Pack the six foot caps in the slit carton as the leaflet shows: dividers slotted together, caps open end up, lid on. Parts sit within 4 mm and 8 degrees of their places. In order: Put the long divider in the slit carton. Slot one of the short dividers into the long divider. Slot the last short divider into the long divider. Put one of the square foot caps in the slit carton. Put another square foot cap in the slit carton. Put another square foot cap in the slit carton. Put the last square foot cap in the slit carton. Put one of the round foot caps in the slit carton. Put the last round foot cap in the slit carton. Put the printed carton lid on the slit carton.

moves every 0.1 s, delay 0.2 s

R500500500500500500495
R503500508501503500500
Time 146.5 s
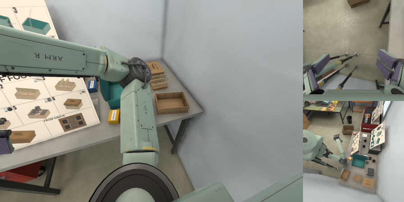C547 R416561260479590462468531590120e485555336

R508499519503508500487
R514499533504513500500
R518499542504517500489
R520499548505520501500
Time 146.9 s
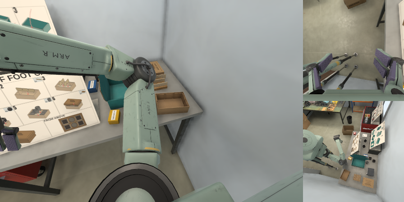C547 R421560269474591468481527594106e492554336

R521498548505520501487
R521498548505520500500e554495489
R521499550506520500488e561486481
R521499549506520501500e555488479
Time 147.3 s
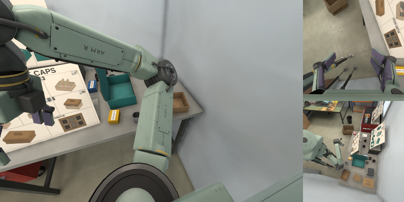C547 R428560287466592481505522597091e514555334

R521499549507520501488e544496482
R521499549506520501500e541494479
R520500549506520501487e540491476
R521500550507520502500e536494477
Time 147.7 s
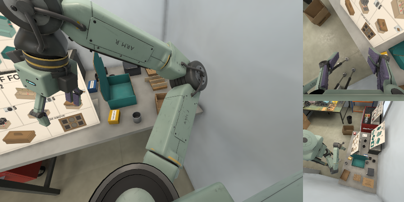C547 R438559309462593501535513593075e534552325

R521500549507520502487
R521502549507520502500
R521504548507520502488
R521507549508520503500
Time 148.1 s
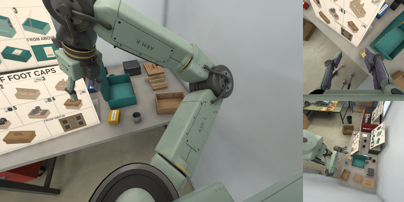C547 R447560330463590520560507580059e546552317

R520508547508520503488
R520511547508520502500
R521513548508520502487
R521516548507520502500
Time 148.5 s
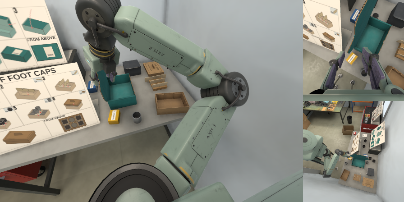C547 R455563347467587537578502563044e553554311

R521517548507520503487e508510495
R520519547508520503500e505511498
R520521546508520503491
R518521542507518502500
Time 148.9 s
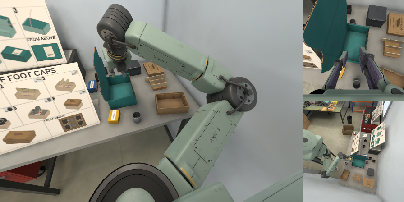C547 R464570366477582553592500539028e557557309

R514519535505515501497
R510514525503511500500
R505508515502507500500
R502504507
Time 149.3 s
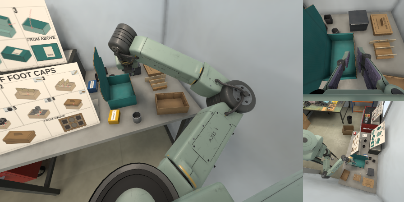C547 R472578382490577563599500517022e557559309

hold
hold
R499500500
B500501499
B501504497
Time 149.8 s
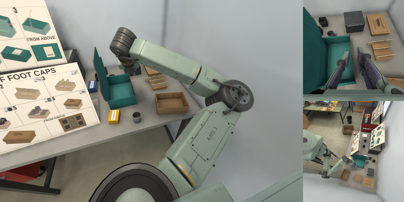C547 R472579383490577563599500515022e557559310

B501507494
B502511490
B502515487
B503519484
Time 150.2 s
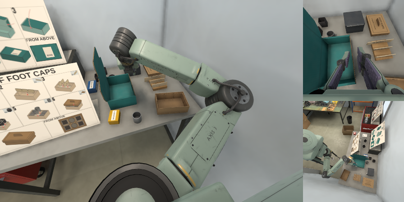C547 R472579383490577563599500516022e557559310

B503522481
B504525478
B505528475
B506531472
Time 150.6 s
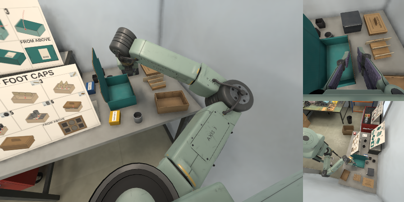C547 R472579383490577563599500516022e557559311

B506534470
B506536468
B507539466
B508541464
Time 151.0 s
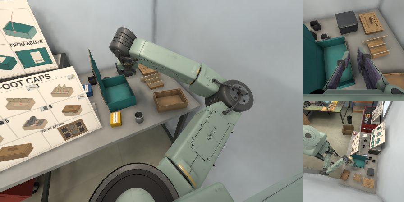C547 R472579383490577563599500516022e557560311

B508542463
B508544461
B508546460
B508546460
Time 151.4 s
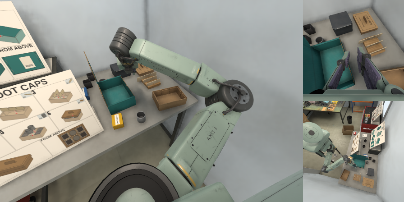C547 R472579383490577563599500516022e557559310

B509547459
B509546459
B509546458
B508546459
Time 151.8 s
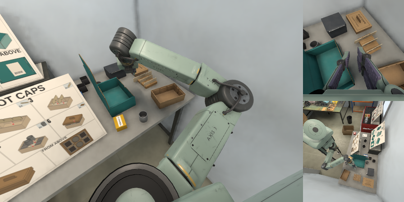C547 R472579383490577563599500516022e557559310

B508546460
B508546460
B508543462
B508542462
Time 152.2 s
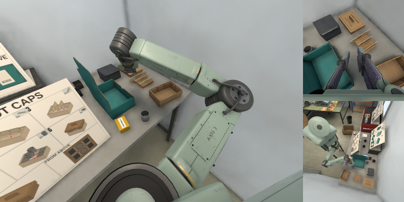C547 R472579383490577563599500516022e557560310

B508540465
B507539466
B506536468
B506533470
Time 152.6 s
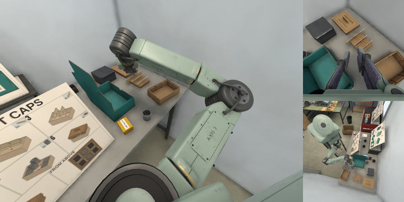C547 R472579383490577563599500516022e557559311

B505530473
B505528476
B504525478
B504521482
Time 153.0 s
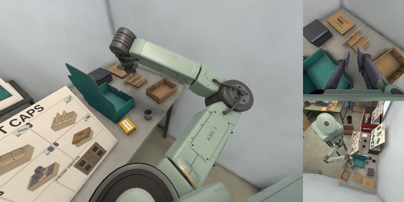C547 R472579383490577563599500516022e557559310

B503517485
B502514488
B501511490
B501507494
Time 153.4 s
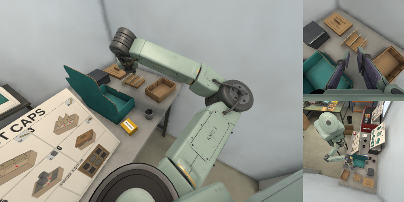C547 R472579383490577563599500516022e557559310

hold
hold
hold
hold
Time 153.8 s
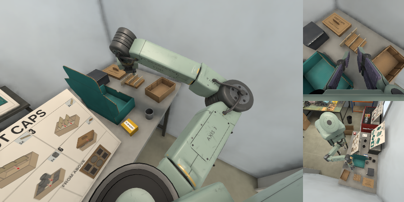C547 R472579383490577563599500516022e557559310

hold
R496494489500505500500
R490488481500510500500
R481485485501514500500
R475489499501518500500
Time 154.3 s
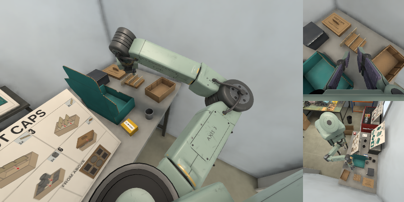C547 R471577380493577564599500511022e555556311

R472501519500520500500
R473513535500519500500
R477526541500518500500
R481534540501518500500
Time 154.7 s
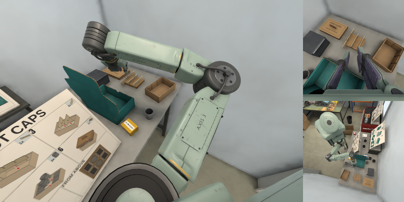C547 R459576385511576564598500482022e537547321

R485540537501517500500
R487542535501515500500
R490538529501512500500
R492532524501510500500
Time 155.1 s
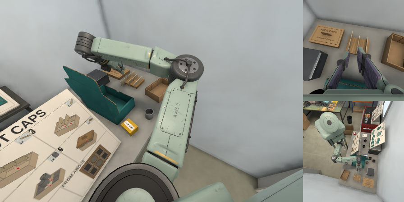C547 R454589399525576560592500461022e520552331

R495522516501507500500
R498513509501504500500
R499506504
hold
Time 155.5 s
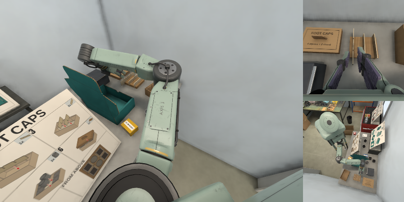C547 R451601408534576556586500449022e511557334

hold
hold
hold
R507503510
R513506519
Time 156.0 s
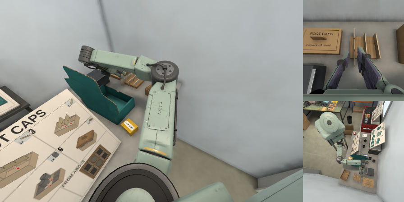C547 R450601408534575556586500449022e511557335

R516511523
R513515521500499500500
R510517517
R508517512
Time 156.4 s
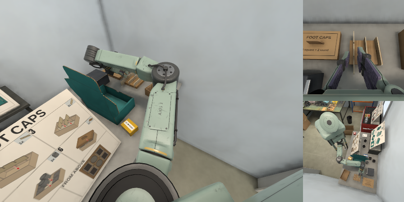C547 R455604416534576556586500449022e512560335

R505513508
R503509505
R501504503
hold
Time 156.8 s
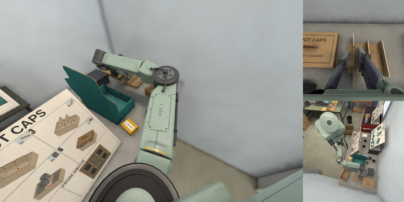C547 R458611420533576556586500449022e513563335

hold
hold
R500500500500500500478
hold
hold
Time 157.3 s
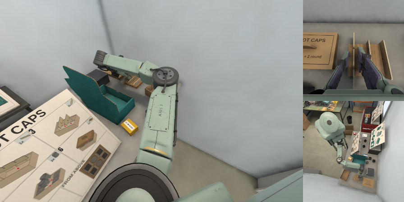C547 R458611421533575557586500449020e513563335

hold
hold
hold
hold
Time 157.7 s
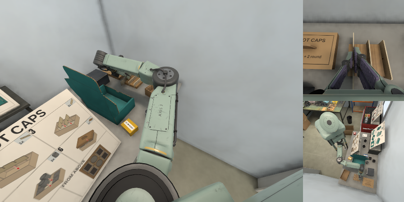C547 R458611421533575556586500449002e513563335

hold
hold
hold
R500486500
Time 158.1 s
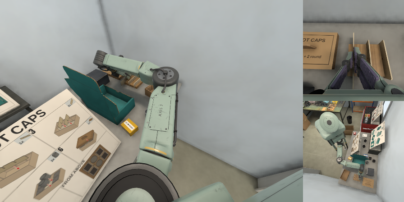C547 R458611421533575556586500450002e513563335

R500471499
R504456497500501501500
R511451494
R524453488500503500500
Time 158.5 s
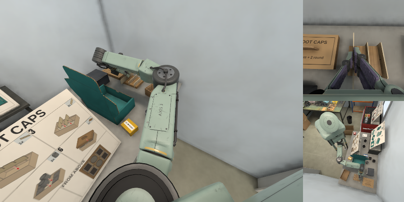C547 R458603420533575557586500450002e513558334

R533459482500504500500
R541469478500505500500
R545477476499505499500
R548487474499506499500
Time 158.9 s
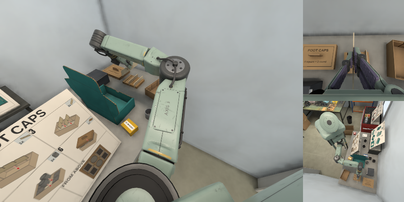C547 R469585415535575556584501446002e523549329

R550494472499506500500e542498478
R550504472499506500500e542504477
R550511473499506500500
R548519474499506500500
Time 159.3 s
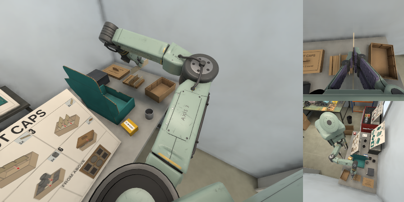C547 R491580402539575553580501439002e540547319

R545524476500506500500
R538525479500505500500
R529522484499504500500
R519515489
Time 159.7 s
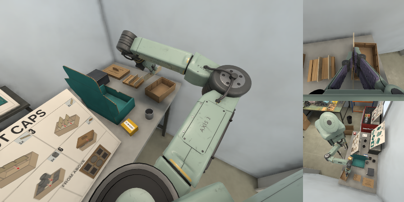C547 R507588393543575550575501434002e555552309

R512510493
R505504497500501500500
hold
hold
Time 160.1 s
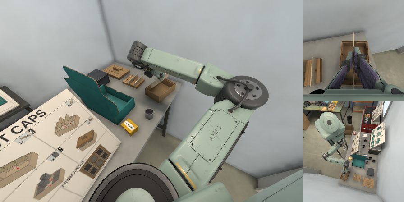C547 R515593388544576548573501432002e560554305

hold
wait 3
R500510500
R500519500500499500500
R500523500
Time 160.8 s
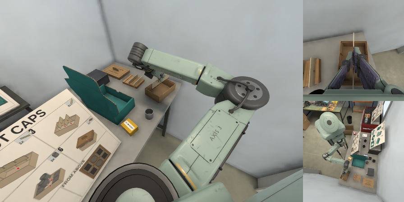C547 R515594389544576548573501432002e560554305

R501521500
R500521500
R500520500
R500519500
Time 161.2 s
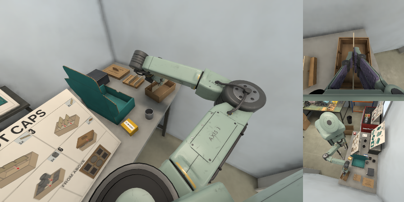C547 R515602389544576548574500432002e561559305

R500518500
R500515500
R499510499
hold
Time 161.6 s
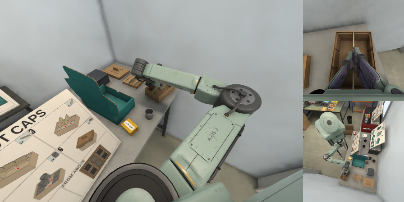C547 R515611389544576548574500432002e561562306

R500501500
hold
hold
R500501500500500500510
R500501500500500500508
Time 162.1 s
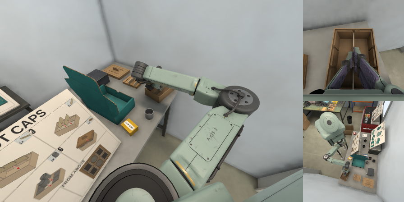C547 R515612388544576548574501432002e561563306

hold
hold
R500500500
hold
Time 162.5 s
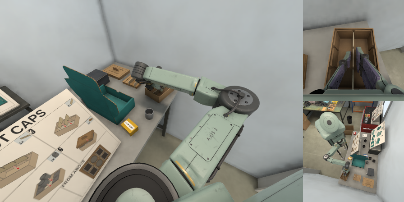C547 R515612388544576548574501432014e561563306

hold
R500487500
R499472500
R493459501500499499500
R484455502500498500503
R471457503500496500500
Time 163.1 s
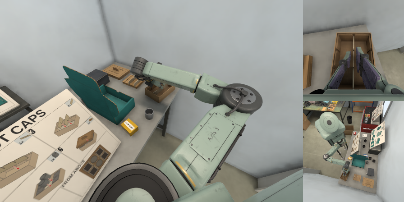C547 R513600389544575549574500433014e560558306

R462463503500495500500
R454473504500495499500
R449480504500495500500
R446490505500494500500
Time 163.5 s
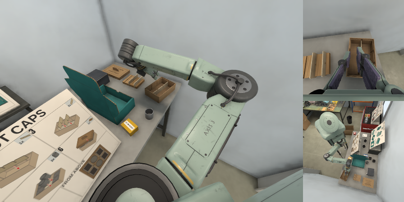C547 R499587390541575551578500437017e551550312

R448500505500494500504
R452514504500494500500
R458525503500494500504
R469531502500494500500
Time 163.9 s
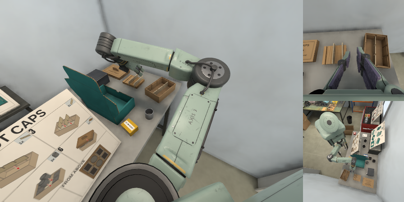C547 R478586392537575554583500444021e537548322

R482530502
R492523501500498501500
R496514500
hold
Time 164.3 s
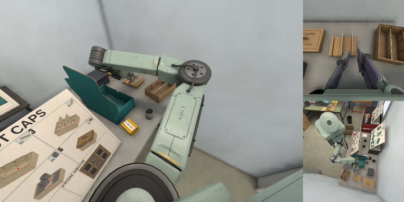C547 R469598393534575556586500448022e532554326

R499502500500499500500
hold
hold
hold
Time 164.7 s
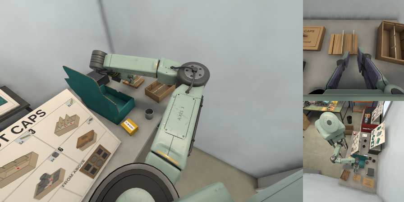C547 R468600393533576556586500449022e532554327

R505504509
R511508517
R514513522
R513515522
R510516517501499500500
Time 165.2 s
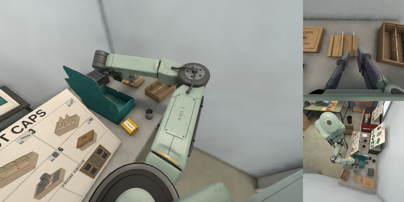C547 R471602397533576556586500449022e533556326

R507516512
R504513508
R503508505500500500500
R501504502
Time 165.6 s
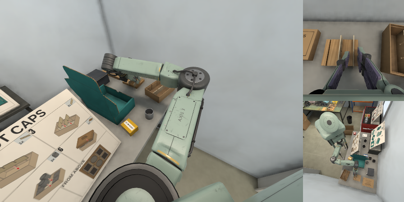C547 R475608404533575557587500450022e534560327

hold
hold
hold
R500500500500500500478
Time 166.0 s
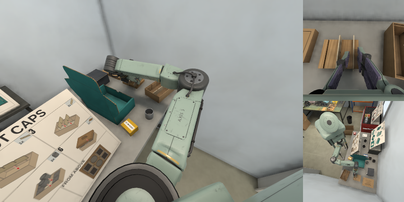C547 R475610405533575557587500450022e534561327

hold
hold
hold
hold
hold
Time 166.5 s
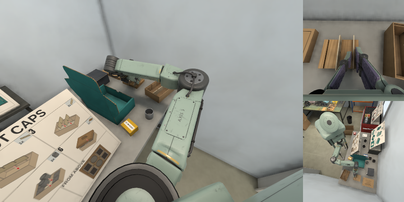C547 R475610405533575557587500450003e534561327

hold
hold
hold
hold
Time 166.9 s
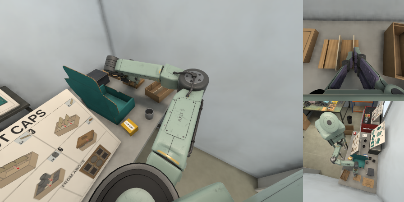C547 R475610405533575557587500450002e534561327

R500485500
R501470500
R504455497500496500500
R510451494500491500500
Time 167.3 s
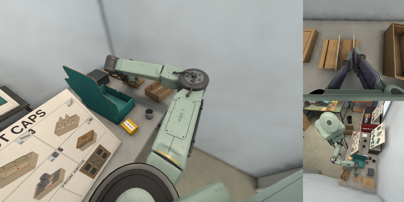C547 R475606405533575557587500450002e534558326

R520452489500482500500
R528460484500474501500
R533470481500470500500
R533480481500470500500e553516454
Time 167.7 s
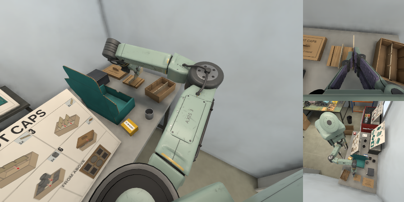C547 R483585400518575563596500472002e548551315

R535487480500469500500e550526452
R536493479500468500500e544532452
R536498478500468500500e537536454
R535504478499468501500e528541461
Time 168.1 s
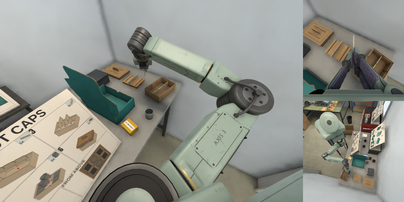C547 R495579393494575566600500509002e568559295

R533512480499469501500
R530519482500469500500
R523526486500473500500
R515528490499479500500
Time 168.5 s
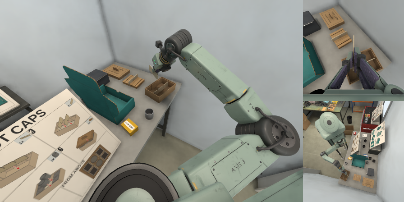C547 R510583383463575555583500556002e577576281

R509523494499487500500
R505515497500492500500
R501507499
R500503500
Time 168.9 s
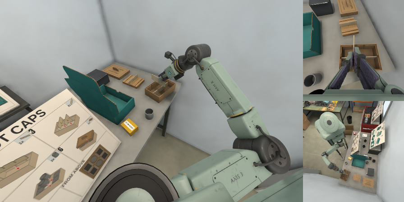C547 R514591380452575546569500573002e577586278

hold
hold
hold
hold
hold
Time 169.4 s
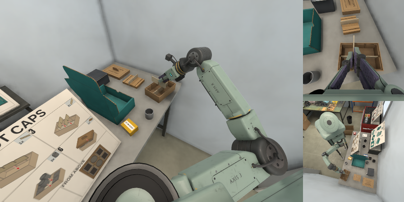C547 R514592380452575545568500573002e577586278

R500510500499499500500
R499519500499498500500
R499523500
R500520500
R500520500
R500520500
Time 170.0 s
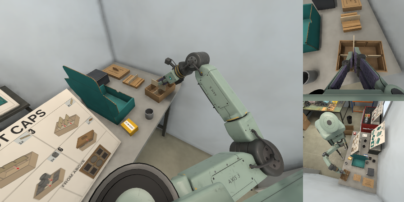C547 R514599380451575544567501574002e577591277

R501520500
R501519500
R500514500
R499509500500500499500
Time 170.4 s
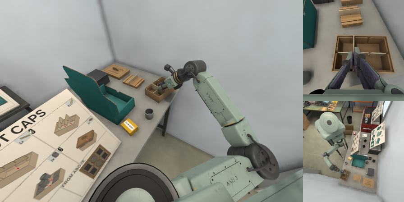C547 R514607380451575544567501574002e577596276

R500504500
hold
hold
R500501500500500500510
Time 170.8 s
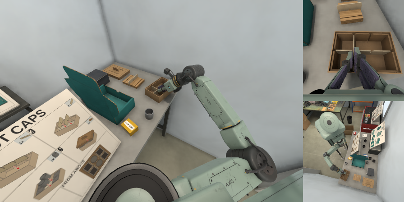C547 R514611380451575544567500574002e576597275

R500501500500500500508
hold
hold
hold
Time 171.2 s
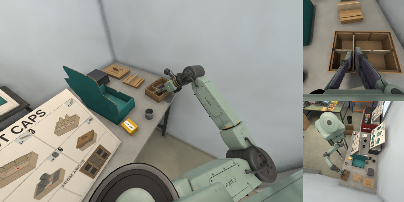C547 R514611380451575544567500574014e576597275

hold
R500486500
R499470500500501500500
R496454501500505500500
R491449503500510500500
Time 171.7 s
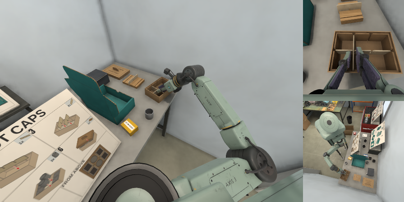C547 R514607380451575544567500574014e577594276

R480453507500519500500
R468464511500526500503
R459478514500530500500e488457528
R454489515500531500504e480459537
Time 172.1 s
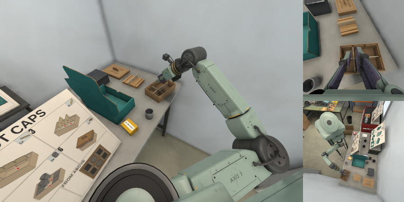C547 R508588382461576552580500560014e576577282

R453499515500531500500
R452505515500531500500
R453510515501531500500
R452514515501531500503
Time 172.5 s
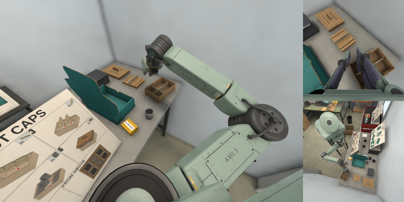C547 R488585390491576564599500515018e565560300

R454519514501531500500
R455524513500531500500
R463524511500526500500
R470522508500521500500
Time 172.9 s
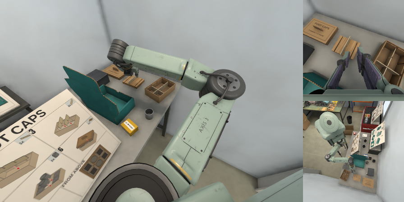C547 R470591395516575564597500476021e539553322

R479517505500514500500
R487511503500508500500
R496504502501504500500
R499501500
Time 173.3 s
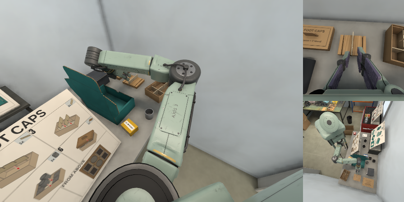C547 R459599398532576557588499452021e523555330

hold
hold
hold
R505504509
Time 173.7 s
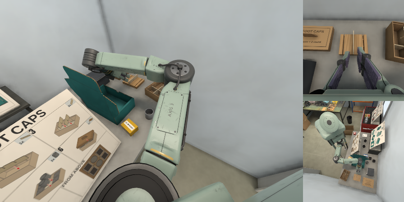C547 R459600399533575557586500450021e522555331

R510508518499500501500
R513513522
R512516521
R509517517
R507516512
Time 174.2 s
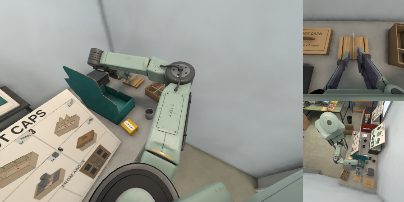C547 R462604405533576556586500449021e523558331

R504512507
R503508505
R502504503
hold
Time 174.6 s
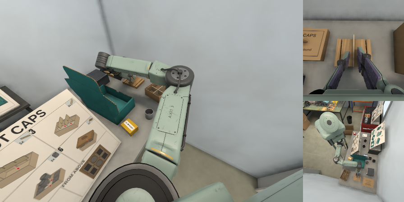C547 R465610410533576556586500450021e524561332

hold
hold
R500500500500500500479
hold
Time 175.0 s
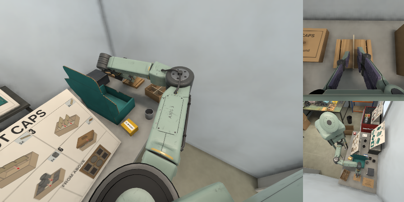C547 R466610410533576556586500450021e524561332

hold
hold
hold
hold
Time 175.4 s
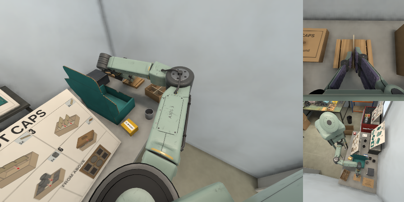C547 R466610410533576556586500450003e524561332

hold
hold
hold
hold
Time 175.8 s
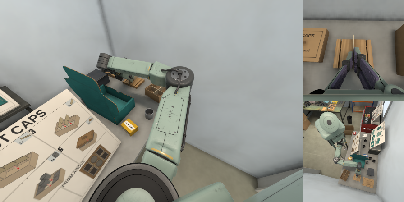C547 R466610410533576556586500450002e524561332

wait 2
R500485500
R501469500
R505455498500497500500
R513450496500492500500
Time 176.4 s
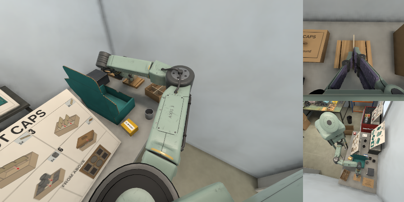C547 R466604410533576556586500450002e524558331

R525452492500483500500
R536461489500476500500
R543471487500471500500
R546479485499469500500
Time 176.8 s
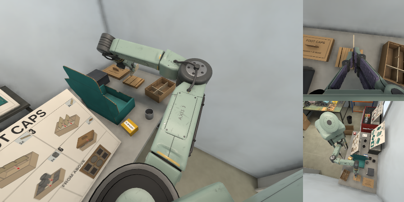C547 R477584406517576563597500475002e538550322

R547488485499469500500
R548494484500468501500e553533453
R549503484500468501500e545540455
R548511484500468500500e535544460
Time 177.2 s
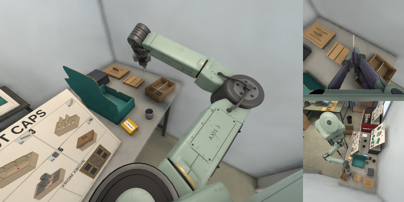C547 R494579401492576564599500513002e563557302

R547518485500469500500
R546523485500469500500
R539524487499473500500
R532522489499478500500
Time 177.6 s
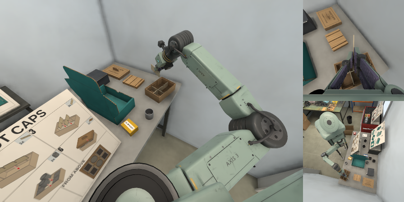C547 R513585394465576555584500554002e574575287

R520516492500485500500
R512511495500491500500
R505505498
hold
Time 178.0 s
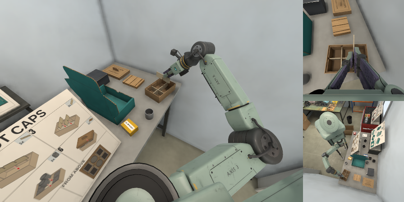C547 R523592390452575545568500573002e576584284

hold
hold
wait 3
R501510500500499499500
R501519500
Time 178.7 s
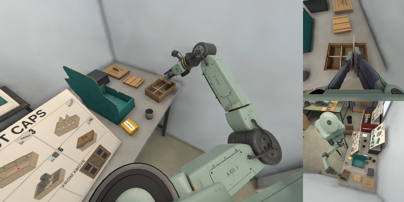C547 R523592390452576544568500573002e576583284

R500524500500499500500
R500521500
R500520500
R501519500
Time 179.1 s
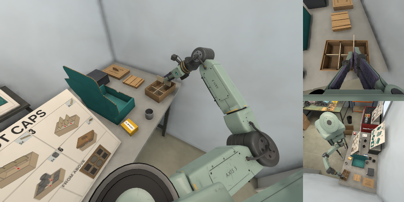C547 R523600390452576544567500574002e575588283

R500520499
R500519500
R500514500
R500509500
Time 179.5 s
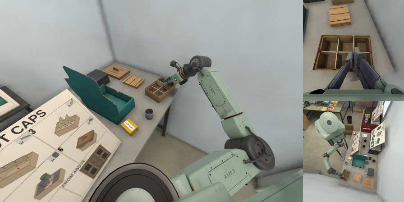C547 R523609390452576544567500574002e575593281

R500504500
hold
hold
R500501500499500500510
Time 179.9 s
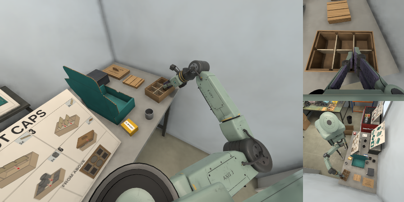C547 R523611390452576544567500574002e575594281

R500501500499500500508
hold
hold
hold
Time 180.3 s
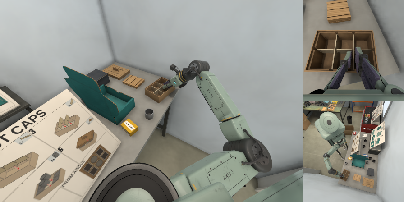C547 R523611390452576543567500574014e575594281

hold
R500485500
R501469500
R505454500501502500500
R510448500501505500503
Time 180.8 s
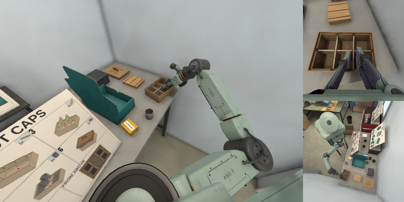C547 R523605390452576543567500574014e575591282

R515444500500509500500
R519444500500511500503
R521445501500511500500
R521446501501511501500
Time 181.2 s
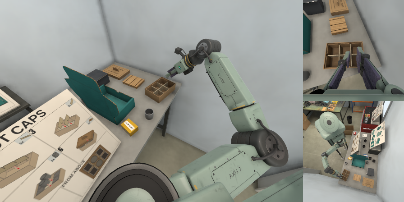C547 R530580390458576550576500565017e577577282

R521445501501512501500
R521445500501512500503
R520445500501512500500
R519449501501511500500
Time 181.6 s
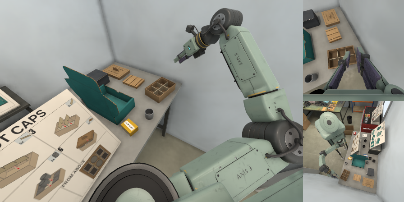C547 R538560390465575556585500553020e576563281

R518454501500510500500
R515463500500508500500
R509475500501505500500
R505486501501503500500
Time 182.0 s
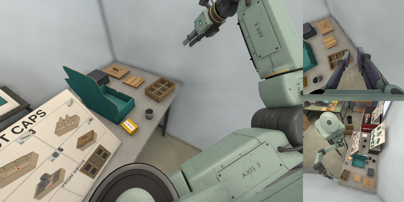C547 R545541390473575560591500541020e573550281

R502494501
hold
hold
hold
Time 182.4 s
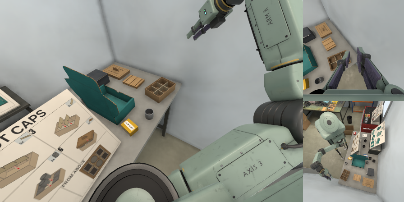C547 R546537390474574562592500538020e572547282

B499501504
B496503510
B493506518
B490509525
B487511532
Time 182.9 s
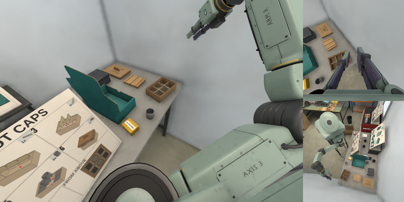C547 R546538390474574562592500538020e572547281

B484513540
B482515547
B479517553
B477519557
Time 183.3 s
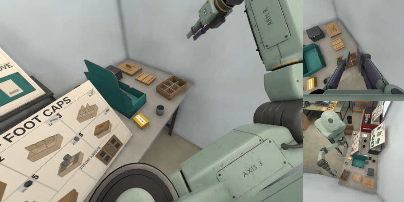C547 R546538390474574562592500538020e569547281

B475521563
B473522568
B471523573
B469524576
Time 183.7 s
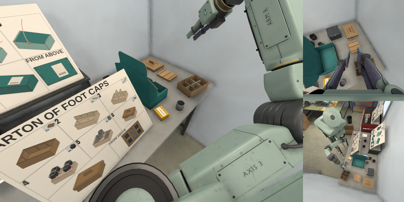C547 R546537390475574562592500538020e569547281

B468525580
B466526583
B465527585
B466527584
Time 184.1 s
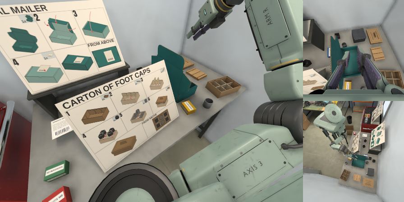C547 R546538390475575562592500538020e568547281

B465527587
B466526585
B466526585
B466526584
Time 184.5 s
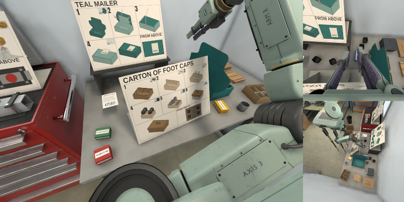C547 R546537390475575562592500538020e568547281

B467526581
B468525579
B470524574
B471523572
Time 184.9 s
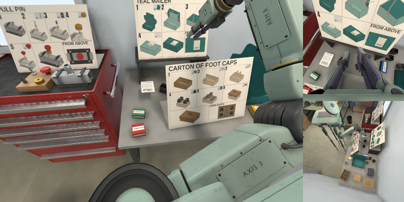C547 R546537390475574562592500538020e572547282

B474521567
B476519561
B478518556
B480517550
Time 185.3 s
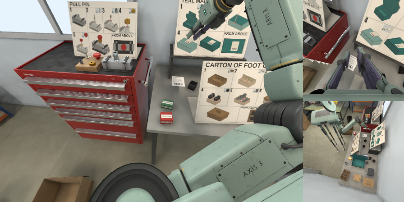C547 R546537390475575562592500538020e572547281

B483515544
B485512537
B488510530
B491508522
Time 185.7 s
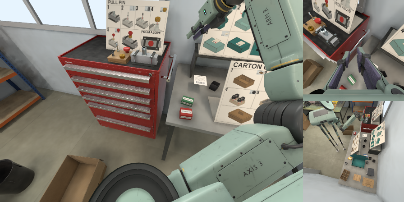C547 R546537390475575562592500538020e570547281

B495505515
B498502508
hold
hold
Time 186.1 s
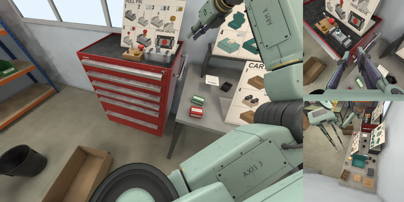C547 R546537390475574562592500538020e572547282

hold
hold
R507502510500505500500
R515505520500510500500
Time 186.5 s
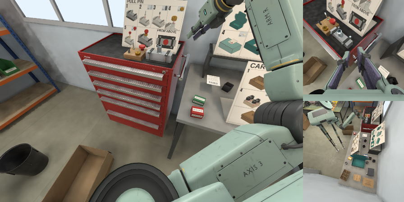C547 R547537390475574562593500538020e572547281

R523509528501515500500
R530511529501519500500
R534512527502520500500
R537513522502520500500
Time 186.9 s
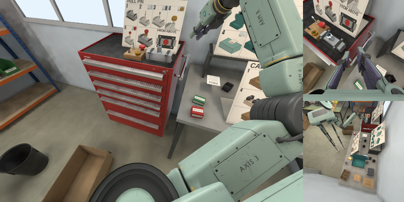C547 R555541400487574566598500520020e570546285

R540515515502521500500
R543515509502521500500
R545517503501521500500
R546520498501520499500
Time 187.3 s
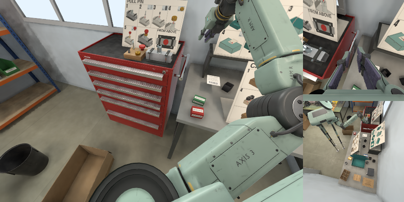C547 R571547407506573568600500491020e569546286

R544523494501520499500
R542527492502520499500
R539531488501520499500
R536537485501520500500
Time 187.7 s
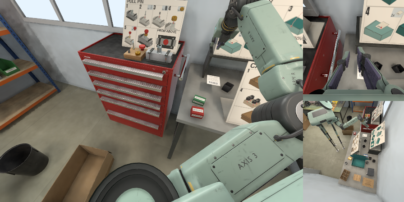C547 R592558404528571564591500460020e572548282

R532540483501520500500
R530545480501521499500
R525547478501520499500
R521547477500518499500
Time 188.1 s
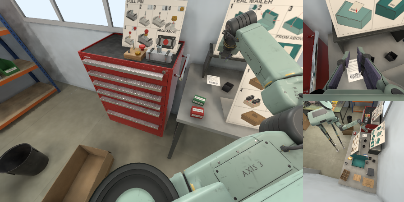C547 R604572398544570556578500438020e575552276

R517543479500515499500
R512535483500512500500
R507524488500509500500
R504514493500506500500
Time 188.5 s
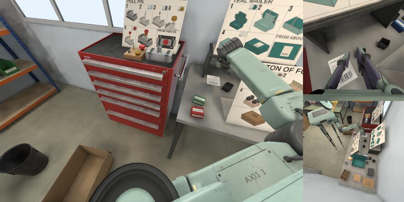C547 R611590389556569545563500422020e578558271

R502506498
R501502499
hold
hold
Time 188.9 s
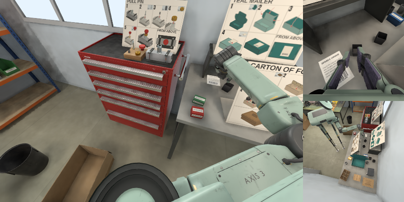C547 R612594387558569542559500419020e579559271

hold
R508507507
R516515515
R522522520
R523523521500499500500
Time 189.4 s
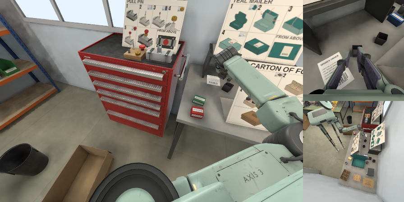C547 R615597390558570542559500419021e578561274

R520524516
R514522511
R508518506
R505512503
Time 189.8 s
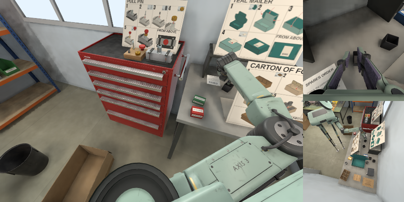C547 R623607397557570542559500419020e576567281

R502506501500500499500
hold
hold
R500500500
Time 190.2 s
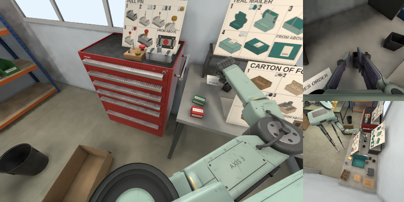C547 R624609398558569543559500420020e576569282

R500500500500500500479
hold
R500500500
hold
hold
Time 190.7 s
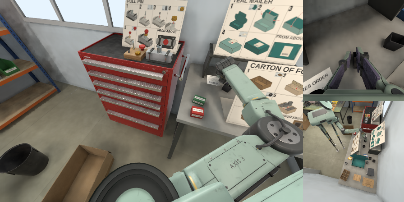C547 R624609398558569543559500420003e576569282

hold
hold
hold
hold
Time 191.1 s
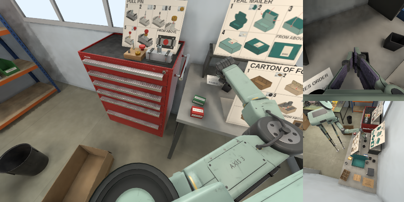C547 R624609398558569543559500420002e576569282

hold
R500487500
R500473500
R500458500
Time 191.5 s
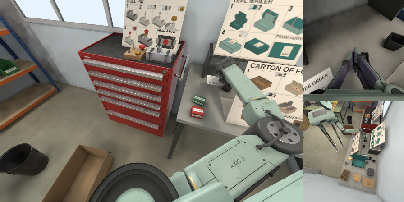C547 R624608398558569543559500420002e576568282

R500451500
R500445499
R500446498500501500500
R499446496500503500500
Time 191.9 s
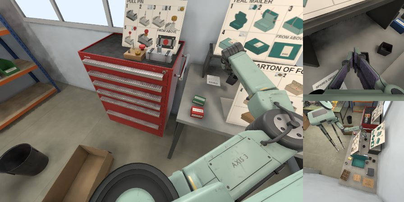C547 R624586397558570543559500420002e574559283

R498447495500503500500
R498446494500503500500
R499445493500504500500
R498447494500504500500
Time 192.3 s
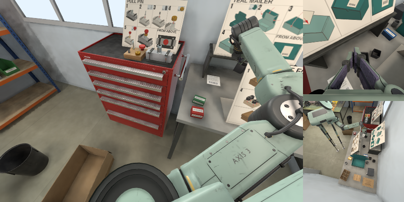C547 R624566395559570540556500417002e570548285

R498447494500503499500
R498447494500503499500e482482515
R498447493500504499500e480486520
R498455495500503500500e478488522
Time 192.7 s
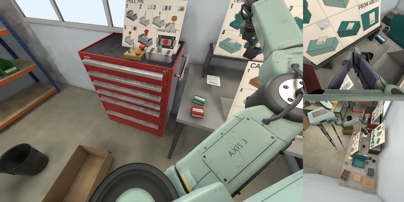C547 R623544393561570538553500415002e563539290

R499462496500503500500
R499474497
R499483498
R500493499500501499500
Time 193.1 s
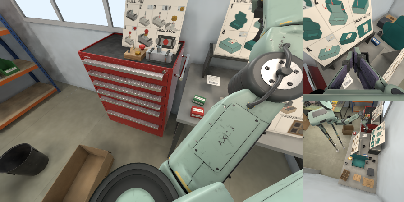C547 R622528391562570536550501413002e554533298

hold
hold
hold
hold
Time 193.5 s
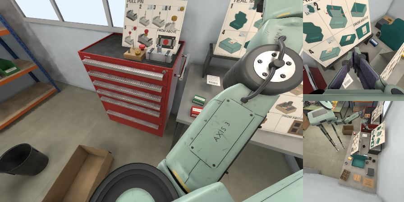C547 R622526391563569535549500413002e553532299

Re501504502
hold
Re501508506
Re500509507
hold
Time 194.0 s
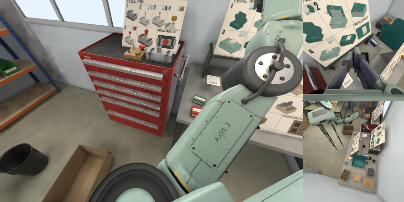C547 R622526391562570535549500413002e553534300

R501500500
hold
hold
hold
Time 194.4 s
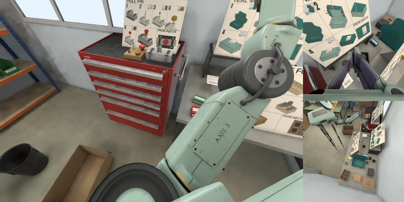C547 R622526391563570535549500413002e553535301

B500499499
B501496494
B502490486
B503484477
B504479469
B505473460
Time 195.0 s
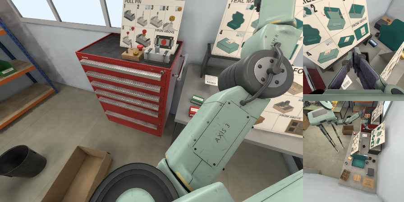C547 R622526391563569535549500413002e555535302

B506468454
B507465449
B507461443
B507458438
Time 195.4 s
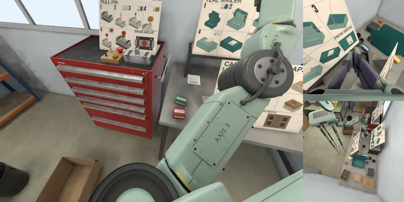C547 R622526391563570535549500413002e553535301

B507457437
B507455434
B507455434
B507455434
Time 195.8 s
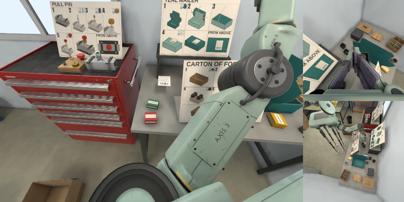C547 R622526391563570535549500413002e557535302

B507457438
B507459441
B507462445
B506467451
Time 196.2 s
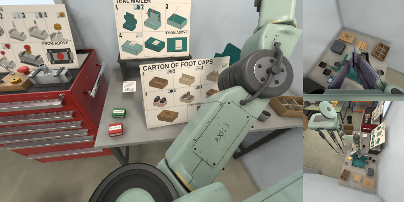C547 R622526391563570535549500413002e557535302

B506470455
B505475463
B504480471
B502486479
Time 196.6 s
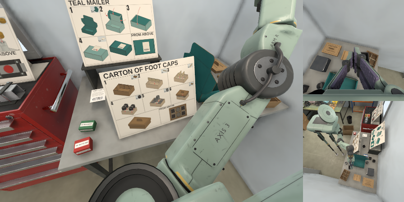C547 R622526391562570535549500413002e553535301

B501492488
hold
hold
hold
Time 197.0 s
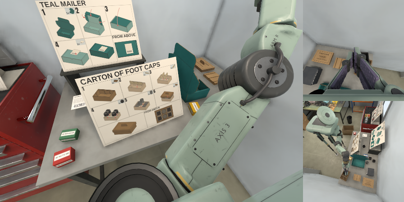C547 R622526391563570535549500413002e553535301

hold
hold
R499514496500502500500
R497529490500505500500
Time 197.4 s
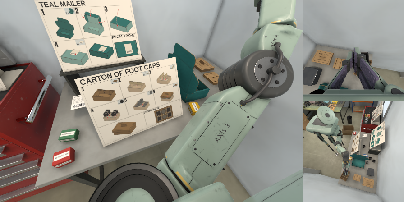C547 R622526391563570535549500413002e553535301

R497544484500507500500
R495551482499508501500
R494556481499509501500
R494556481500510501500
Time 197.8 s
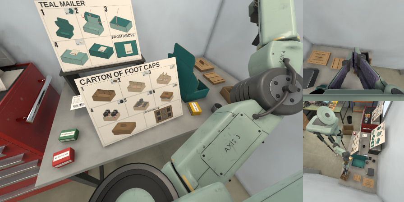C547 R620542385566569530541500409002e567547291

R494557481500510501500
R494557481499510501500
R494557481499510501500e512523482
R494554481500509501500e510513482
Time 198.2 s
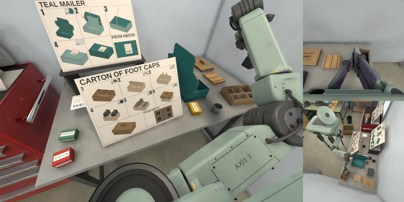C547 R618564378570569520528500404002e575560283

R495548482500508501500e508508483
R496541485499507501500e505510490
R497530490499505501500e503507495
R498518494500503501500e502502495
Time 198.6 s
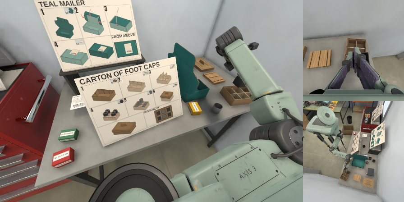C547 R615584371571569512517500401002e578565276

R499507497
R500503499500501500500
hold
hold
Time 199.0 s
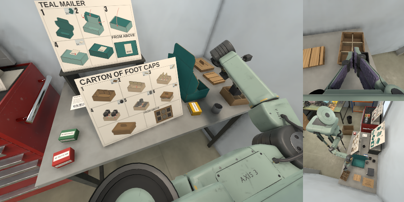C547 R615589369571569510514500401002e579566275

hold
hold
hold
R509502502
R517504503
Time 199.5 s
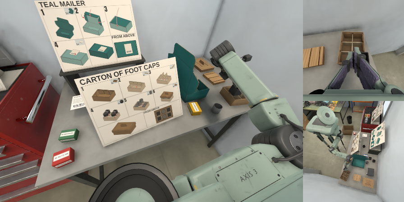C547 R615589369571569510514500401002e578566275

R521508504
R518510504
R511511503
R503512501
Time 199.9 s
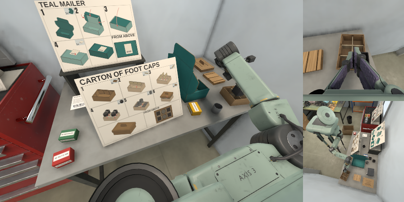C547 R622592371571570509513500401002e578567276

R500512500
R500511500
R499509499
R498508498
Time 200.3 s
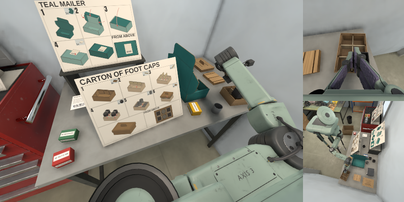C547 R623597371571569510514500401002e579570276

R499510498
R500513500
R500517500
R500518500
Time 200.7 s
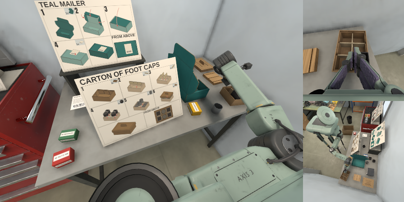C547 R623602371571569510514500401002e579572275

R500515500
R500510500
R500505500
hold
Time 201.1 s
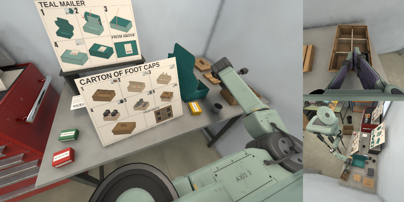C547 R623607371571569510514500401002e579575275

hold
R500500500500500500510
R500500500500500500507
hold
hold
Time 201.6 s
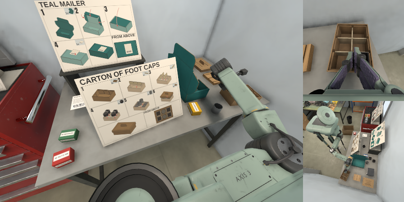C547 R623608370571569510514500401005e579575275

hold
hold
R500487500
R501472499
R507457494500501500500
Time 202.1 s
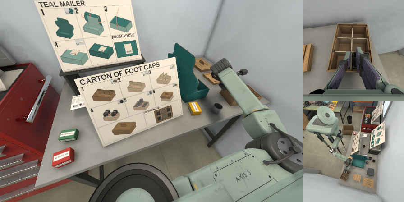C547 R623608370571569510514500401013e579574275

R514453487500503499504
R521452481500504498500
R524455477500505498505
R525456476500505498500
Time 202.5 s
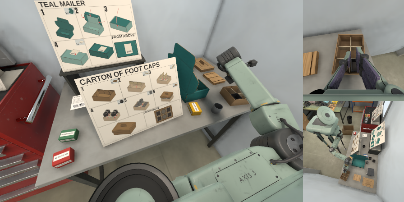C547 R628588366573568507510500401017e579565273

R526455475500505498500
R526456476500505498500
R525457476500505498504
R525456476500506497500
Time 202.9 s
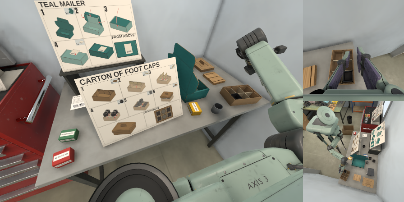C547 R638570356574567502503500400019e578556269

R525456476500506497504
R525456476500505497500
R525458477500505498500
R522463479500504498500
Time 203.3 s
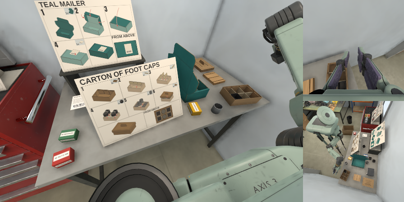C547 R648554347576565497496500400026e576547268

R518469483500504498500
R512479489
R507487494500501498500
R503495497
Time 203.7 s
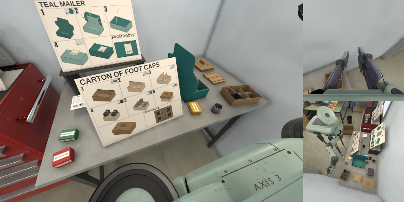C547 R656538338577563492490500400026e573540271

hold
hold
hold
R500500500e503508504
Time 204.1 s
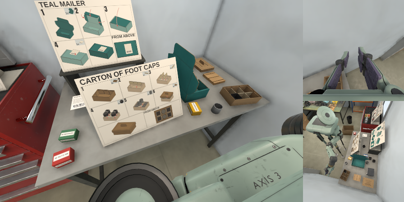C547 R657537337578562492490500400026e572540270

Re504512507
Re504514508
Re503511507
hold
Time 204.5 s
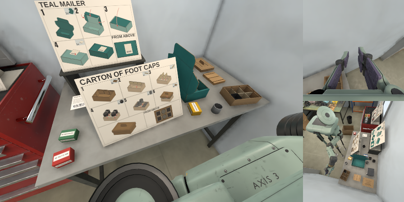C547 R657537337578562492490500400026e574543272

hold
hold
B500501501
B501503502
B503506505
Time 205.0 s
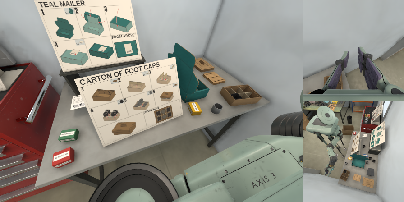C547 R657537337578562492490500401026e574545273

B506510509
B508514513
B510518516
B511522519
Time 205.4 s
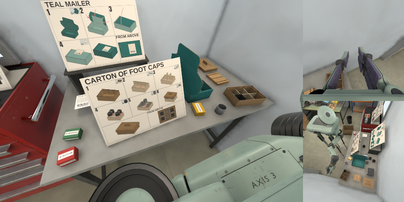C547 R657537337578562492490500401026e574545273

B513526523
B515529525
B517532528
B518535531
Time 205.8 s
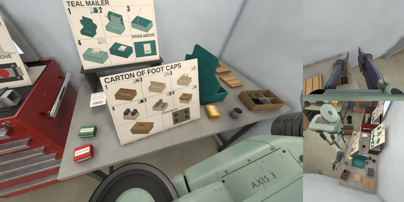C547 R657537337578562492490500401026e576545272

B518537533
B519540534
B521543537
B522544539
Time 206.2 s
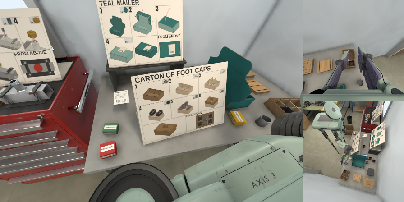C547 R657537337578562492490500401026e574545273

B523545540
B524547541
B524548541
B523548541
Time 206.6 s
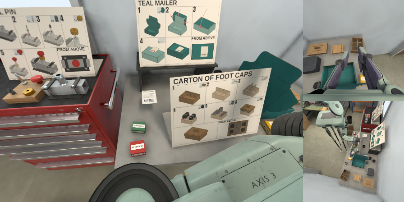C547 R657537337578562492490500401026e574545273

B524548542
B524548542
B523546541
B523546540
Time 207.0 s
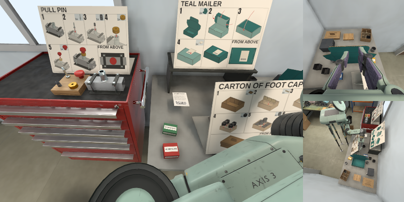C547 R657537337578562492490500401026e578545271

B522545539
B522544538
B520541536
B519538534
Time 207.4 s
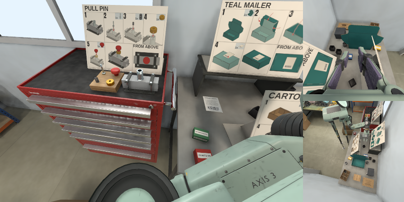C547 R657537337578562492490500401026e574545273

B518536532
B517534529
B516530526
B514527524
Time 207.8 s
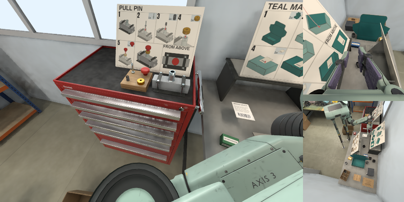C547 R657537337578562492490500401026e574545273

B512523520
B510520517
B508515514
B506511511
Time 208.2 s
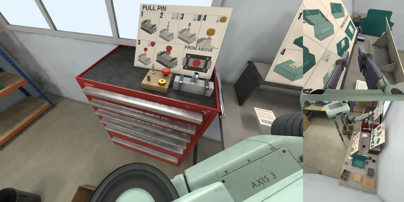C547 R657537337578562492490500401026e576545272

B504507507
B502504503
hold
hold
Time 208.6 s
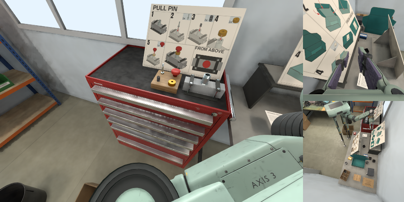C547 R657537337578562492490500401026e574545273

hold
hold
R507510493500501499500
R515521484500503499500
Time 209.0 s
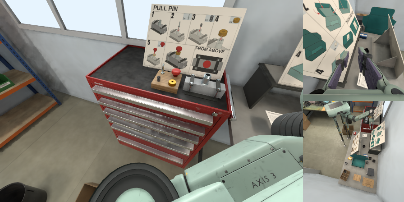C547 R657537337578562492490500401026e574545273

R524533476500504499500e512516479
R528538473500505498500e511515474
R529540471500505498500
R529541469500505498500
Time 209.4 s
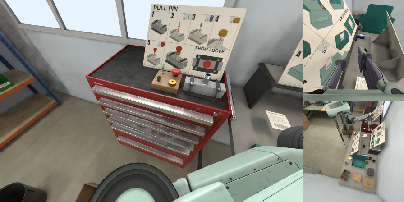C547 R665548329579560488485500401026e578551265

R529540470500505498500
R529541470499505498500
R528542472499505498500
R527543473499505498500e503518486
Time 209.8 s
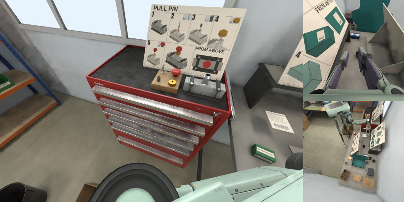C547 R678566316579558482477500403026e581560257

R525545474500505498500e503514488
R522545477500505498500
R516544483500504499500
R509537491500503499500e501510497
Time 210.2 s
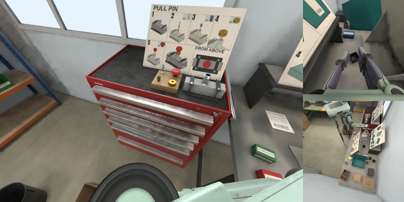C547 R688584305579556475470500405026e583567252

R504526496e500502497
R501516498500501499500e501502499
R500507500
hold
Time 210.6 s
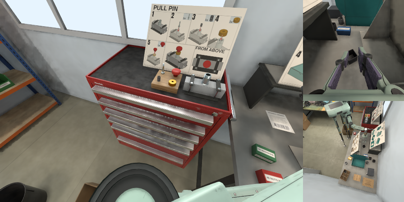C547 R691596302579554473467500406026e583570251

R500500500
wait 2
R507506495
R514512489499499500500
R518518486
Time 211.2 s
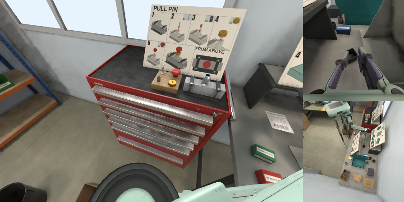C547 R691597303579554473467500406026e583572251

R518520488500499500500
R516521492
R512518495
R508513497
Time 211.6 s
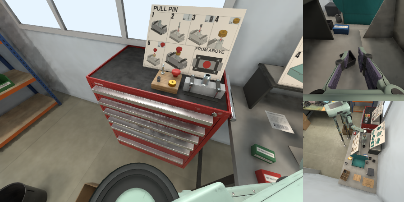C547 R699605297579555473468500405026e583575253

R505508498
R502504499
hold
hold
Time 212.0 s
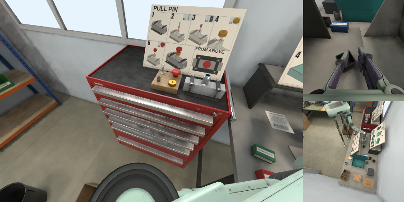C547 R701610296579555473468500405026e583577254

hold
R500500500500500500474
hold
hold
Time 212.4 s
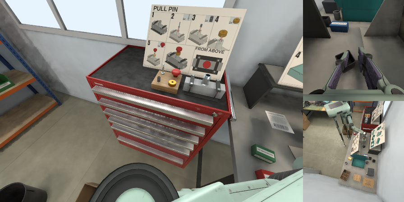C547 R701610296580554473468500405025e583577254

hold
hold
hold
hold
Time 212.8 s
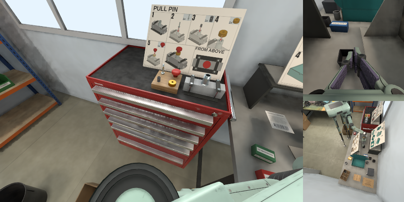C547 R701610296579554473468500405002e583577254

hold
hold
hold
hold
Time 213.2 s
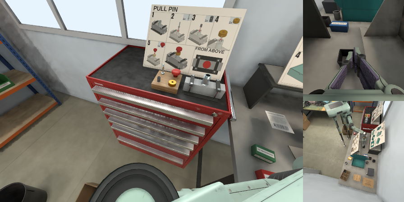C547 R701610296579554473468500405002e583577254

hold
R500487501
R499474502
R494461505
R489456509500501500500
R486451512
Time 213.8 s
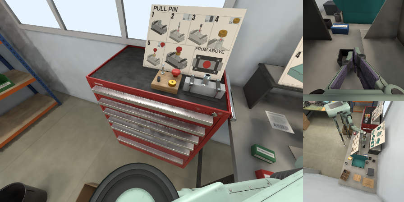C547 R701603296579555473468500405002e583573254

R485450513500502500500
R486449511500501500500
R487448509
R488448506500498500500
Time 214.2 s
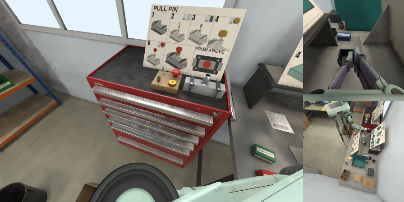C547 R695583301579554472467500406002e582563257

R489448504500497500500
R490447501500496500500
R491447501500496500500
R492448499500496500500
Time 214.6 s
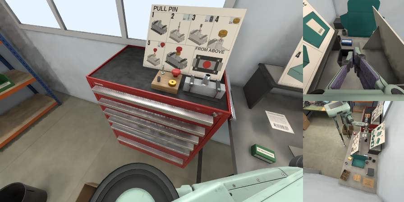C547 R690561304580554475470500405002e579552258

R492450499500496500500
R493457499500496500500
R494465500500496499500e493487507
R496478500e497495506
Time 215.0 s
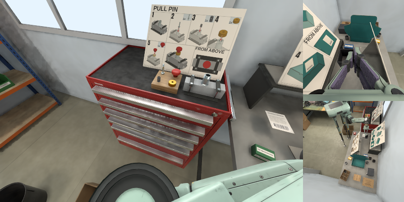C547 R687540303581555480476500403002e576542260

R498488500e499497506
R500494500e500498504
hold
hold
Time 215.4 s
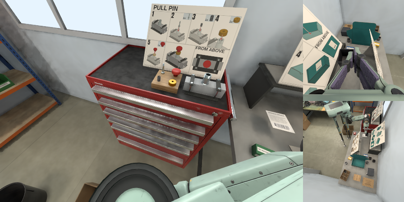C547 R685531304582554482478500402002e574540262

hold
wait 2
R500500499
hold
hold
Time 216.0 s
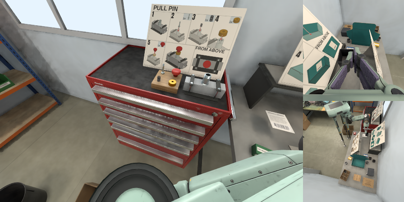C547 R685531304582554482478500402002e574540262

hold
hold
Re502504503
Re503508504
Re504510506
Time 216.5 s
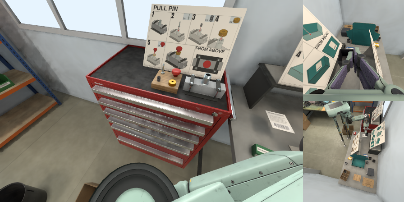C547 R685531303582554482478500402002e575540262

R501500500499500500500
hold
hold
hold
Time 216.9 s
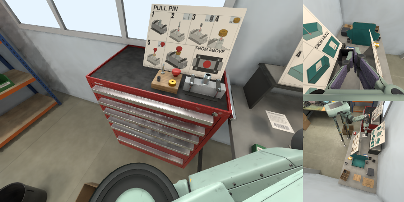C547 R685531303582554482478500402002e575543264

B499499499
B498496498
B495492496
B492488493
B490483490
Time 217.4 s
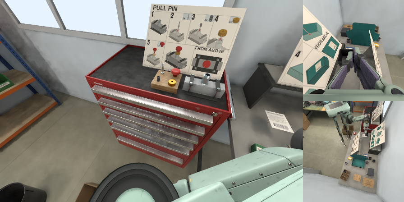C547 R685531303582554482479500402002e576543264

B487479488
B485476486
B483472483
R500500499 B481469481
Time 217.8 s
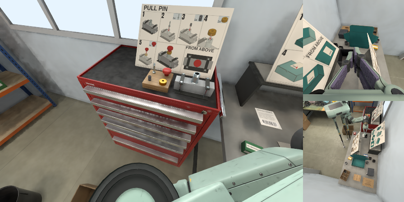C547 R685531303582554482479499402002e577543263

B478466480
B476463479
B475461477
B474458475
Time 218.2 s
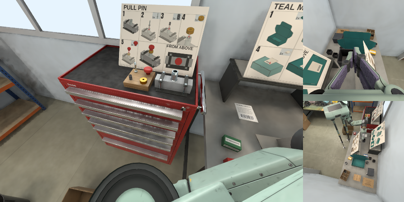C547 R685531303582554482478499402002e578543263

B473457475
B471455474
B471454473
B471454472
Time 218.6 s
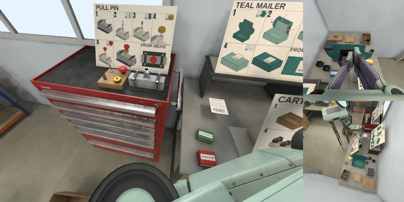C547 R685531303582554482479500402002e579543263

B471455473
B471455474
B471455473
B472457474
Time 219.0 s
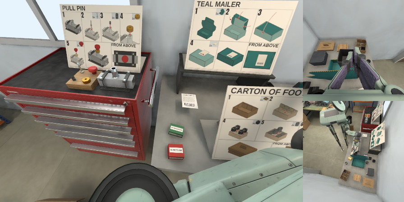C547 R685531303582554482479500402002e576543264

B473457474
B475459476
B476462478
B478466480
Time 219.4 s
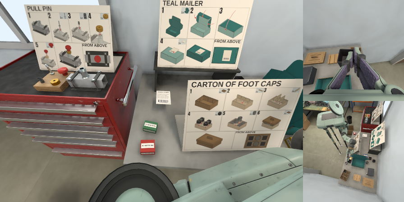C547 R685531303582554482479500402002e575543264

B479468481
B482471483
B484474485
B486478487
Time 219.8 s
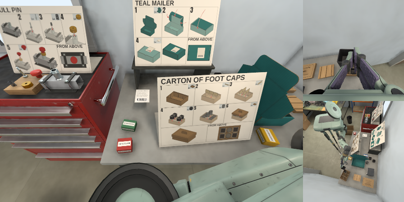C547 R685531303582554482479500402002e575543264

B488481489
B491485491
B494490494
B497495497
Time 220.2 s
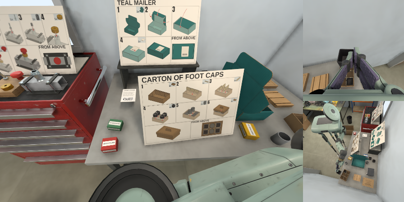C547 R685531303582554482479500402002e576543264

hold
hold
R501512504
R502526506500499500500
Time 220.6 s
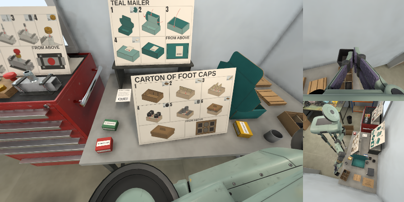C547 R685531303582554482479500402002e575543264

R504540510
R505547511501499500500e510523487
R505551513501498500500e509523488
R505552512
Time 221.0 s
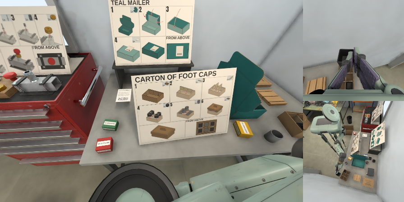C547 R687545307582554483480500402002e579551260

R505553514500498500500
R504551514500498500500e505519496
R504551514500498500500e503517496
R504549512500498501500
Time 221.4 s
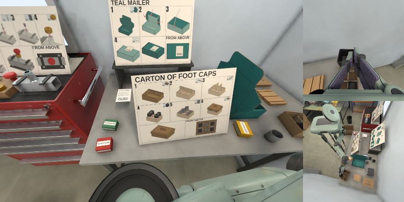C547 R689564312583554485482500402002e582561257

R504546511
R503536510500499500500
R502524507
R501515504
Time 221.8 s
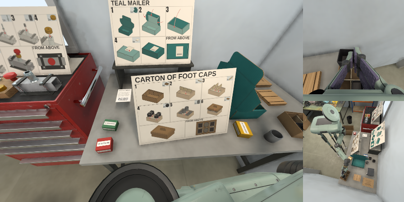C547 R690585317583554486484500401002e582569258

R501507501
hold
hold
hold
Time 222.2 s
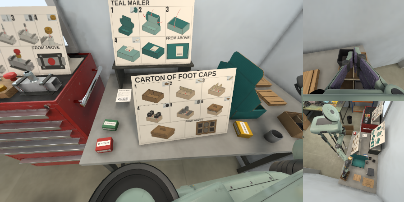C547 R691590318583554486484500401002e582571259

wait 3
R507502500500499500500
R514504500
R517508500
R514511501
R508513500
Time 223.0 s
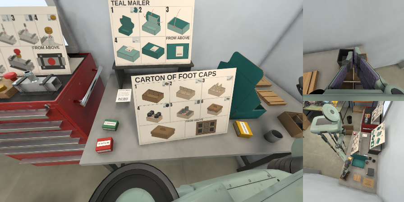C547 R695591318583555487485500401002e582571262

R503513500
R500512500e500502496
R500510500e500498497
R501508500
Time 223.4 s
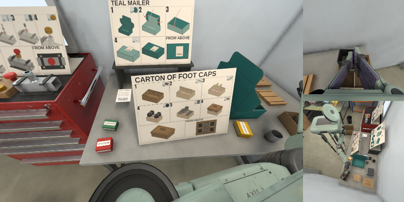C547 R697596318583554487485500401002e582573264

R502508501
R501511502
R500514501
R500515500
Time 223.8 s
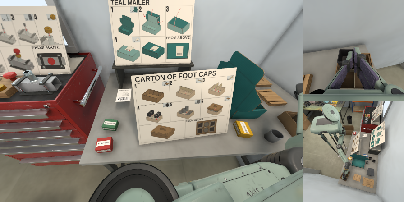C547 R698599319583554487485500401002e582573264

R500514500
R500508500
R500503500
R500500500
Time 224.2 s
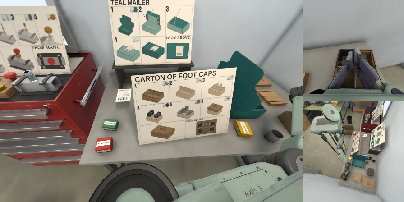C547 R698605319583554487485500401002e582576264

hold
R500500501500499500510
R500500500500499500507
hold
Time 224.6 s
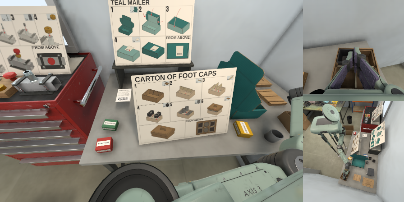C547 R698605319583554487485500401003e582576264

hold
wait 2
R500486500
R498472502
R491464509501494501500
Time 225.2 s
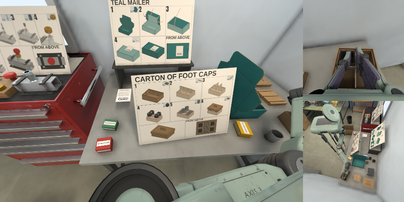C547 R698605319583554488486500401013e582575264

R483467516500487502500
R478474519500483503500
R476481522500482503503
R475486524500481503500
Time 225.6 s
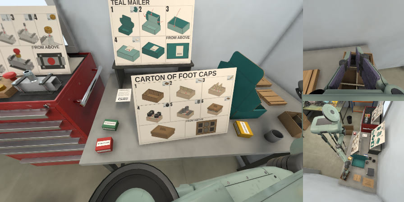C547 R692590324583556500500500400013e583569257

R474488524499481503500
R474488524499480503500
R474489524500480503500
R475490523500481503500
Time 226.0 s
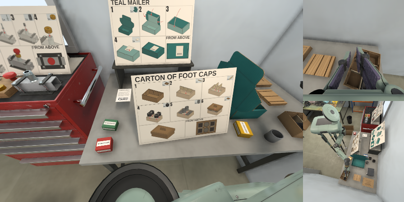C547 R683585333579559519523499403016e583568249

R474491524499481503500
R474492524498481503500
R474492523498481503503
R474492523499481503500
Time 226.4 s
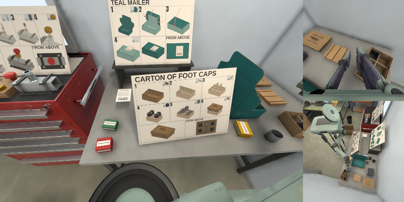C547 R672581343568562538549500413016e583567246

R473492524499480502500
R473493523498481502500
R474492523498481502500
R474492523498481502500
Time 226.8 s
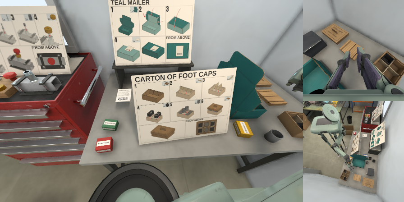C547 R661578353554565554571500430019e583567248

R473491524498481502500
R474491523498481502500
R473490523497481501503
R474491521497482501500
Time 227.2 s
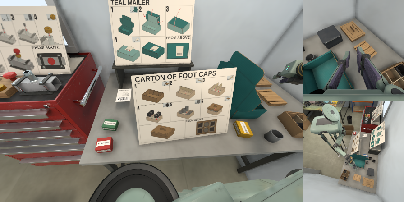C547 R650574363536568564587500451019e582566254

R476491520498483501500
R481493517498486501500
R485494513499489501500
R491496508499493500500
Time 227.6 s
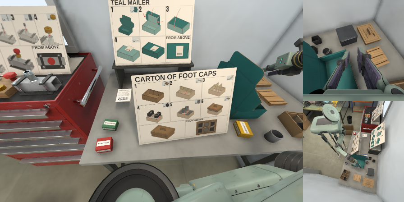C547 R640571371518571568597500475022e581563263

R495498504
hold
R500500500500500500500
hold
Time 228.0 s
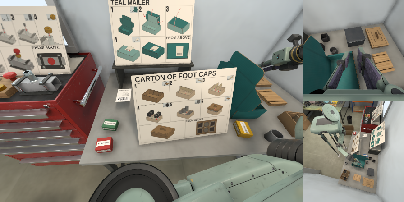C547 R637569374512572568599500483022e580562266

hold
hold
R499500500
R498500501 B500499499
R497500501500499500500 B500499498
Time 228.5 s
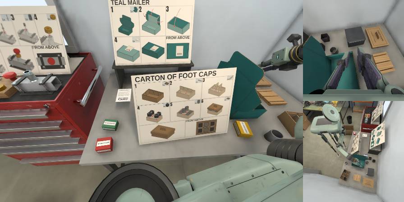C547 R637569374512572568599500483022e580562266

R496500502 B501499497
R494500502 B501499496
R493500503500499500500 B501499495
R493501503 B501499494
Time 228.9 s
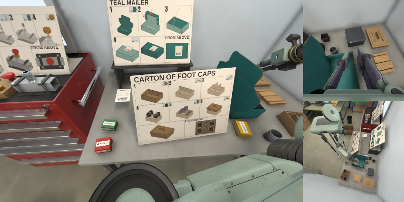C547 R635569375511572569599500484022e581563266

R491500503500499500500 B502499494
R490500504500498500500 B502499493
R489500504 B502498492
R487500504500498500500 B502498491
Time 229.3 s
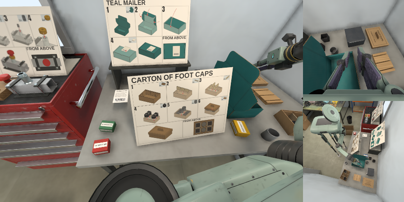C547 R631569377510572569599500486022e581563265

R486500504500498500500 B503498490
R485501505500498501500 B503498490
R483500506500497501500 B503497489
R483500506500497500500 B503497488
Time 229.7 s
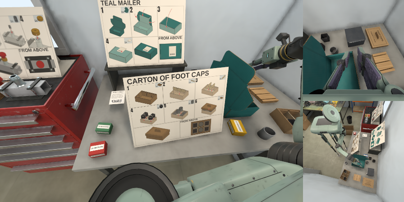C547 R627569378509572569599500488022e581564265

R482500506500497500500 B504497487
R480500506500497500500 B504497486
R478500506500497500500 B504496486
R478500506500497500500 B504496485
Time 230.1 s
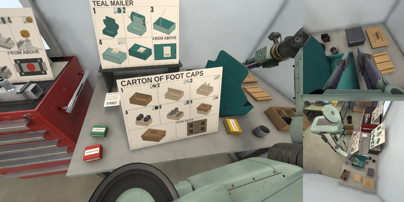C547 R618569381505572569600500493022e581564264

R477500506500497500500 B504496484
R476500506500496500500 B504497483
R475500505500496501500 B504496483
R474500506500496501500 B505496483
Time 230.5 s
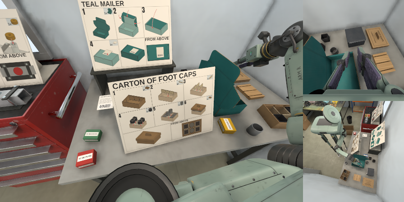C547 R609569384503572570600499497022e581565264

R472500506500496500500 B505496482
R472501506500496500500 B505496481
R471500505500496500500 B505495480
R470500505500496500500 B506495479
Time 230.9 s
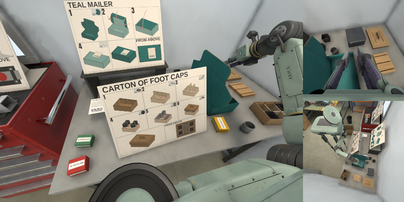C547 R599569386499572570600499502022e582566264

R469500505500496500500 B506495479
R468499504500495500500 B506495479
R468499504500495501500 B505495479
R467500504500495501500 B505495478
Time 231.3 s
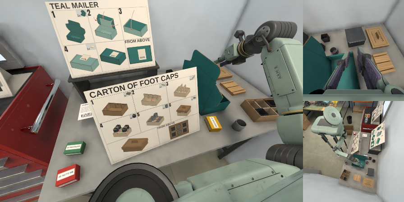C547 R585569388495572569600499508022e581566265

R466500503500495500500 B506495477
R465500502500495500500 B507494476
R464501502500495500500 B507494476
R463501501500495500500 B506494476
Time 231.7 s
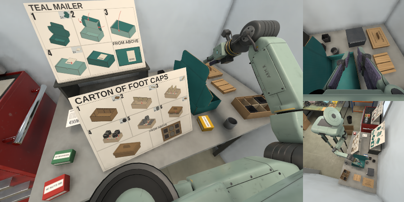C547 R573569389491572569599499514022e582566266

R463500500499495500500 B506495476
R462499500499495500500 B506494475
R462500500500495501500 B507494475
R463500499500494501500 B507494475
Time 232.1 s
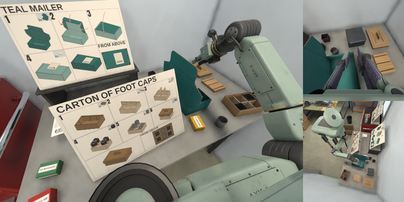C547 R557569390486572568598500521022e581565269

R462500497500494500500 B507494474
R461500497500495500500 B507494474
R461500496500495500500 B507494474
R461500496500494500500 B507494474
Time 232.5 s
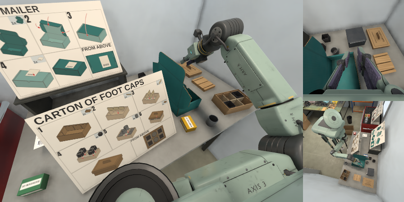C547 R539569389480572567596500529022e579564272

R460500495500494500500 B507494474
R460500494500494501500e497502511 B507494473
R461500493500494501500 B507494473
R461500492500494500500 B507494473
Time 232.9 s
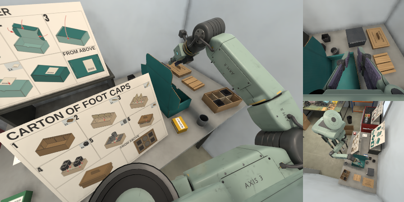C547 R525569388476572565594499535022e579563276

R461500491500495500500 B507493474
R460500491500495500500 B507493473
R462500491500495500500 B507494474
R461500489500494500500 B507494473
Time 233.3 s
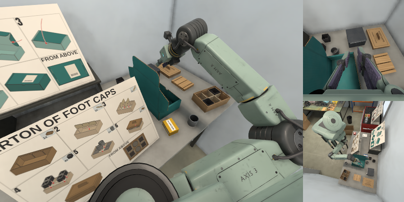C547 R507570384470572563590500543022e576562280

R462500488499494500500 B507494474
R463500488499494501500 B507494474
R463500487500494501500 B507494474
R463500486500494500500 B507494473
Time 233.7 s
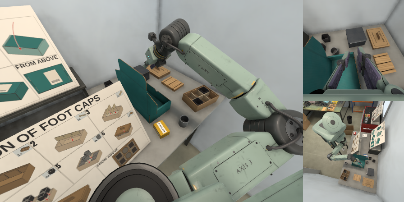C547 R493570380466572560587500550022e574559285

R463499486500495500500 B507494473
R463499485500495500500 B507494474
R464500485500495500500 B506493474
R466500485500495500500 B506494475
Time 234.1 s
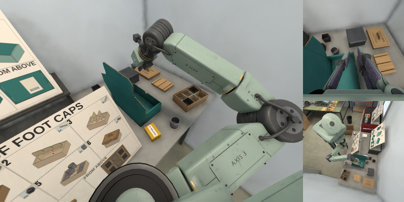C547 R475569374461572557582500557022e570556291

R467500484500494500500 B506494475
R467500483500494500500 B507494476
R466501483500495500500 B507494475
R469500483500495501500 B507495476
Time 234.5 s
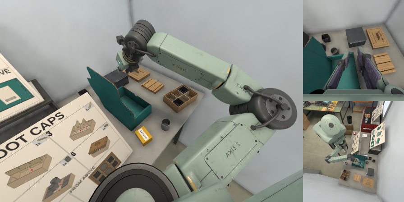C547 R461570367457572554578499563022e565553297

R469500482500495501500 B506495476
R469499482500495500500 B506494477
R471500483500495500500 B506494477
R472501482499495500500 B506495478
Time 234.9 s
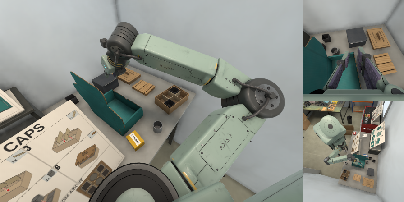C547 R450569361453572552574500567022e561549302

R473501482500496500500 B506495478
R474500482500496500500 B505495479
R475500482500495500500 B505495479
R475500482500495501500 B505495480
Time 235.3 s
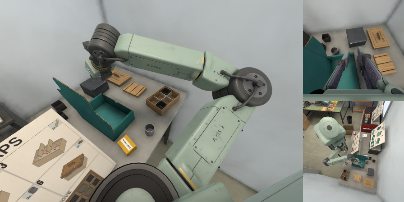C547 R438570354451572549570499572022e555545307

R476500482500496501500 B506496480
R478500483500496500500 B505496481
R478499483500496500500 B505496481
R479500483500496500500 B505495482
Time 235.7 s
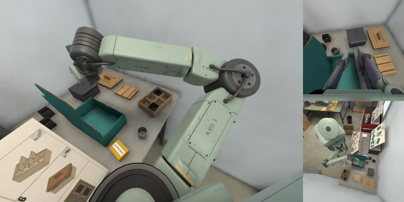C547 R427570346447572545564500576022e548542311

R481500484500497500500 B505496483
R481500484500497500500 B504496484
R482500483500497500500 B504497484
R484500485500497500500 B504497485
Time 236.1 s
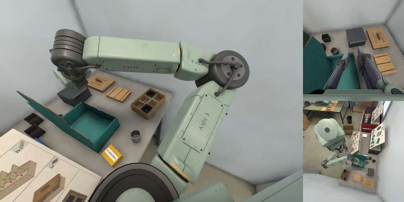C547 R418570339445572542561500579022e541539315

R484500486500497500500 B504497486
R484500486500497500500 B504496487
R486499486500497500500 B503497487
R487500487499497500500 B503497488
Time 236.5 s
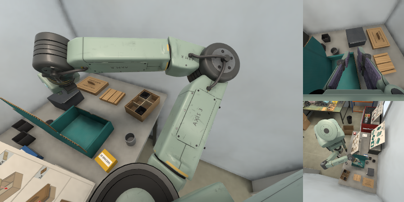C547 R411570333443572540557499582022e535536317

R488500488 B503497488
R489500489500498501500 B503497489
R491500490500498501500 B503498490
R491500490500498500500 B502498492
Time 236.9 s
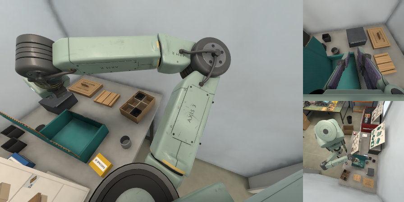C547 R406570328442572538555500584022e531534318

R491500491500498500500 B502498492
R493500493500498500500 B502499493
R494500493 B502499493
R494501494500499500500 B501499494
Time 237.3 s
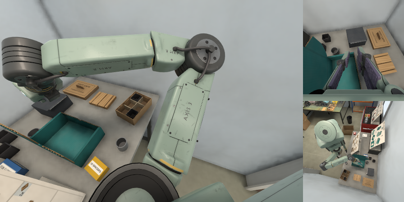C547 R403569325441572536552500585022e527533319

R495500495500499500500 B501499495
R497500496 B501499497
R497500497 B501499497
R498500498
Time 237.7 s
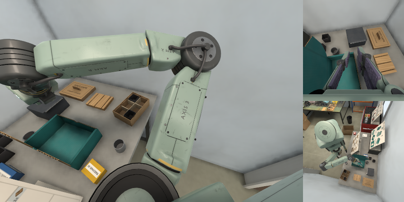C547 R401569323440572536551500586022e525532320

R499499498
R499500499500499500500
hold
R500500500500500500500
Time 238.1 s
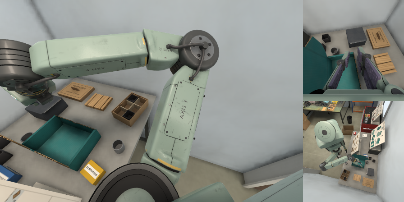C547 R400570322440572535551500586022e525531320

R500500500
hold
hold
R491501505500493500500e494518513
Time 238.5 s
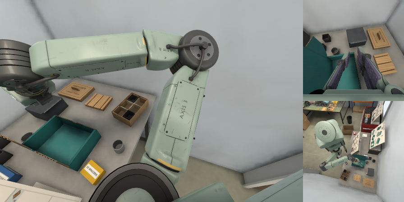C547 R400570322440572535551500586022e525531320

R481502509500485500500e487536524
R470505513499478499500e480541527
R464505514500473499500e473539524
R460506513500471500500e466537522
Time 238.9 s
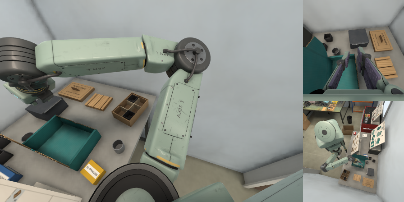C547 R393570325435573523534500594022e520542327

R461508510500471500500e463529517
R460509507500470500500
R460509503501470500500
R459511499501470500500
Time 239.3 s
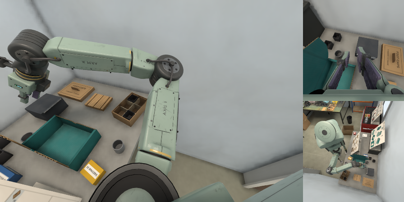C547 R379573329432573498498501600022e504556335

R459512496501470500500
R461514492501471500500
R462516490501471500500
R465519488501471500500
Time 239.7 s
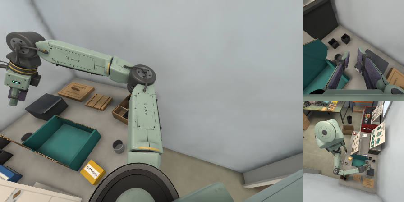C547 R360579328441574467451501587022e480565337

R467521485502471500500
R471526482502471500500
R476528480502472500500
R483528479501475500500
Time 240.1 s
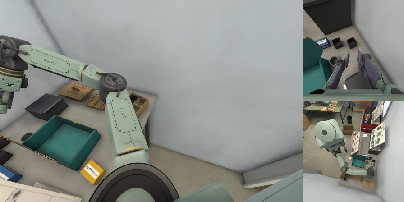C547 R348586323458574448423500564022e453568329

R490525480501480500500
R495518487502487500500
R498512492501492500500
R499505496
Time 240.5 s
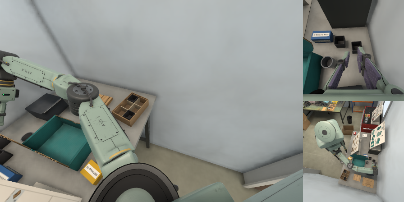C547 R341597315477575438406500535022e436570318

hold
R500500500501500500500
hold
hold
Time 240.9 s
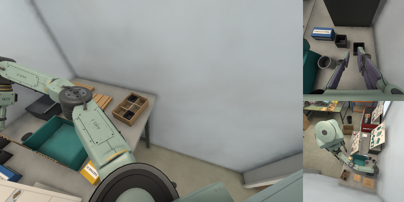C547 R341599314480575437405500531022e435570317

hold
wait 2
R499499501
hold
hold
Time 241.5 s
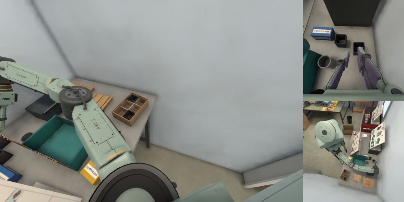C547 R341599314480575438405500530022e435570317

hold
R497504491
R493507481
R491511474
R491514474
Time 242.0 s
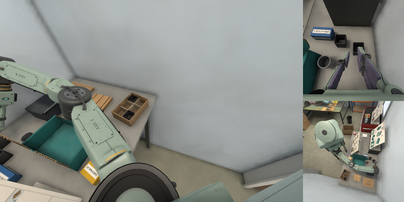C547 R339600310480576438405500530022e435571317

R494517480
R496517488
R498513495
R499509497
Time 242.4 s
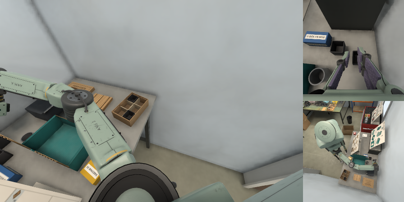C547 R337606302480576438405500530022e435576318

hold
hold
hold
R500500500500500500478
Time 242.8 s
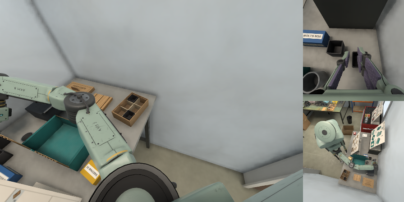C547 R336609301480575438405500530022e435577318

hold
hold
hold
hold
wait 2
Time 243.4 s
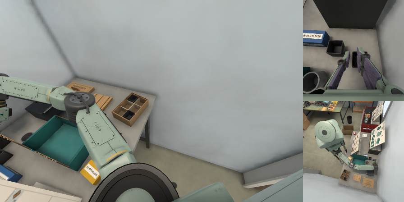C547 R336609301480575438405500530008e435577318

hold
hold
hold
hold
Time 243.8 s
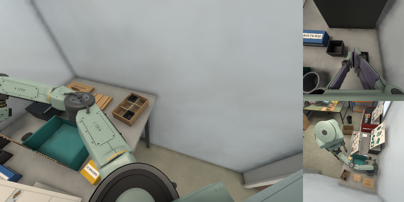C547 R336609301480575438405500530002e435577318

hold
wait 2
R500485500
R500469500
R502453500500502500500
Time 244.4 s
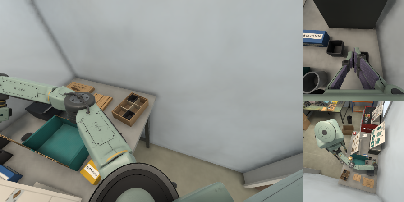C547 R336609301480575438405500530002e435576318

R504446501500503499500
R508443503500506499500
R512441504500508500500
R515444506500510500500
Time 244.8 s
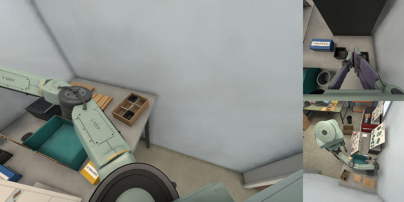C547 R338586302478576439406500535002e436565317

R518445507499511500500
R525448508499512500500
R532454510499514500500
R540463514500516500500
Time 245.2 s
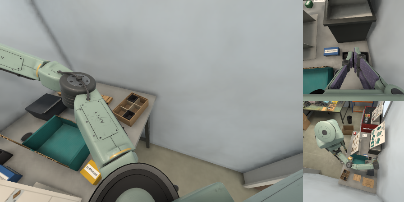C547 R344566304469576442412500547002e446555322

R546470516500517500500
R552479517499517500500
R554486518499517500500
R554493519499516500500
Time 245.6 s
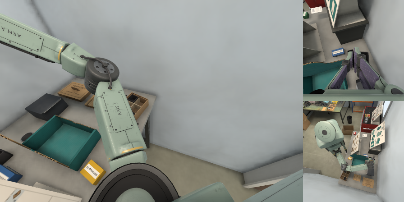C547 R364550310455576453428500569002e469550331

R556497519499516499500
R556499519500516499500
R556500519500517499500
R555500519500516500500
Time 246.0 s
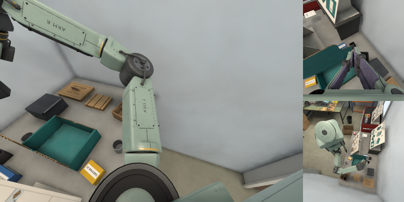C547 R384548316446575463444500583002e497551335

R556502520499516500500
R557503520499516499500
R556505519500516499500
R555509519500516499500
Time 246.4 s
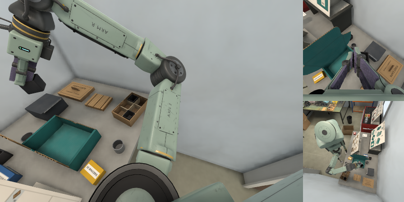C547 R410548325437575479468500595002e523554330

R556512520500517499500
R554516519500516499500
R552519517500516499500
R552523518500516500500
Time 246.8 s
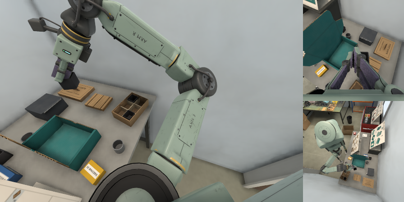C547 R430552331435575493489500599002e545560320

R550525517500516500500
R549530517500516499500
R547532515499515499500
R546534515499514499500
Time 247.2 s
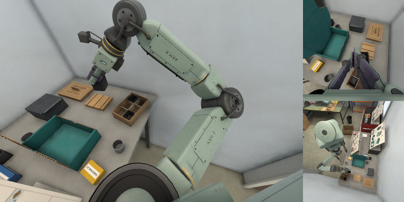C547 R452562338434575508512500599002e562571306

R545534515500514499500
R545535515500515499500
R544533514500514499500
R539529513500513499500
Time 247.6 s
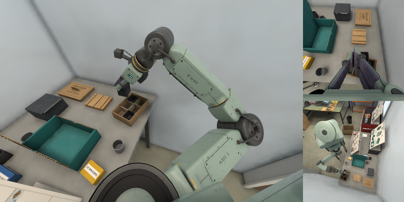C547 R471576344438575521532500595002e573584290

R531523510500510499500
R521516506500507499500
R513510504500504500500
R506504502500502500500
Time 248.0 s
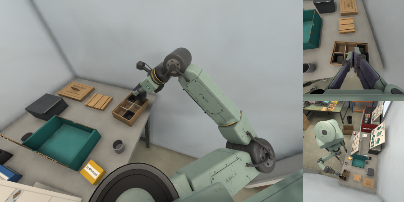C547 R487588349443575532548500587002e576592278

hold
hold
hold
hold
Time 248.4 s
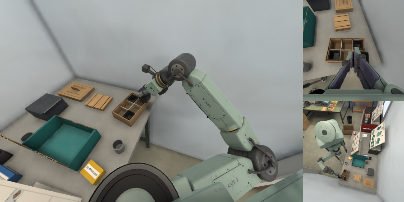C547 R488589349443575533550500587002e577593277

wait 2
R492502504
R484505507
R481508509
R485510508
R490512504
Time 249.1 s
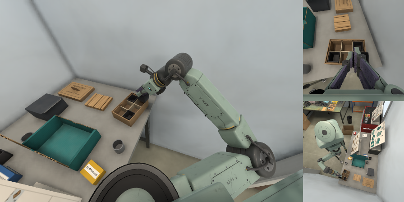C547 R484590351443576532550500587002e575592281

R496512501
R500512500
R501510500
R502509500
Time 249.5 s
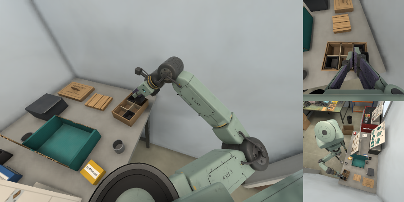C547 R481595353443575533550500587002e574595282

R502508500
R502510500
R501513500
R500517500
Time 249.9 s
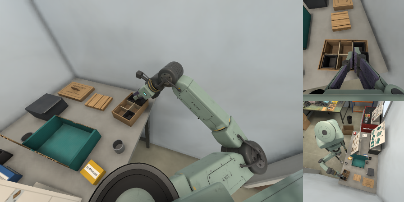C547 R481599353443575533550500587002e574598280

R499518500
R500515500
R500510500
R500505500
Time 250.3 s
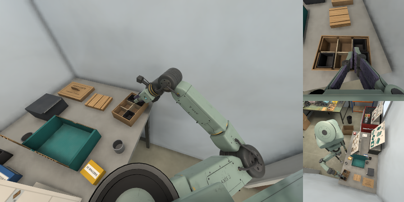C547 R481607353443575533550500587002e574603278

hold
hold
R500500500500500500510
R500500500500500500507
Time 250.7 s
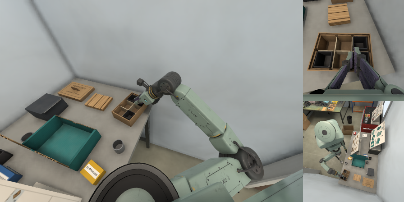C547 R481608353443575533550500587002e574603277

hold
hold
hold
hold
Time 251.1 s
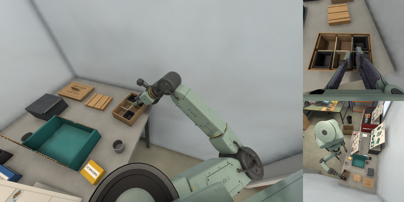C547 R481608353443575533550500587013e574603277

R500486500
R497471500500499500500
R484463500500495499500
R468463502500490500500
R456468502500486500500
R451473502500484500500
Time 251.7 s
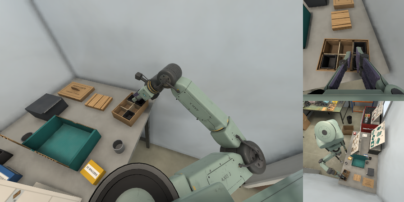C547 R477596353442576530546500589013e572593288

R449475502500483500500
R448476502500482501503
R448477500500482501500
R446478497500482501500
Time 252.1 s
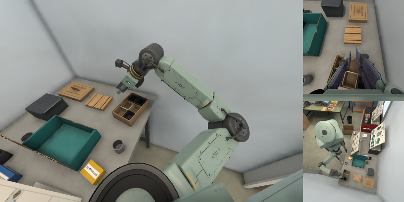C547 R457585354437576516524500597013e561583307

R446482494500483501500
R446484492501482501500
R446487489501482501500
R446489487500482501500
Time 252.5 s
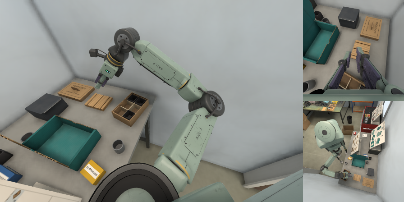C547 R432575353435576496495500600016e542575324

R445492484500481501500
R447496482500482500503
R447498479500482500500
R447500477501482501500
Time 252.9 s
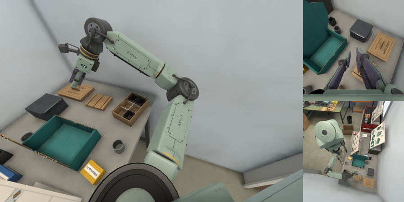C547 R409572347438576479468501595016e521571334

R449503476501482501500
R450506474500482501500
R451509473500482500500
R451513472500482500500
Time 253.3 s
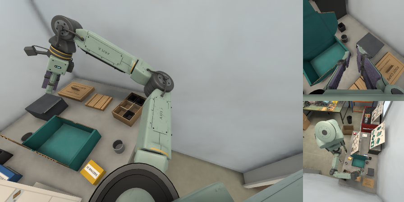C547 R390572338445576465447500585019e498569338

R455516471500482501500
R456521469500482501500
R459524469500483501500
R462527468500483500503
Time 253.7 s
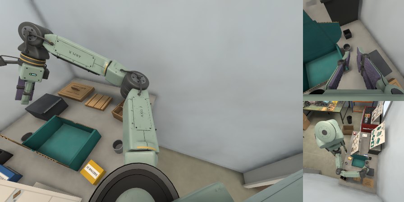C547 R370578327456575451426501568019e474570336

R466530468500484500500
R468531468501485500500
R474529472501487501500
R480523477500490501500
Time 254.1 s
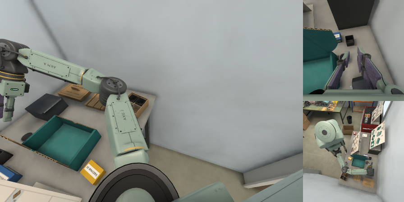C547 R355590314469575442412501548022e455574330

R487515486500494500500
R492509492500496500500
R497504497
hold
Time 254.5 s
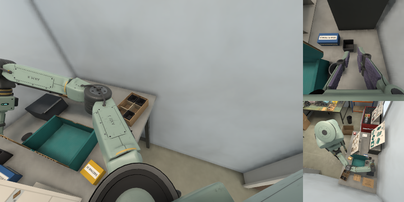C547 R347598305477575438406501535022e446576326

hold
hold
hold
R497503491
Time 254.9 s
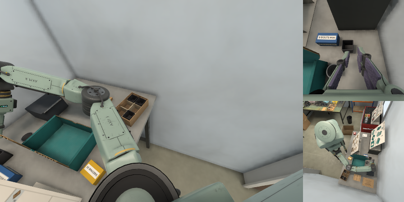C547 R347599305477575438406500535022e446576326

R494506481
R492511473
R492513473
R494516480
R496517487
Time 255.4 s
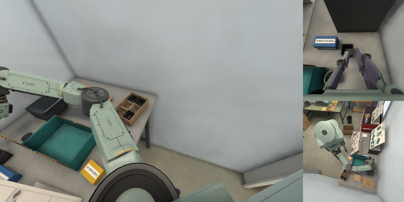C547 R344602297478575438406500535022e445579325

R497514494
R499509496
hold
hold
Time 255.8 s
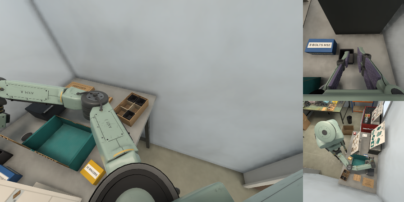C547 R342608292477575438406500535022e444582324

hold
R500500500500500500478
hold
hold
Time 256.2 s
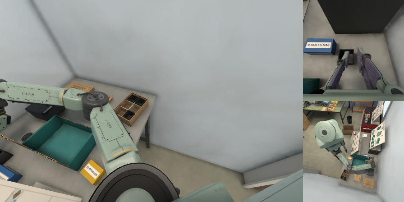C547 R343609292477575438406500535022e444582324

hold
hold
hold
hold
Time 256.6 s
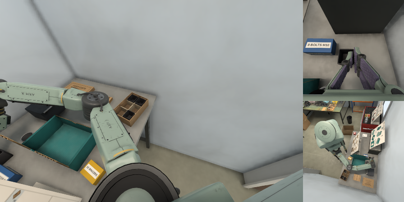C547 R343609292477575438406500535002e444582324

hold
hold
hold
hold
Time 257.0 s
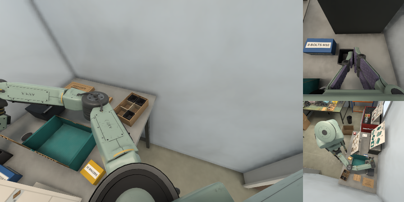C547 R343609292477575438406500535002e444582324

hold
R499486500
R499470500
R499455501501501500500
R498447503501503500500
R494445507500505500500
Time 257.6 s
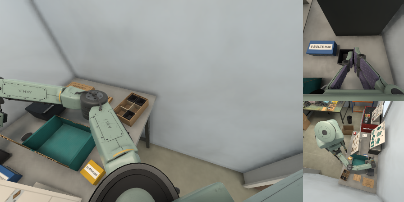C547 R342601292477575438406500535002e443576324

R491445510500507500500
R490446512500509500500
R492446513500511501500
R498447517500513501500
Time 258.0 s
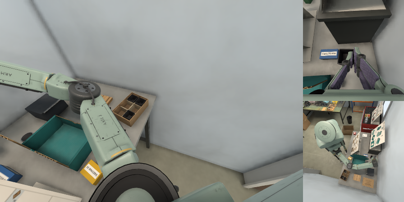C547 R340578295473576441409500542002e440562320

R508450521500516500500
R521458525500518500500
R533468527500519500500
R541479528499518501500
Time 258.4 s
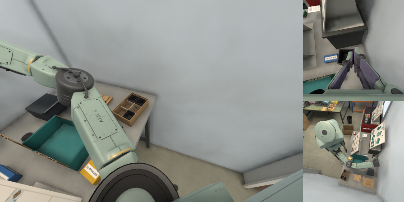C547 R341557303461576448420500560002e446551321

R547486528499517500500
R549494526499516500500
R551497526500516500500
R552500525500516499500
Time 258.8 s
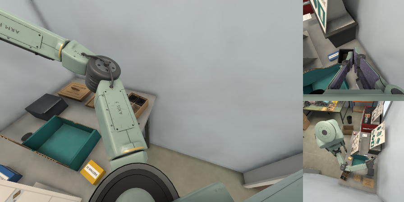C547 R358548314448575460438500579002e470550331

R552500525500516499500
R553501525499516499500
R552502524499515500500
R553505524500516499500
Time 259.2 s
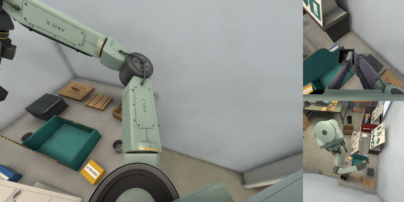C547 R379548324440575473459499591002e495551335

R553507522500516499500
R552510519500516499500
R552514517500515500500
R551518514499515500500e550517484
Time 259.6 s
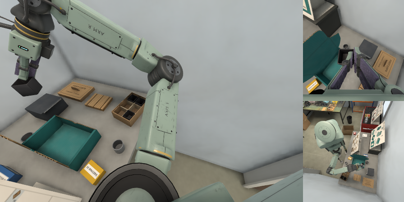C547 R402550333435575488481499598002e520554331

R552521513499515499500
R551524510500515499500
R551527508500515499500
R549529505500515499500
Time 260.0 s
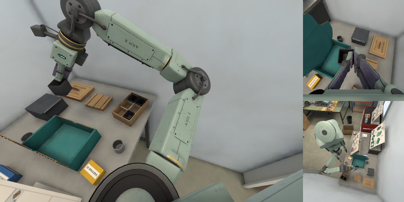C547 R426559339434575504506500600002e542562323

R548531504499515499500
R546532503499514500500
R547533503500514500500
R547533503500514499500
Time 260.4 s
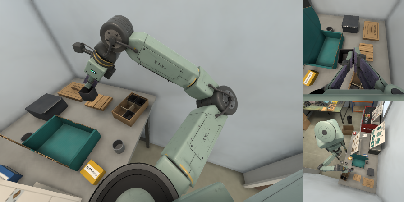C547 R443570340436575516525500597002e560572309

R544531502499513499500
R539527502499512499500
R531522502500509499500
R521514501500506499500
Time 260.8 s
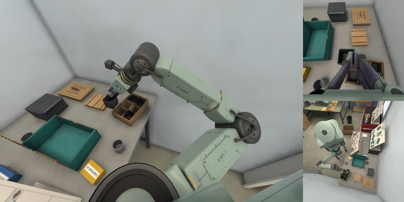C547 R464585341440575529545500589002e572584291

R512509500500504499500
R506504500
hold
hold
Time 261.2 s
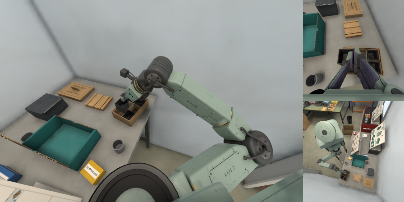C547 R470589341443575534550499586002e575587284

hold
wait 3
R493502505
R487504509
R484508510
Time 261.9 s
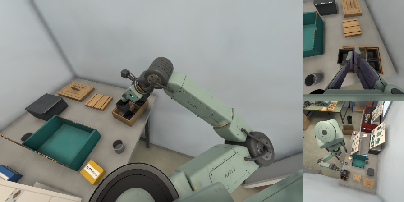C547 R470589341443575534550499586002e574587285

R486510509
R491512505500500501500
R497512502
R500511500
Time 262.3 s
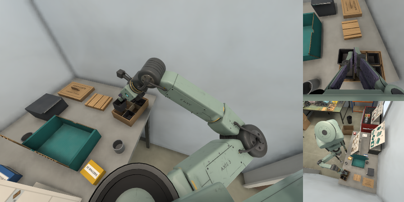C547 R464593345443575533550500586002e572587290

R500510499
R499509499
R498508500
R499510500
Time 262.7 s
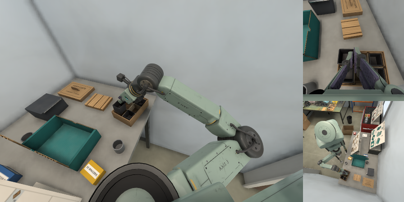C547 R464598345443575533550500586002e572591289

R500514500
R500517499
R500516499
R500510499
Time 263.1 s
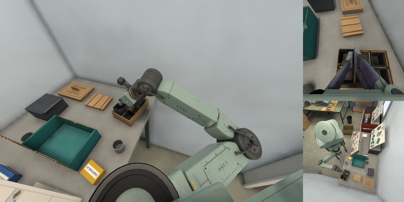C547 R463602345443575533550500586002e572594288

hold
hold
hold
R500500500500500500510
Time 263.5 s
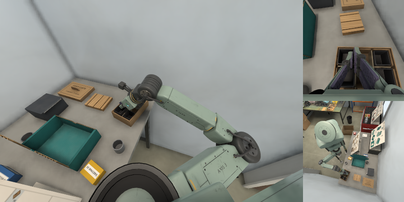C547 R463606345443575533550500586002e572596287

R500500500500500500507
hold
hold
hold
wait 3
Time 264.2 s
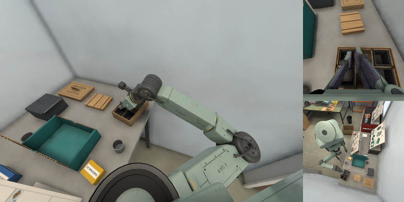C547 R463606345443575533550500586013e572596287

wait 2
R500486500
R499470500500499500500
R496456499499496498500e495471521
R490455496498492497500
R475465492498487496500
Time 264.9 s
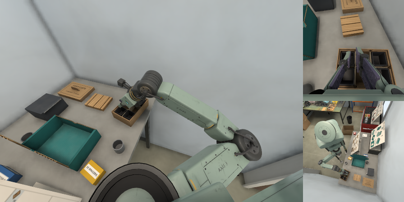C547 R463595345443576532549500587013e571588291

R460479488498483494500
R450491485498482493500
R447495484498482493503
R446498482499481494500
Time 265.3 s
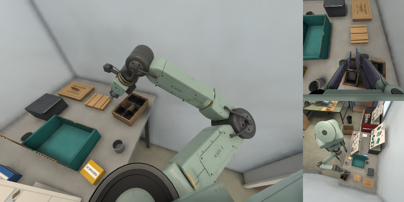C547 R451585341444580519532500595013e561575308

R445500482499481494500
R445500483500481494500
R446500484500482493500
R447500483501482493500
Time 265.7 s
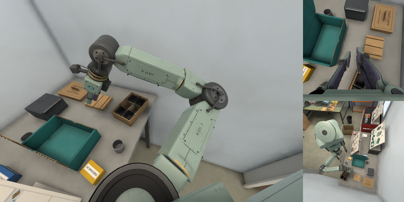C547 R428584334449586503505500600016e539565325

R445501483501482494500
R446500483502483494503
R445500483502482494500
R447501484503482494500
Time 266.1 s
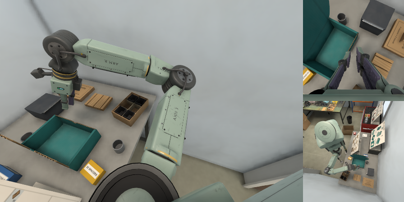C547 R406584328459591491479500598016e512558334

R447503484503482494500
R450506485504482495500
R452509486504482495500
R462514489504485496500
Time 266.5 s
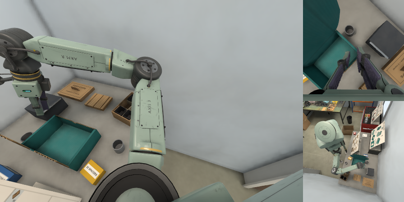C547 R384585321471595485454501589019e484553335

R471518492503488497500
R485518496502492498500
R495513499501496499500
R500507500
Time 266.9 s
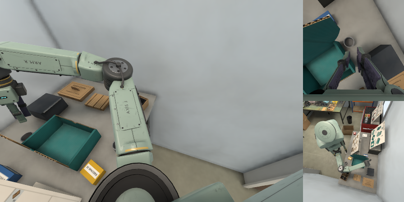C547 R369591317481597484436501577019e467555332

hold
hold
hold
hold
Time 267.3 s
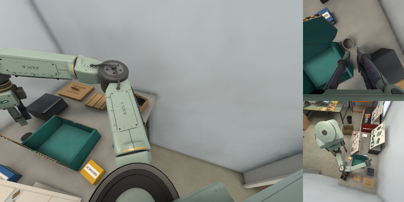C547 R369593317482597484435500576019e467555332

R496508497
R492516493
R489524489
R488526488501500500500
R491525491
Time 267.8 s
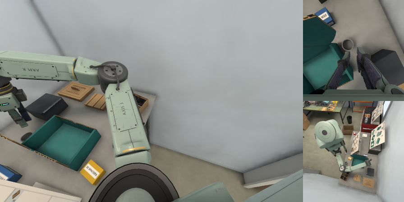C547 R366597315482597484435500576019e465558332

R495520495
R498514498
R499509499
hold
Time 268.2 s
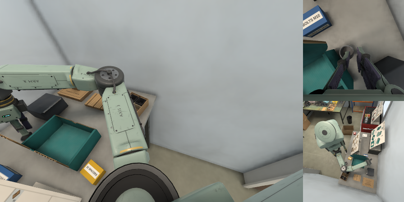C547 R363608312482597485435500576019e463562332

hold
hold
R500500500500500500481
hold
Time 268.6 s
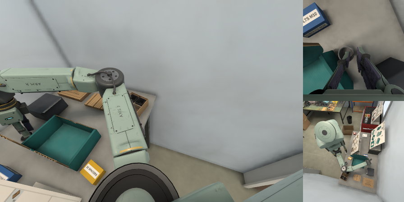C547 R363608312482597485435500576019e463562332

hold
hold
hold
hold
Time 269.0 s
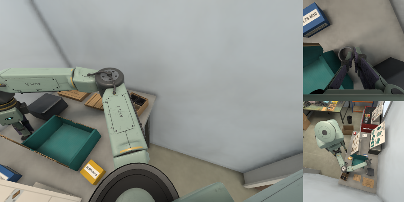C547 R363609312482597485435500576005e463562332

hold
hold
hold
hold
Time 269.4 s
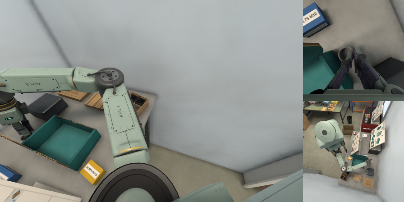C547 R363609312482597485435500576004e463562332

R500486500
R500471501
R502457506499503501500
R505453515498507501500
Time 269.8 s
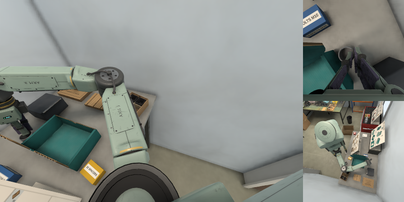C547 R363601312481597485435500576004e463559332

R508457528498514503500
R511463539497520504500
R515472546497523505500
R517475549498525505500
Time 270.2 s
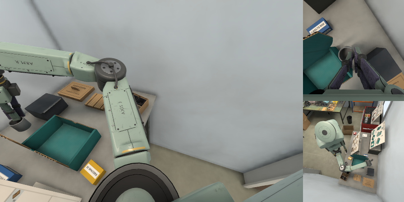C547 R366585322475596486450500587004e468552332

R522480548498526505500e533496506
R526483547499527506500
R532489545499527507500
R536491543500528507500
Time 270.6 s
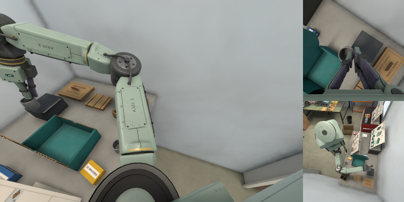C547 R375577342464593494485500599004e482550334

R541495540501528506500
R543498536501526506500
R546500534501526506500
R548501532502527506500
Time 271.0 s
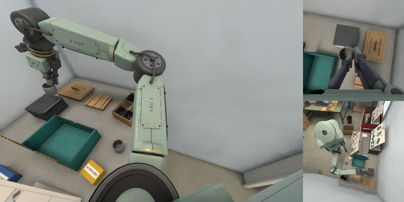C547 R392574358456589511524500597004e503548334

R549501527503527505500
R551502523503527504500
R554503520503528504500e545496482
R555504518504528505500
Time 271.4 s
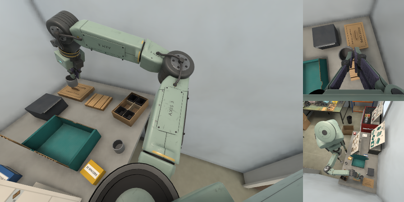C547 R415575371458584534563500577004e523546328

R556504514505527504500
R553504510504525503500
R546503506504522502500
R538503505503518501500
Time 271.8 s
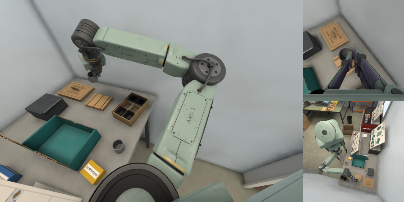C547 R438577376470579554587500548004e540545319

R526502503502512501500
R516502502501508500500
R506501500
hold
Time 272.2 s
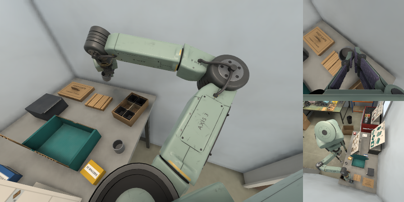C547 R447577377478577560594500535004e546543313

hold
B496502505
R500500500501500501500 B486508518
B472515536
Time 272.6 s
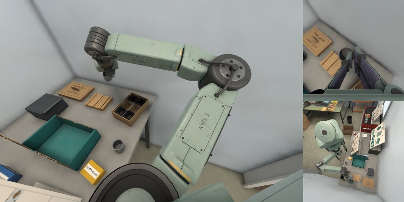C547 R447578377478577560594500534004e546542313

B460520552
B455522557
B457521553
B466517543
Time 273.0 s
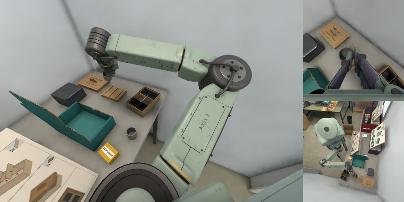C547 R447577377478576561594500534004e546543313

B482509524
hold
hold
hold
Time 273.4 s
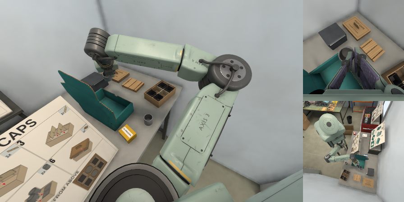C547 R447577377478576561594500533004e546542313

hold
hold
hold
R513502499497507499500e502509503
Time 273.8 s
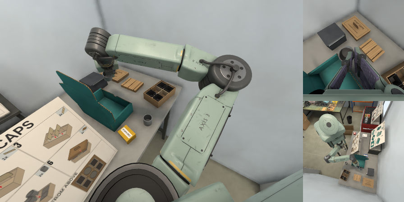C547 R447577377478576561594500534004e546543313

R528504499494514498500e504510502
R542506499491521498500e507502495
R550507498489526498500
R555508497488528499500
R555508497488529500500
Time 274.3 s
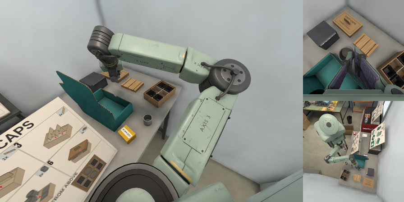C547 R460579376492582557599501512004e549544311

R555508498488529501500
R553508497488528502500
R553509497488528503500
R551510497489527504500
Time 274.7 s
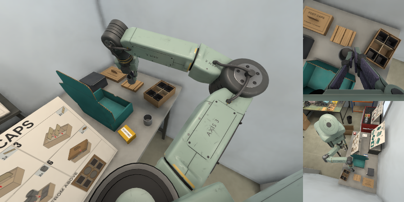C547 R485583375512591538595501467004e554542305

R544510498491525505500
R535510498493520504500
R522510499495514503500
R510508499497508502500e502498497
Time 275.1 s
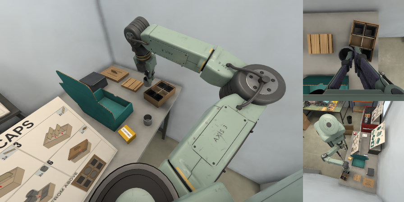C547 R502586374516596522580501439004e559544301

R503505500
hold
hold
hold
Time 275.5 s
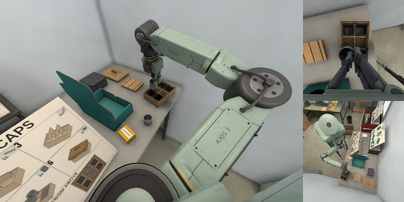C547 R506590373516597517573500432004e560544300

hold
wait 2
R506502506
R511504513
R514507516
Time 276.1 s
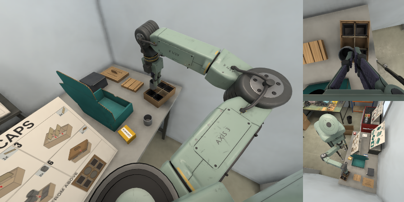C547 R508590375516597517573500432004e560545300

R512509514
R507511508
R502512502
R500512500
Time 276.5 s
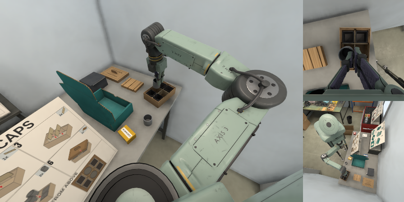C547 R512593379516597517573500432004e560547301

R500511500
R500509501
R499508501
R499510500
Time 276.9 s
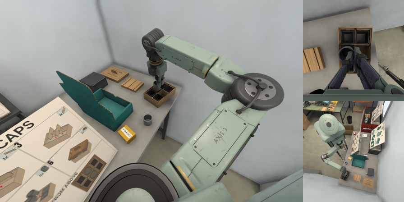C547 R512598380516597517573500432004e561549301

R500513500
R500515500
R499516500
R499513500
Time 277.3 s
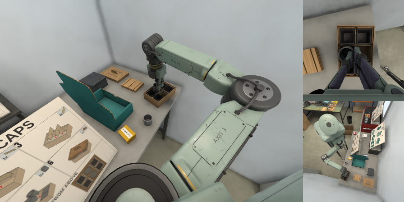C547 R511603380516597517573500432004e561551302

R500508500
R500504500
hold
hold
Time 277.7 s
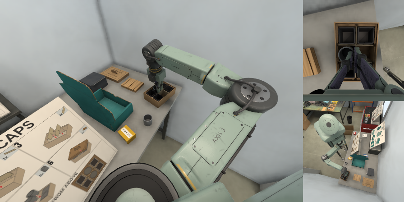C547 R511607380516597517573500432004e562553302

hold
R500499500500501500510
R500499500500501500507
R500500500
hold
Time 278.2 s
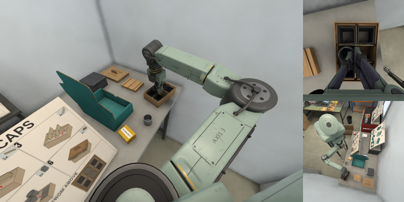C547 R511607380516597517573500431013e562553302

hold
hold
R500485500
R500469500500499500505
R499455496499495501500
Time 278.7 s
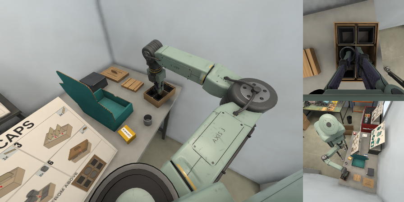C547 R511607380516597517573500431013e561552302

R497454489498491502513
R492463474496486502500
R487479459495483503510
R484490450495482503500
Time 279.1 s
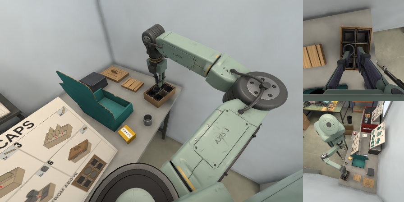C547 R510588375512598516580500441026e561545298

R484496445494481503512e516508481
R483500443493481502500e514510484
R483502443493481502512
R483504443493481502500
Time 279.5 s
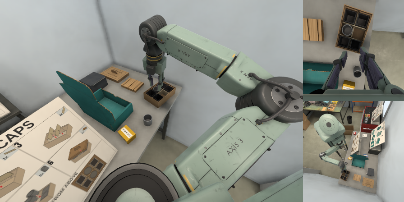C547 R503585353504599512593500464041e567547290

R484506447493482502510e508496482
R486511455493484501500e505492484
R490513464494486501503e503501492
R494514480496491501500
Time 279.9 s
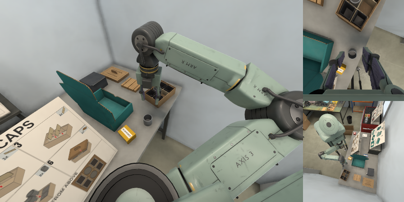C547 R496587332501600504599500488055e571546283

R498512492497495501500
R499508498
hold
hold
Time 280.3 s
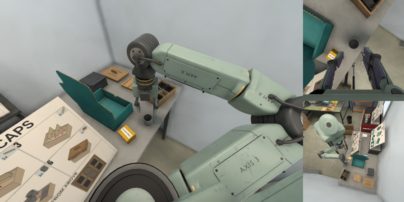C547 R494591326500600500600500497056e572549283

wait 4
R501500501
hold
hold
hold
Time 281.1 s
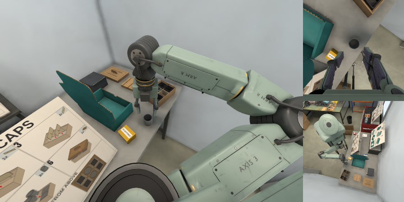C547 R495592327500600500600500497056e572549283

R501513503
R501526507
R501534509
R501533508
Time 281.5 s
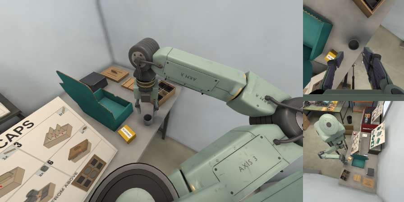C547 R495599328500600500600500497056e572552284

R501527504
R500517502
R500508500
R500502500
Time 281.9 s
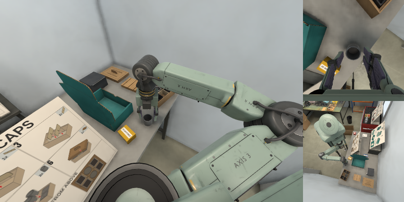C547 R495608330500600500600500497056e573557285

hold
hold
R500500500500500499460
R500500500500500499460
R500500500500500500460
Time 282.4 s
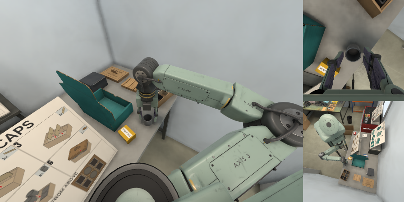C547 R495609330500600500600500497055e573557285

R500500500500500500460
R500500500500500500490
R500500500500500500490
R500500500500500500490
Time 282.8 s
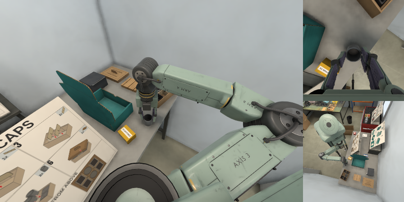C547 R495609330500600500600500497043e573557285

hold
hold
hold
R500485500
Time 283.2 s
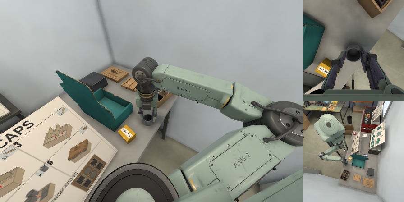C547 R495609330500600500600500497043e573557285

R500470501
R501457506500498500500
R502451514500494500500
R504453527500489500500
R505458538500485500500
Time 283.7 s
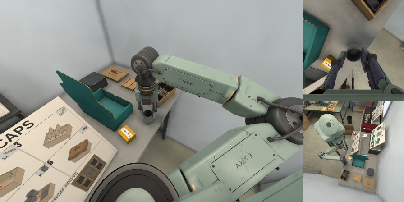C547 R496595332500600500600500499043e571550286

R509467545499482500500e483483518
R513473547500481499500e483483516
R520480546501480499500e487494516
R524487546501480500500e490501515
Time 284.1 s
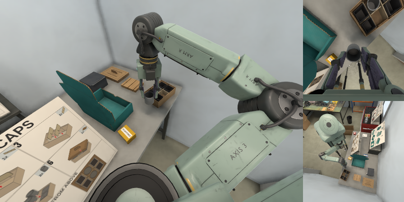C547 R498579347500600499598501521043e564543293

R530496542501480500500e493496507
R534503538501480499500e496497504
R534512528501481499500
R532522519501481499500
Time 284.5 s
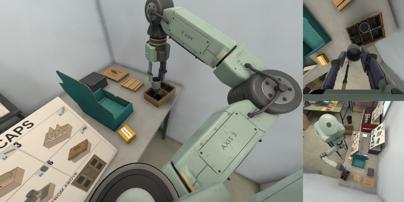C547 R509575365500600499588501548043e561543297

R526528507501483499500e511509489
R521530498501487500500e513505484
R513522494500492500500e510503487
R508514495500495500500e507505493
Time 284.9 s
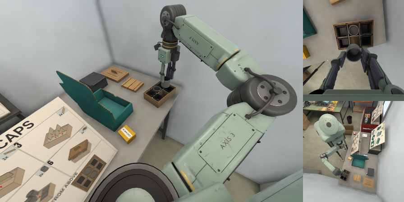C547 R522585371500600500572500570043e565547295

R503506497e503504498
R501502499
hold
hold
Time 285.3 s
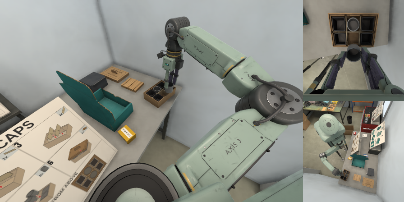C547 R524589369500600500569500573043e567549293

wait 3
R493502506
R487505512
R484509515
R486511512
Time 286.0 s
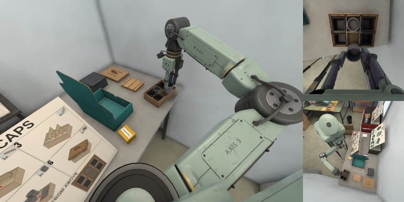C547 R521590372500600500568500573043e565549296

R491512507
R497512503
R500512500
R501510500
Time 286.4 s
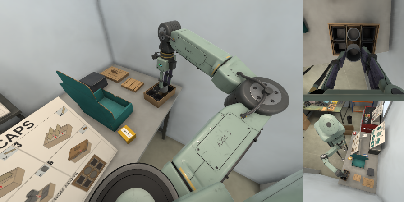C547 R518594375501600500569500573043e563551299

R501509499
R501508499
R501510499
R501513500
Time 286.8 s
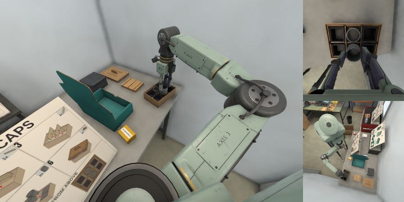C547 R518599375500600500568500573043e564553299

R500517500
R500517500
R500512500
hold
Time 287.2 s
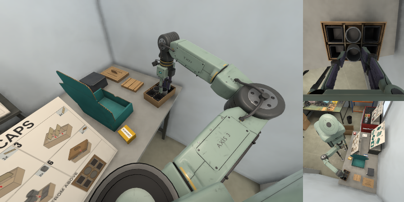C547 R518604375500600500569500573043e565556299

hold
R500500500500500500510
R500500500500500500506
hold
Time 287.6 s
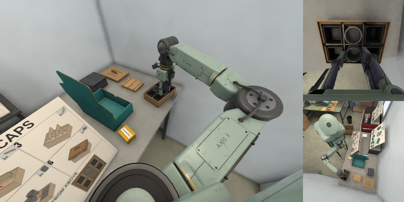C547 R518606375500600500569500573043e565557299

hold
hold
hold
R498486501
R495473504501500501500
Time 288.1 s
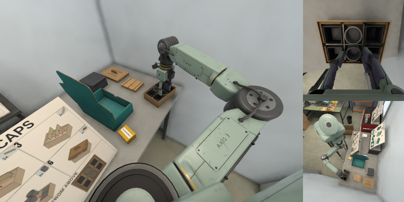C547 R518606375500600500569500573049e565557299

R482467512503499503497
R470472521505498506495
R460476528507497508500
R458480531508497509497
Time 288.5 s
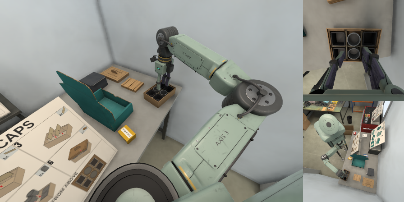C547 R509593381495600505567500574044e561552302

R457483531508497509500
R455486532508497509497
R454489532508497509500
R455493532508497509500
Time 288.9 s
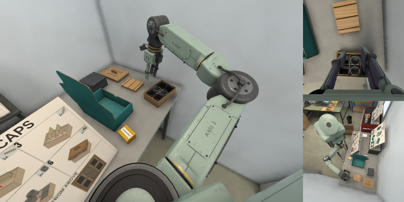C547 R491587394482597515564500577038e552552312

R454495533508496509500
R455497533508496509495
R455499532508497510500
R455502533508497510495
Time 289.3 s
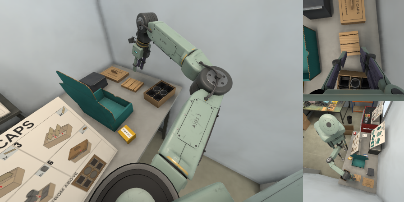C547 R473584408469592523560500580033e541555321

R454505533508497510500
R454509533507497510500
R457514531507497510500
R462520528507497510496
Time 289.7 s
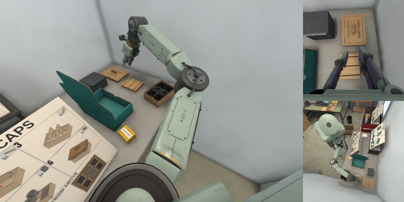C547 R456586420457585529556500583030e529560329

R470524522506498509500
R479525515505499507500
R488520509504499504500
R494514505
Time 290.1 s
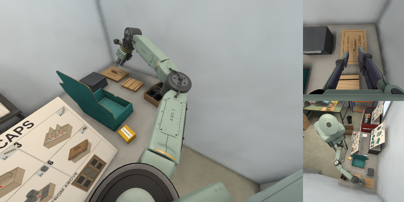C547 R443595429446577533553501585026e522569333

R498506502501500501500
hold
hold
hold
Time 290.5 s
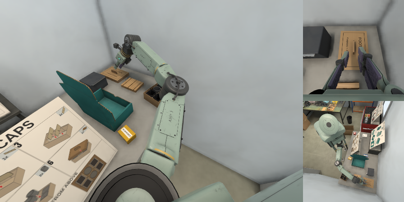C547 R442599431444576535553500585026e521572334

hold
R491505505
R483510511
R479515513
R482517512
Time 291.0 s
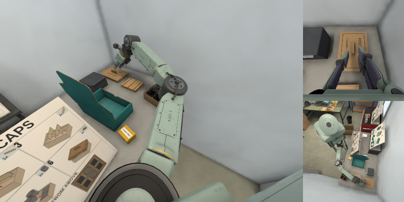C547 R438600433444576534553500585026e517573335

R485518509
R488518507
R493514505
R495508503
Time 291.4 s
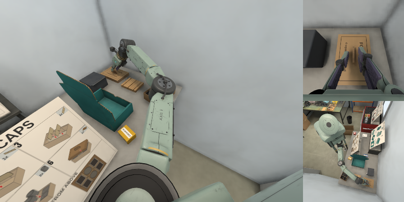C547 R432608437444576534553500585026e509575337

R498503502
hold
hold
hold
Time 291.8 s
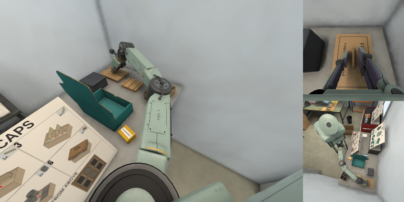C547 R431610438444576535553500585026e507576337

R500500500500500500474
hold
hold
hold
hold
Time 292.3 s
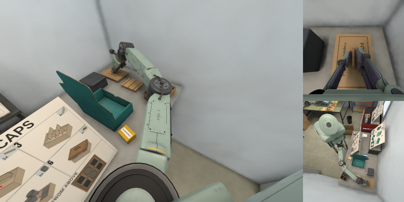C547 R431610438444576535553500585007e507576337

hold
hold
hold
hold
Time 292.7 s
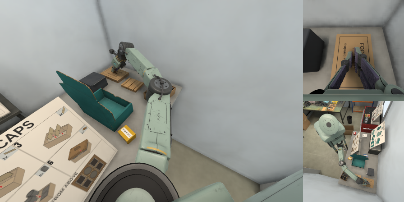C547 R431610438444576535553500585005e507576337

hold
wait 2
R500485500
R502469499500501500500
R507455494500504500500
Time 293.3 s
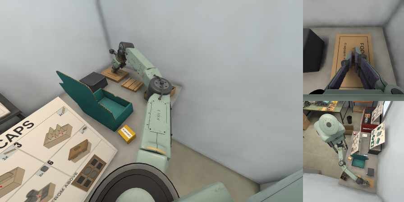C547 R431608438444576535553500585005e507575337

R515453489500507500500
R527460482500513500500
R536469475500517500500
R539478471500519500500
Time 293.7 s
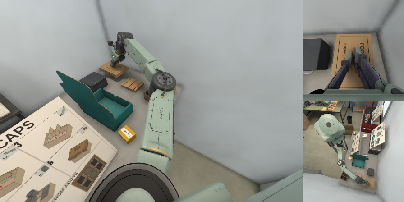C547 R437590433449575541562499578005e516565335

R540481470499520500500
R540486470499519500500e542482475
R541487470499520500500
R541488470499520500500
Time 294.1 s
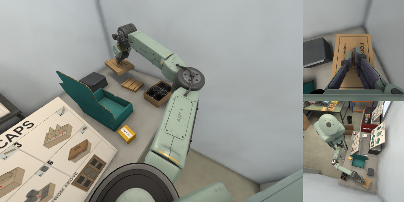C547 R451583423460575553579499561005e537557325

R540489471499520500500
R541492471499520500500
R542494470499520500500
R542495470499520500500
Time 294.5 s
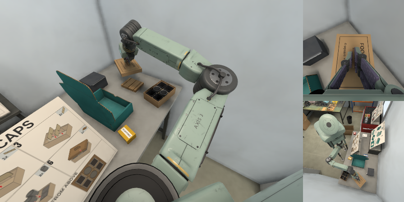C547 R467578410476575562593500536005e550549313

R542496470499521500500e520488473
R541498470499521500500e519501479
R541499471499520500500e518504480
R542500470499520500500e516498477
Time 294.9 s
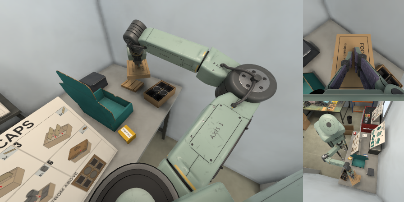C547 R486576396497575566600500505005e559545301

R542500470499520500500
R542502469499521500500
R540503471499520499500e513506483
R540505470499521499500e513510485
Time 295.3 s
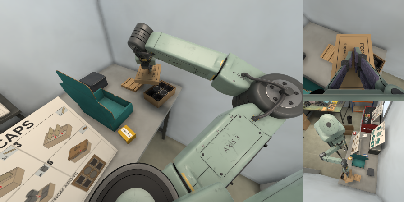C547 R503576383515575564597501476005e566543290

R540508471499521500500e512506482
R540513470499521500500
R538517472499520500500
R532521477499518500500e507498482
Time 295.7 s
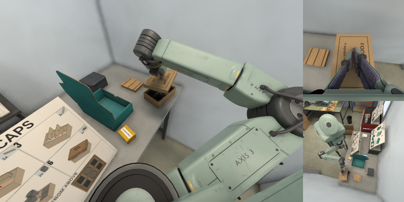C547 R517578372531575558588501453005e571546282

R526522482499515500500e504495485
R516518488499510500500
R508512493500505500500
R504507497500502500500
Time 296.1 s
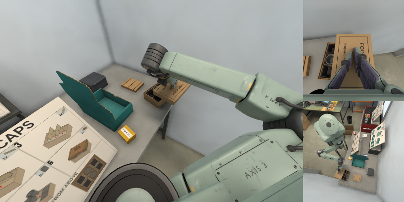C547 R530587362544576549574500433005e573545276

hold
R500500500
hold
hold
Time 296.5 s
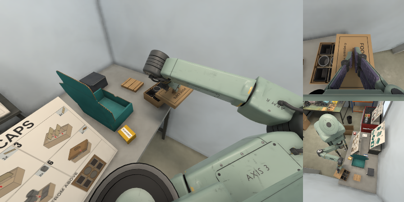C547 R531589361545576548573500431005e574546275

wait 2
R490501509
R479502519
R470502528
R467502530
R468504529
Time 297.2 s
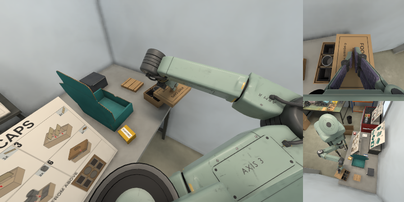C547 R525590366545576548573500431005e569545285

R472508525
R483513516
R493518506
R499521501
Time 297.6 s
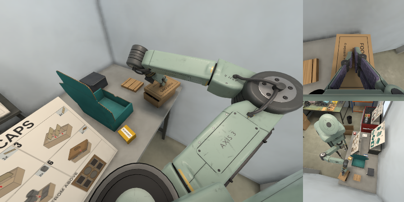C547 R513592378545576547573500431005e560545299

R500521499
R500517500
R500512500
R500506500
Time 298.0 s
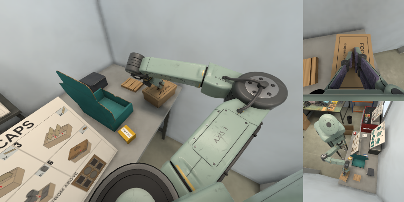C547 R513600378545575548573500431005e561548301

hold
hold
R500502500500500500514
hold
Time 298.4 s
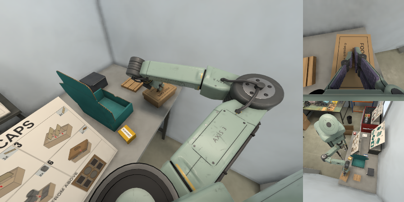C547 R512602379545575548573500432005e561549301

hold
hold
hold
hold
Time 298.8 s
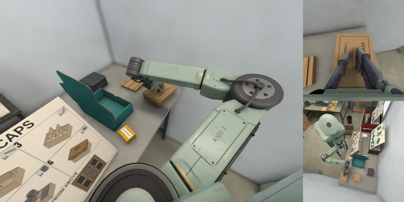C547 R512602379545575548573500432020e561549301

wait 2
R501487500
R500473499500500500513
R496466495500500500500
R492470490500500500525
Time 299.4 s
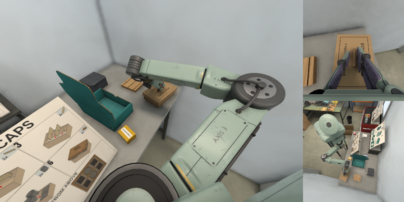C547 R512595378545575548573500432021e561547300

R489475488
R489481488500500500528
R489484488
R489485489499500500524
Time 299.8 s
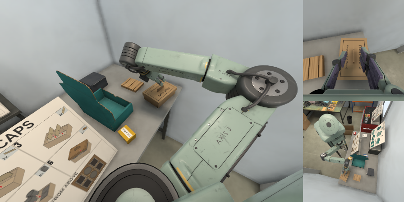C547 R508586373545575548573501432052e559541299

R488485488
R489486488500501500519
R489485487
R489486488500500500515
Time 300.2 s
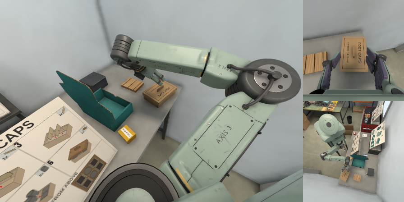C547 R503580368545576548573500431078e557538299

R491488491
R493492494
R497496497
hold
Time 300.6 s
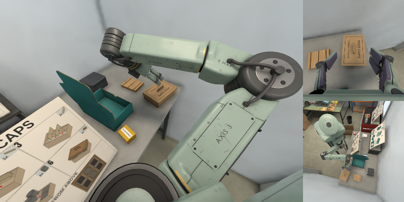C547 R500575365545576548573500432090e555535299

hold
hold
hold
hold
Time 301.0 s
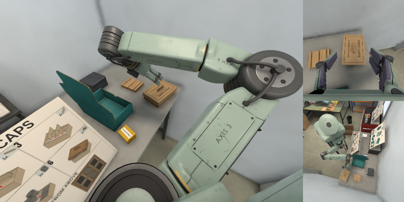C547 R500575365545576548573500431090e555534299

hold
hold
hold
hold
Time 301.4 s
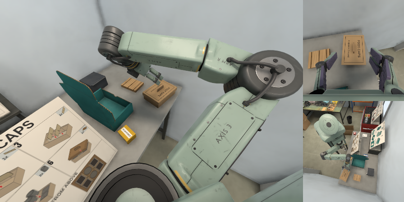C547 R500575365545576548573500431090e555534299

done
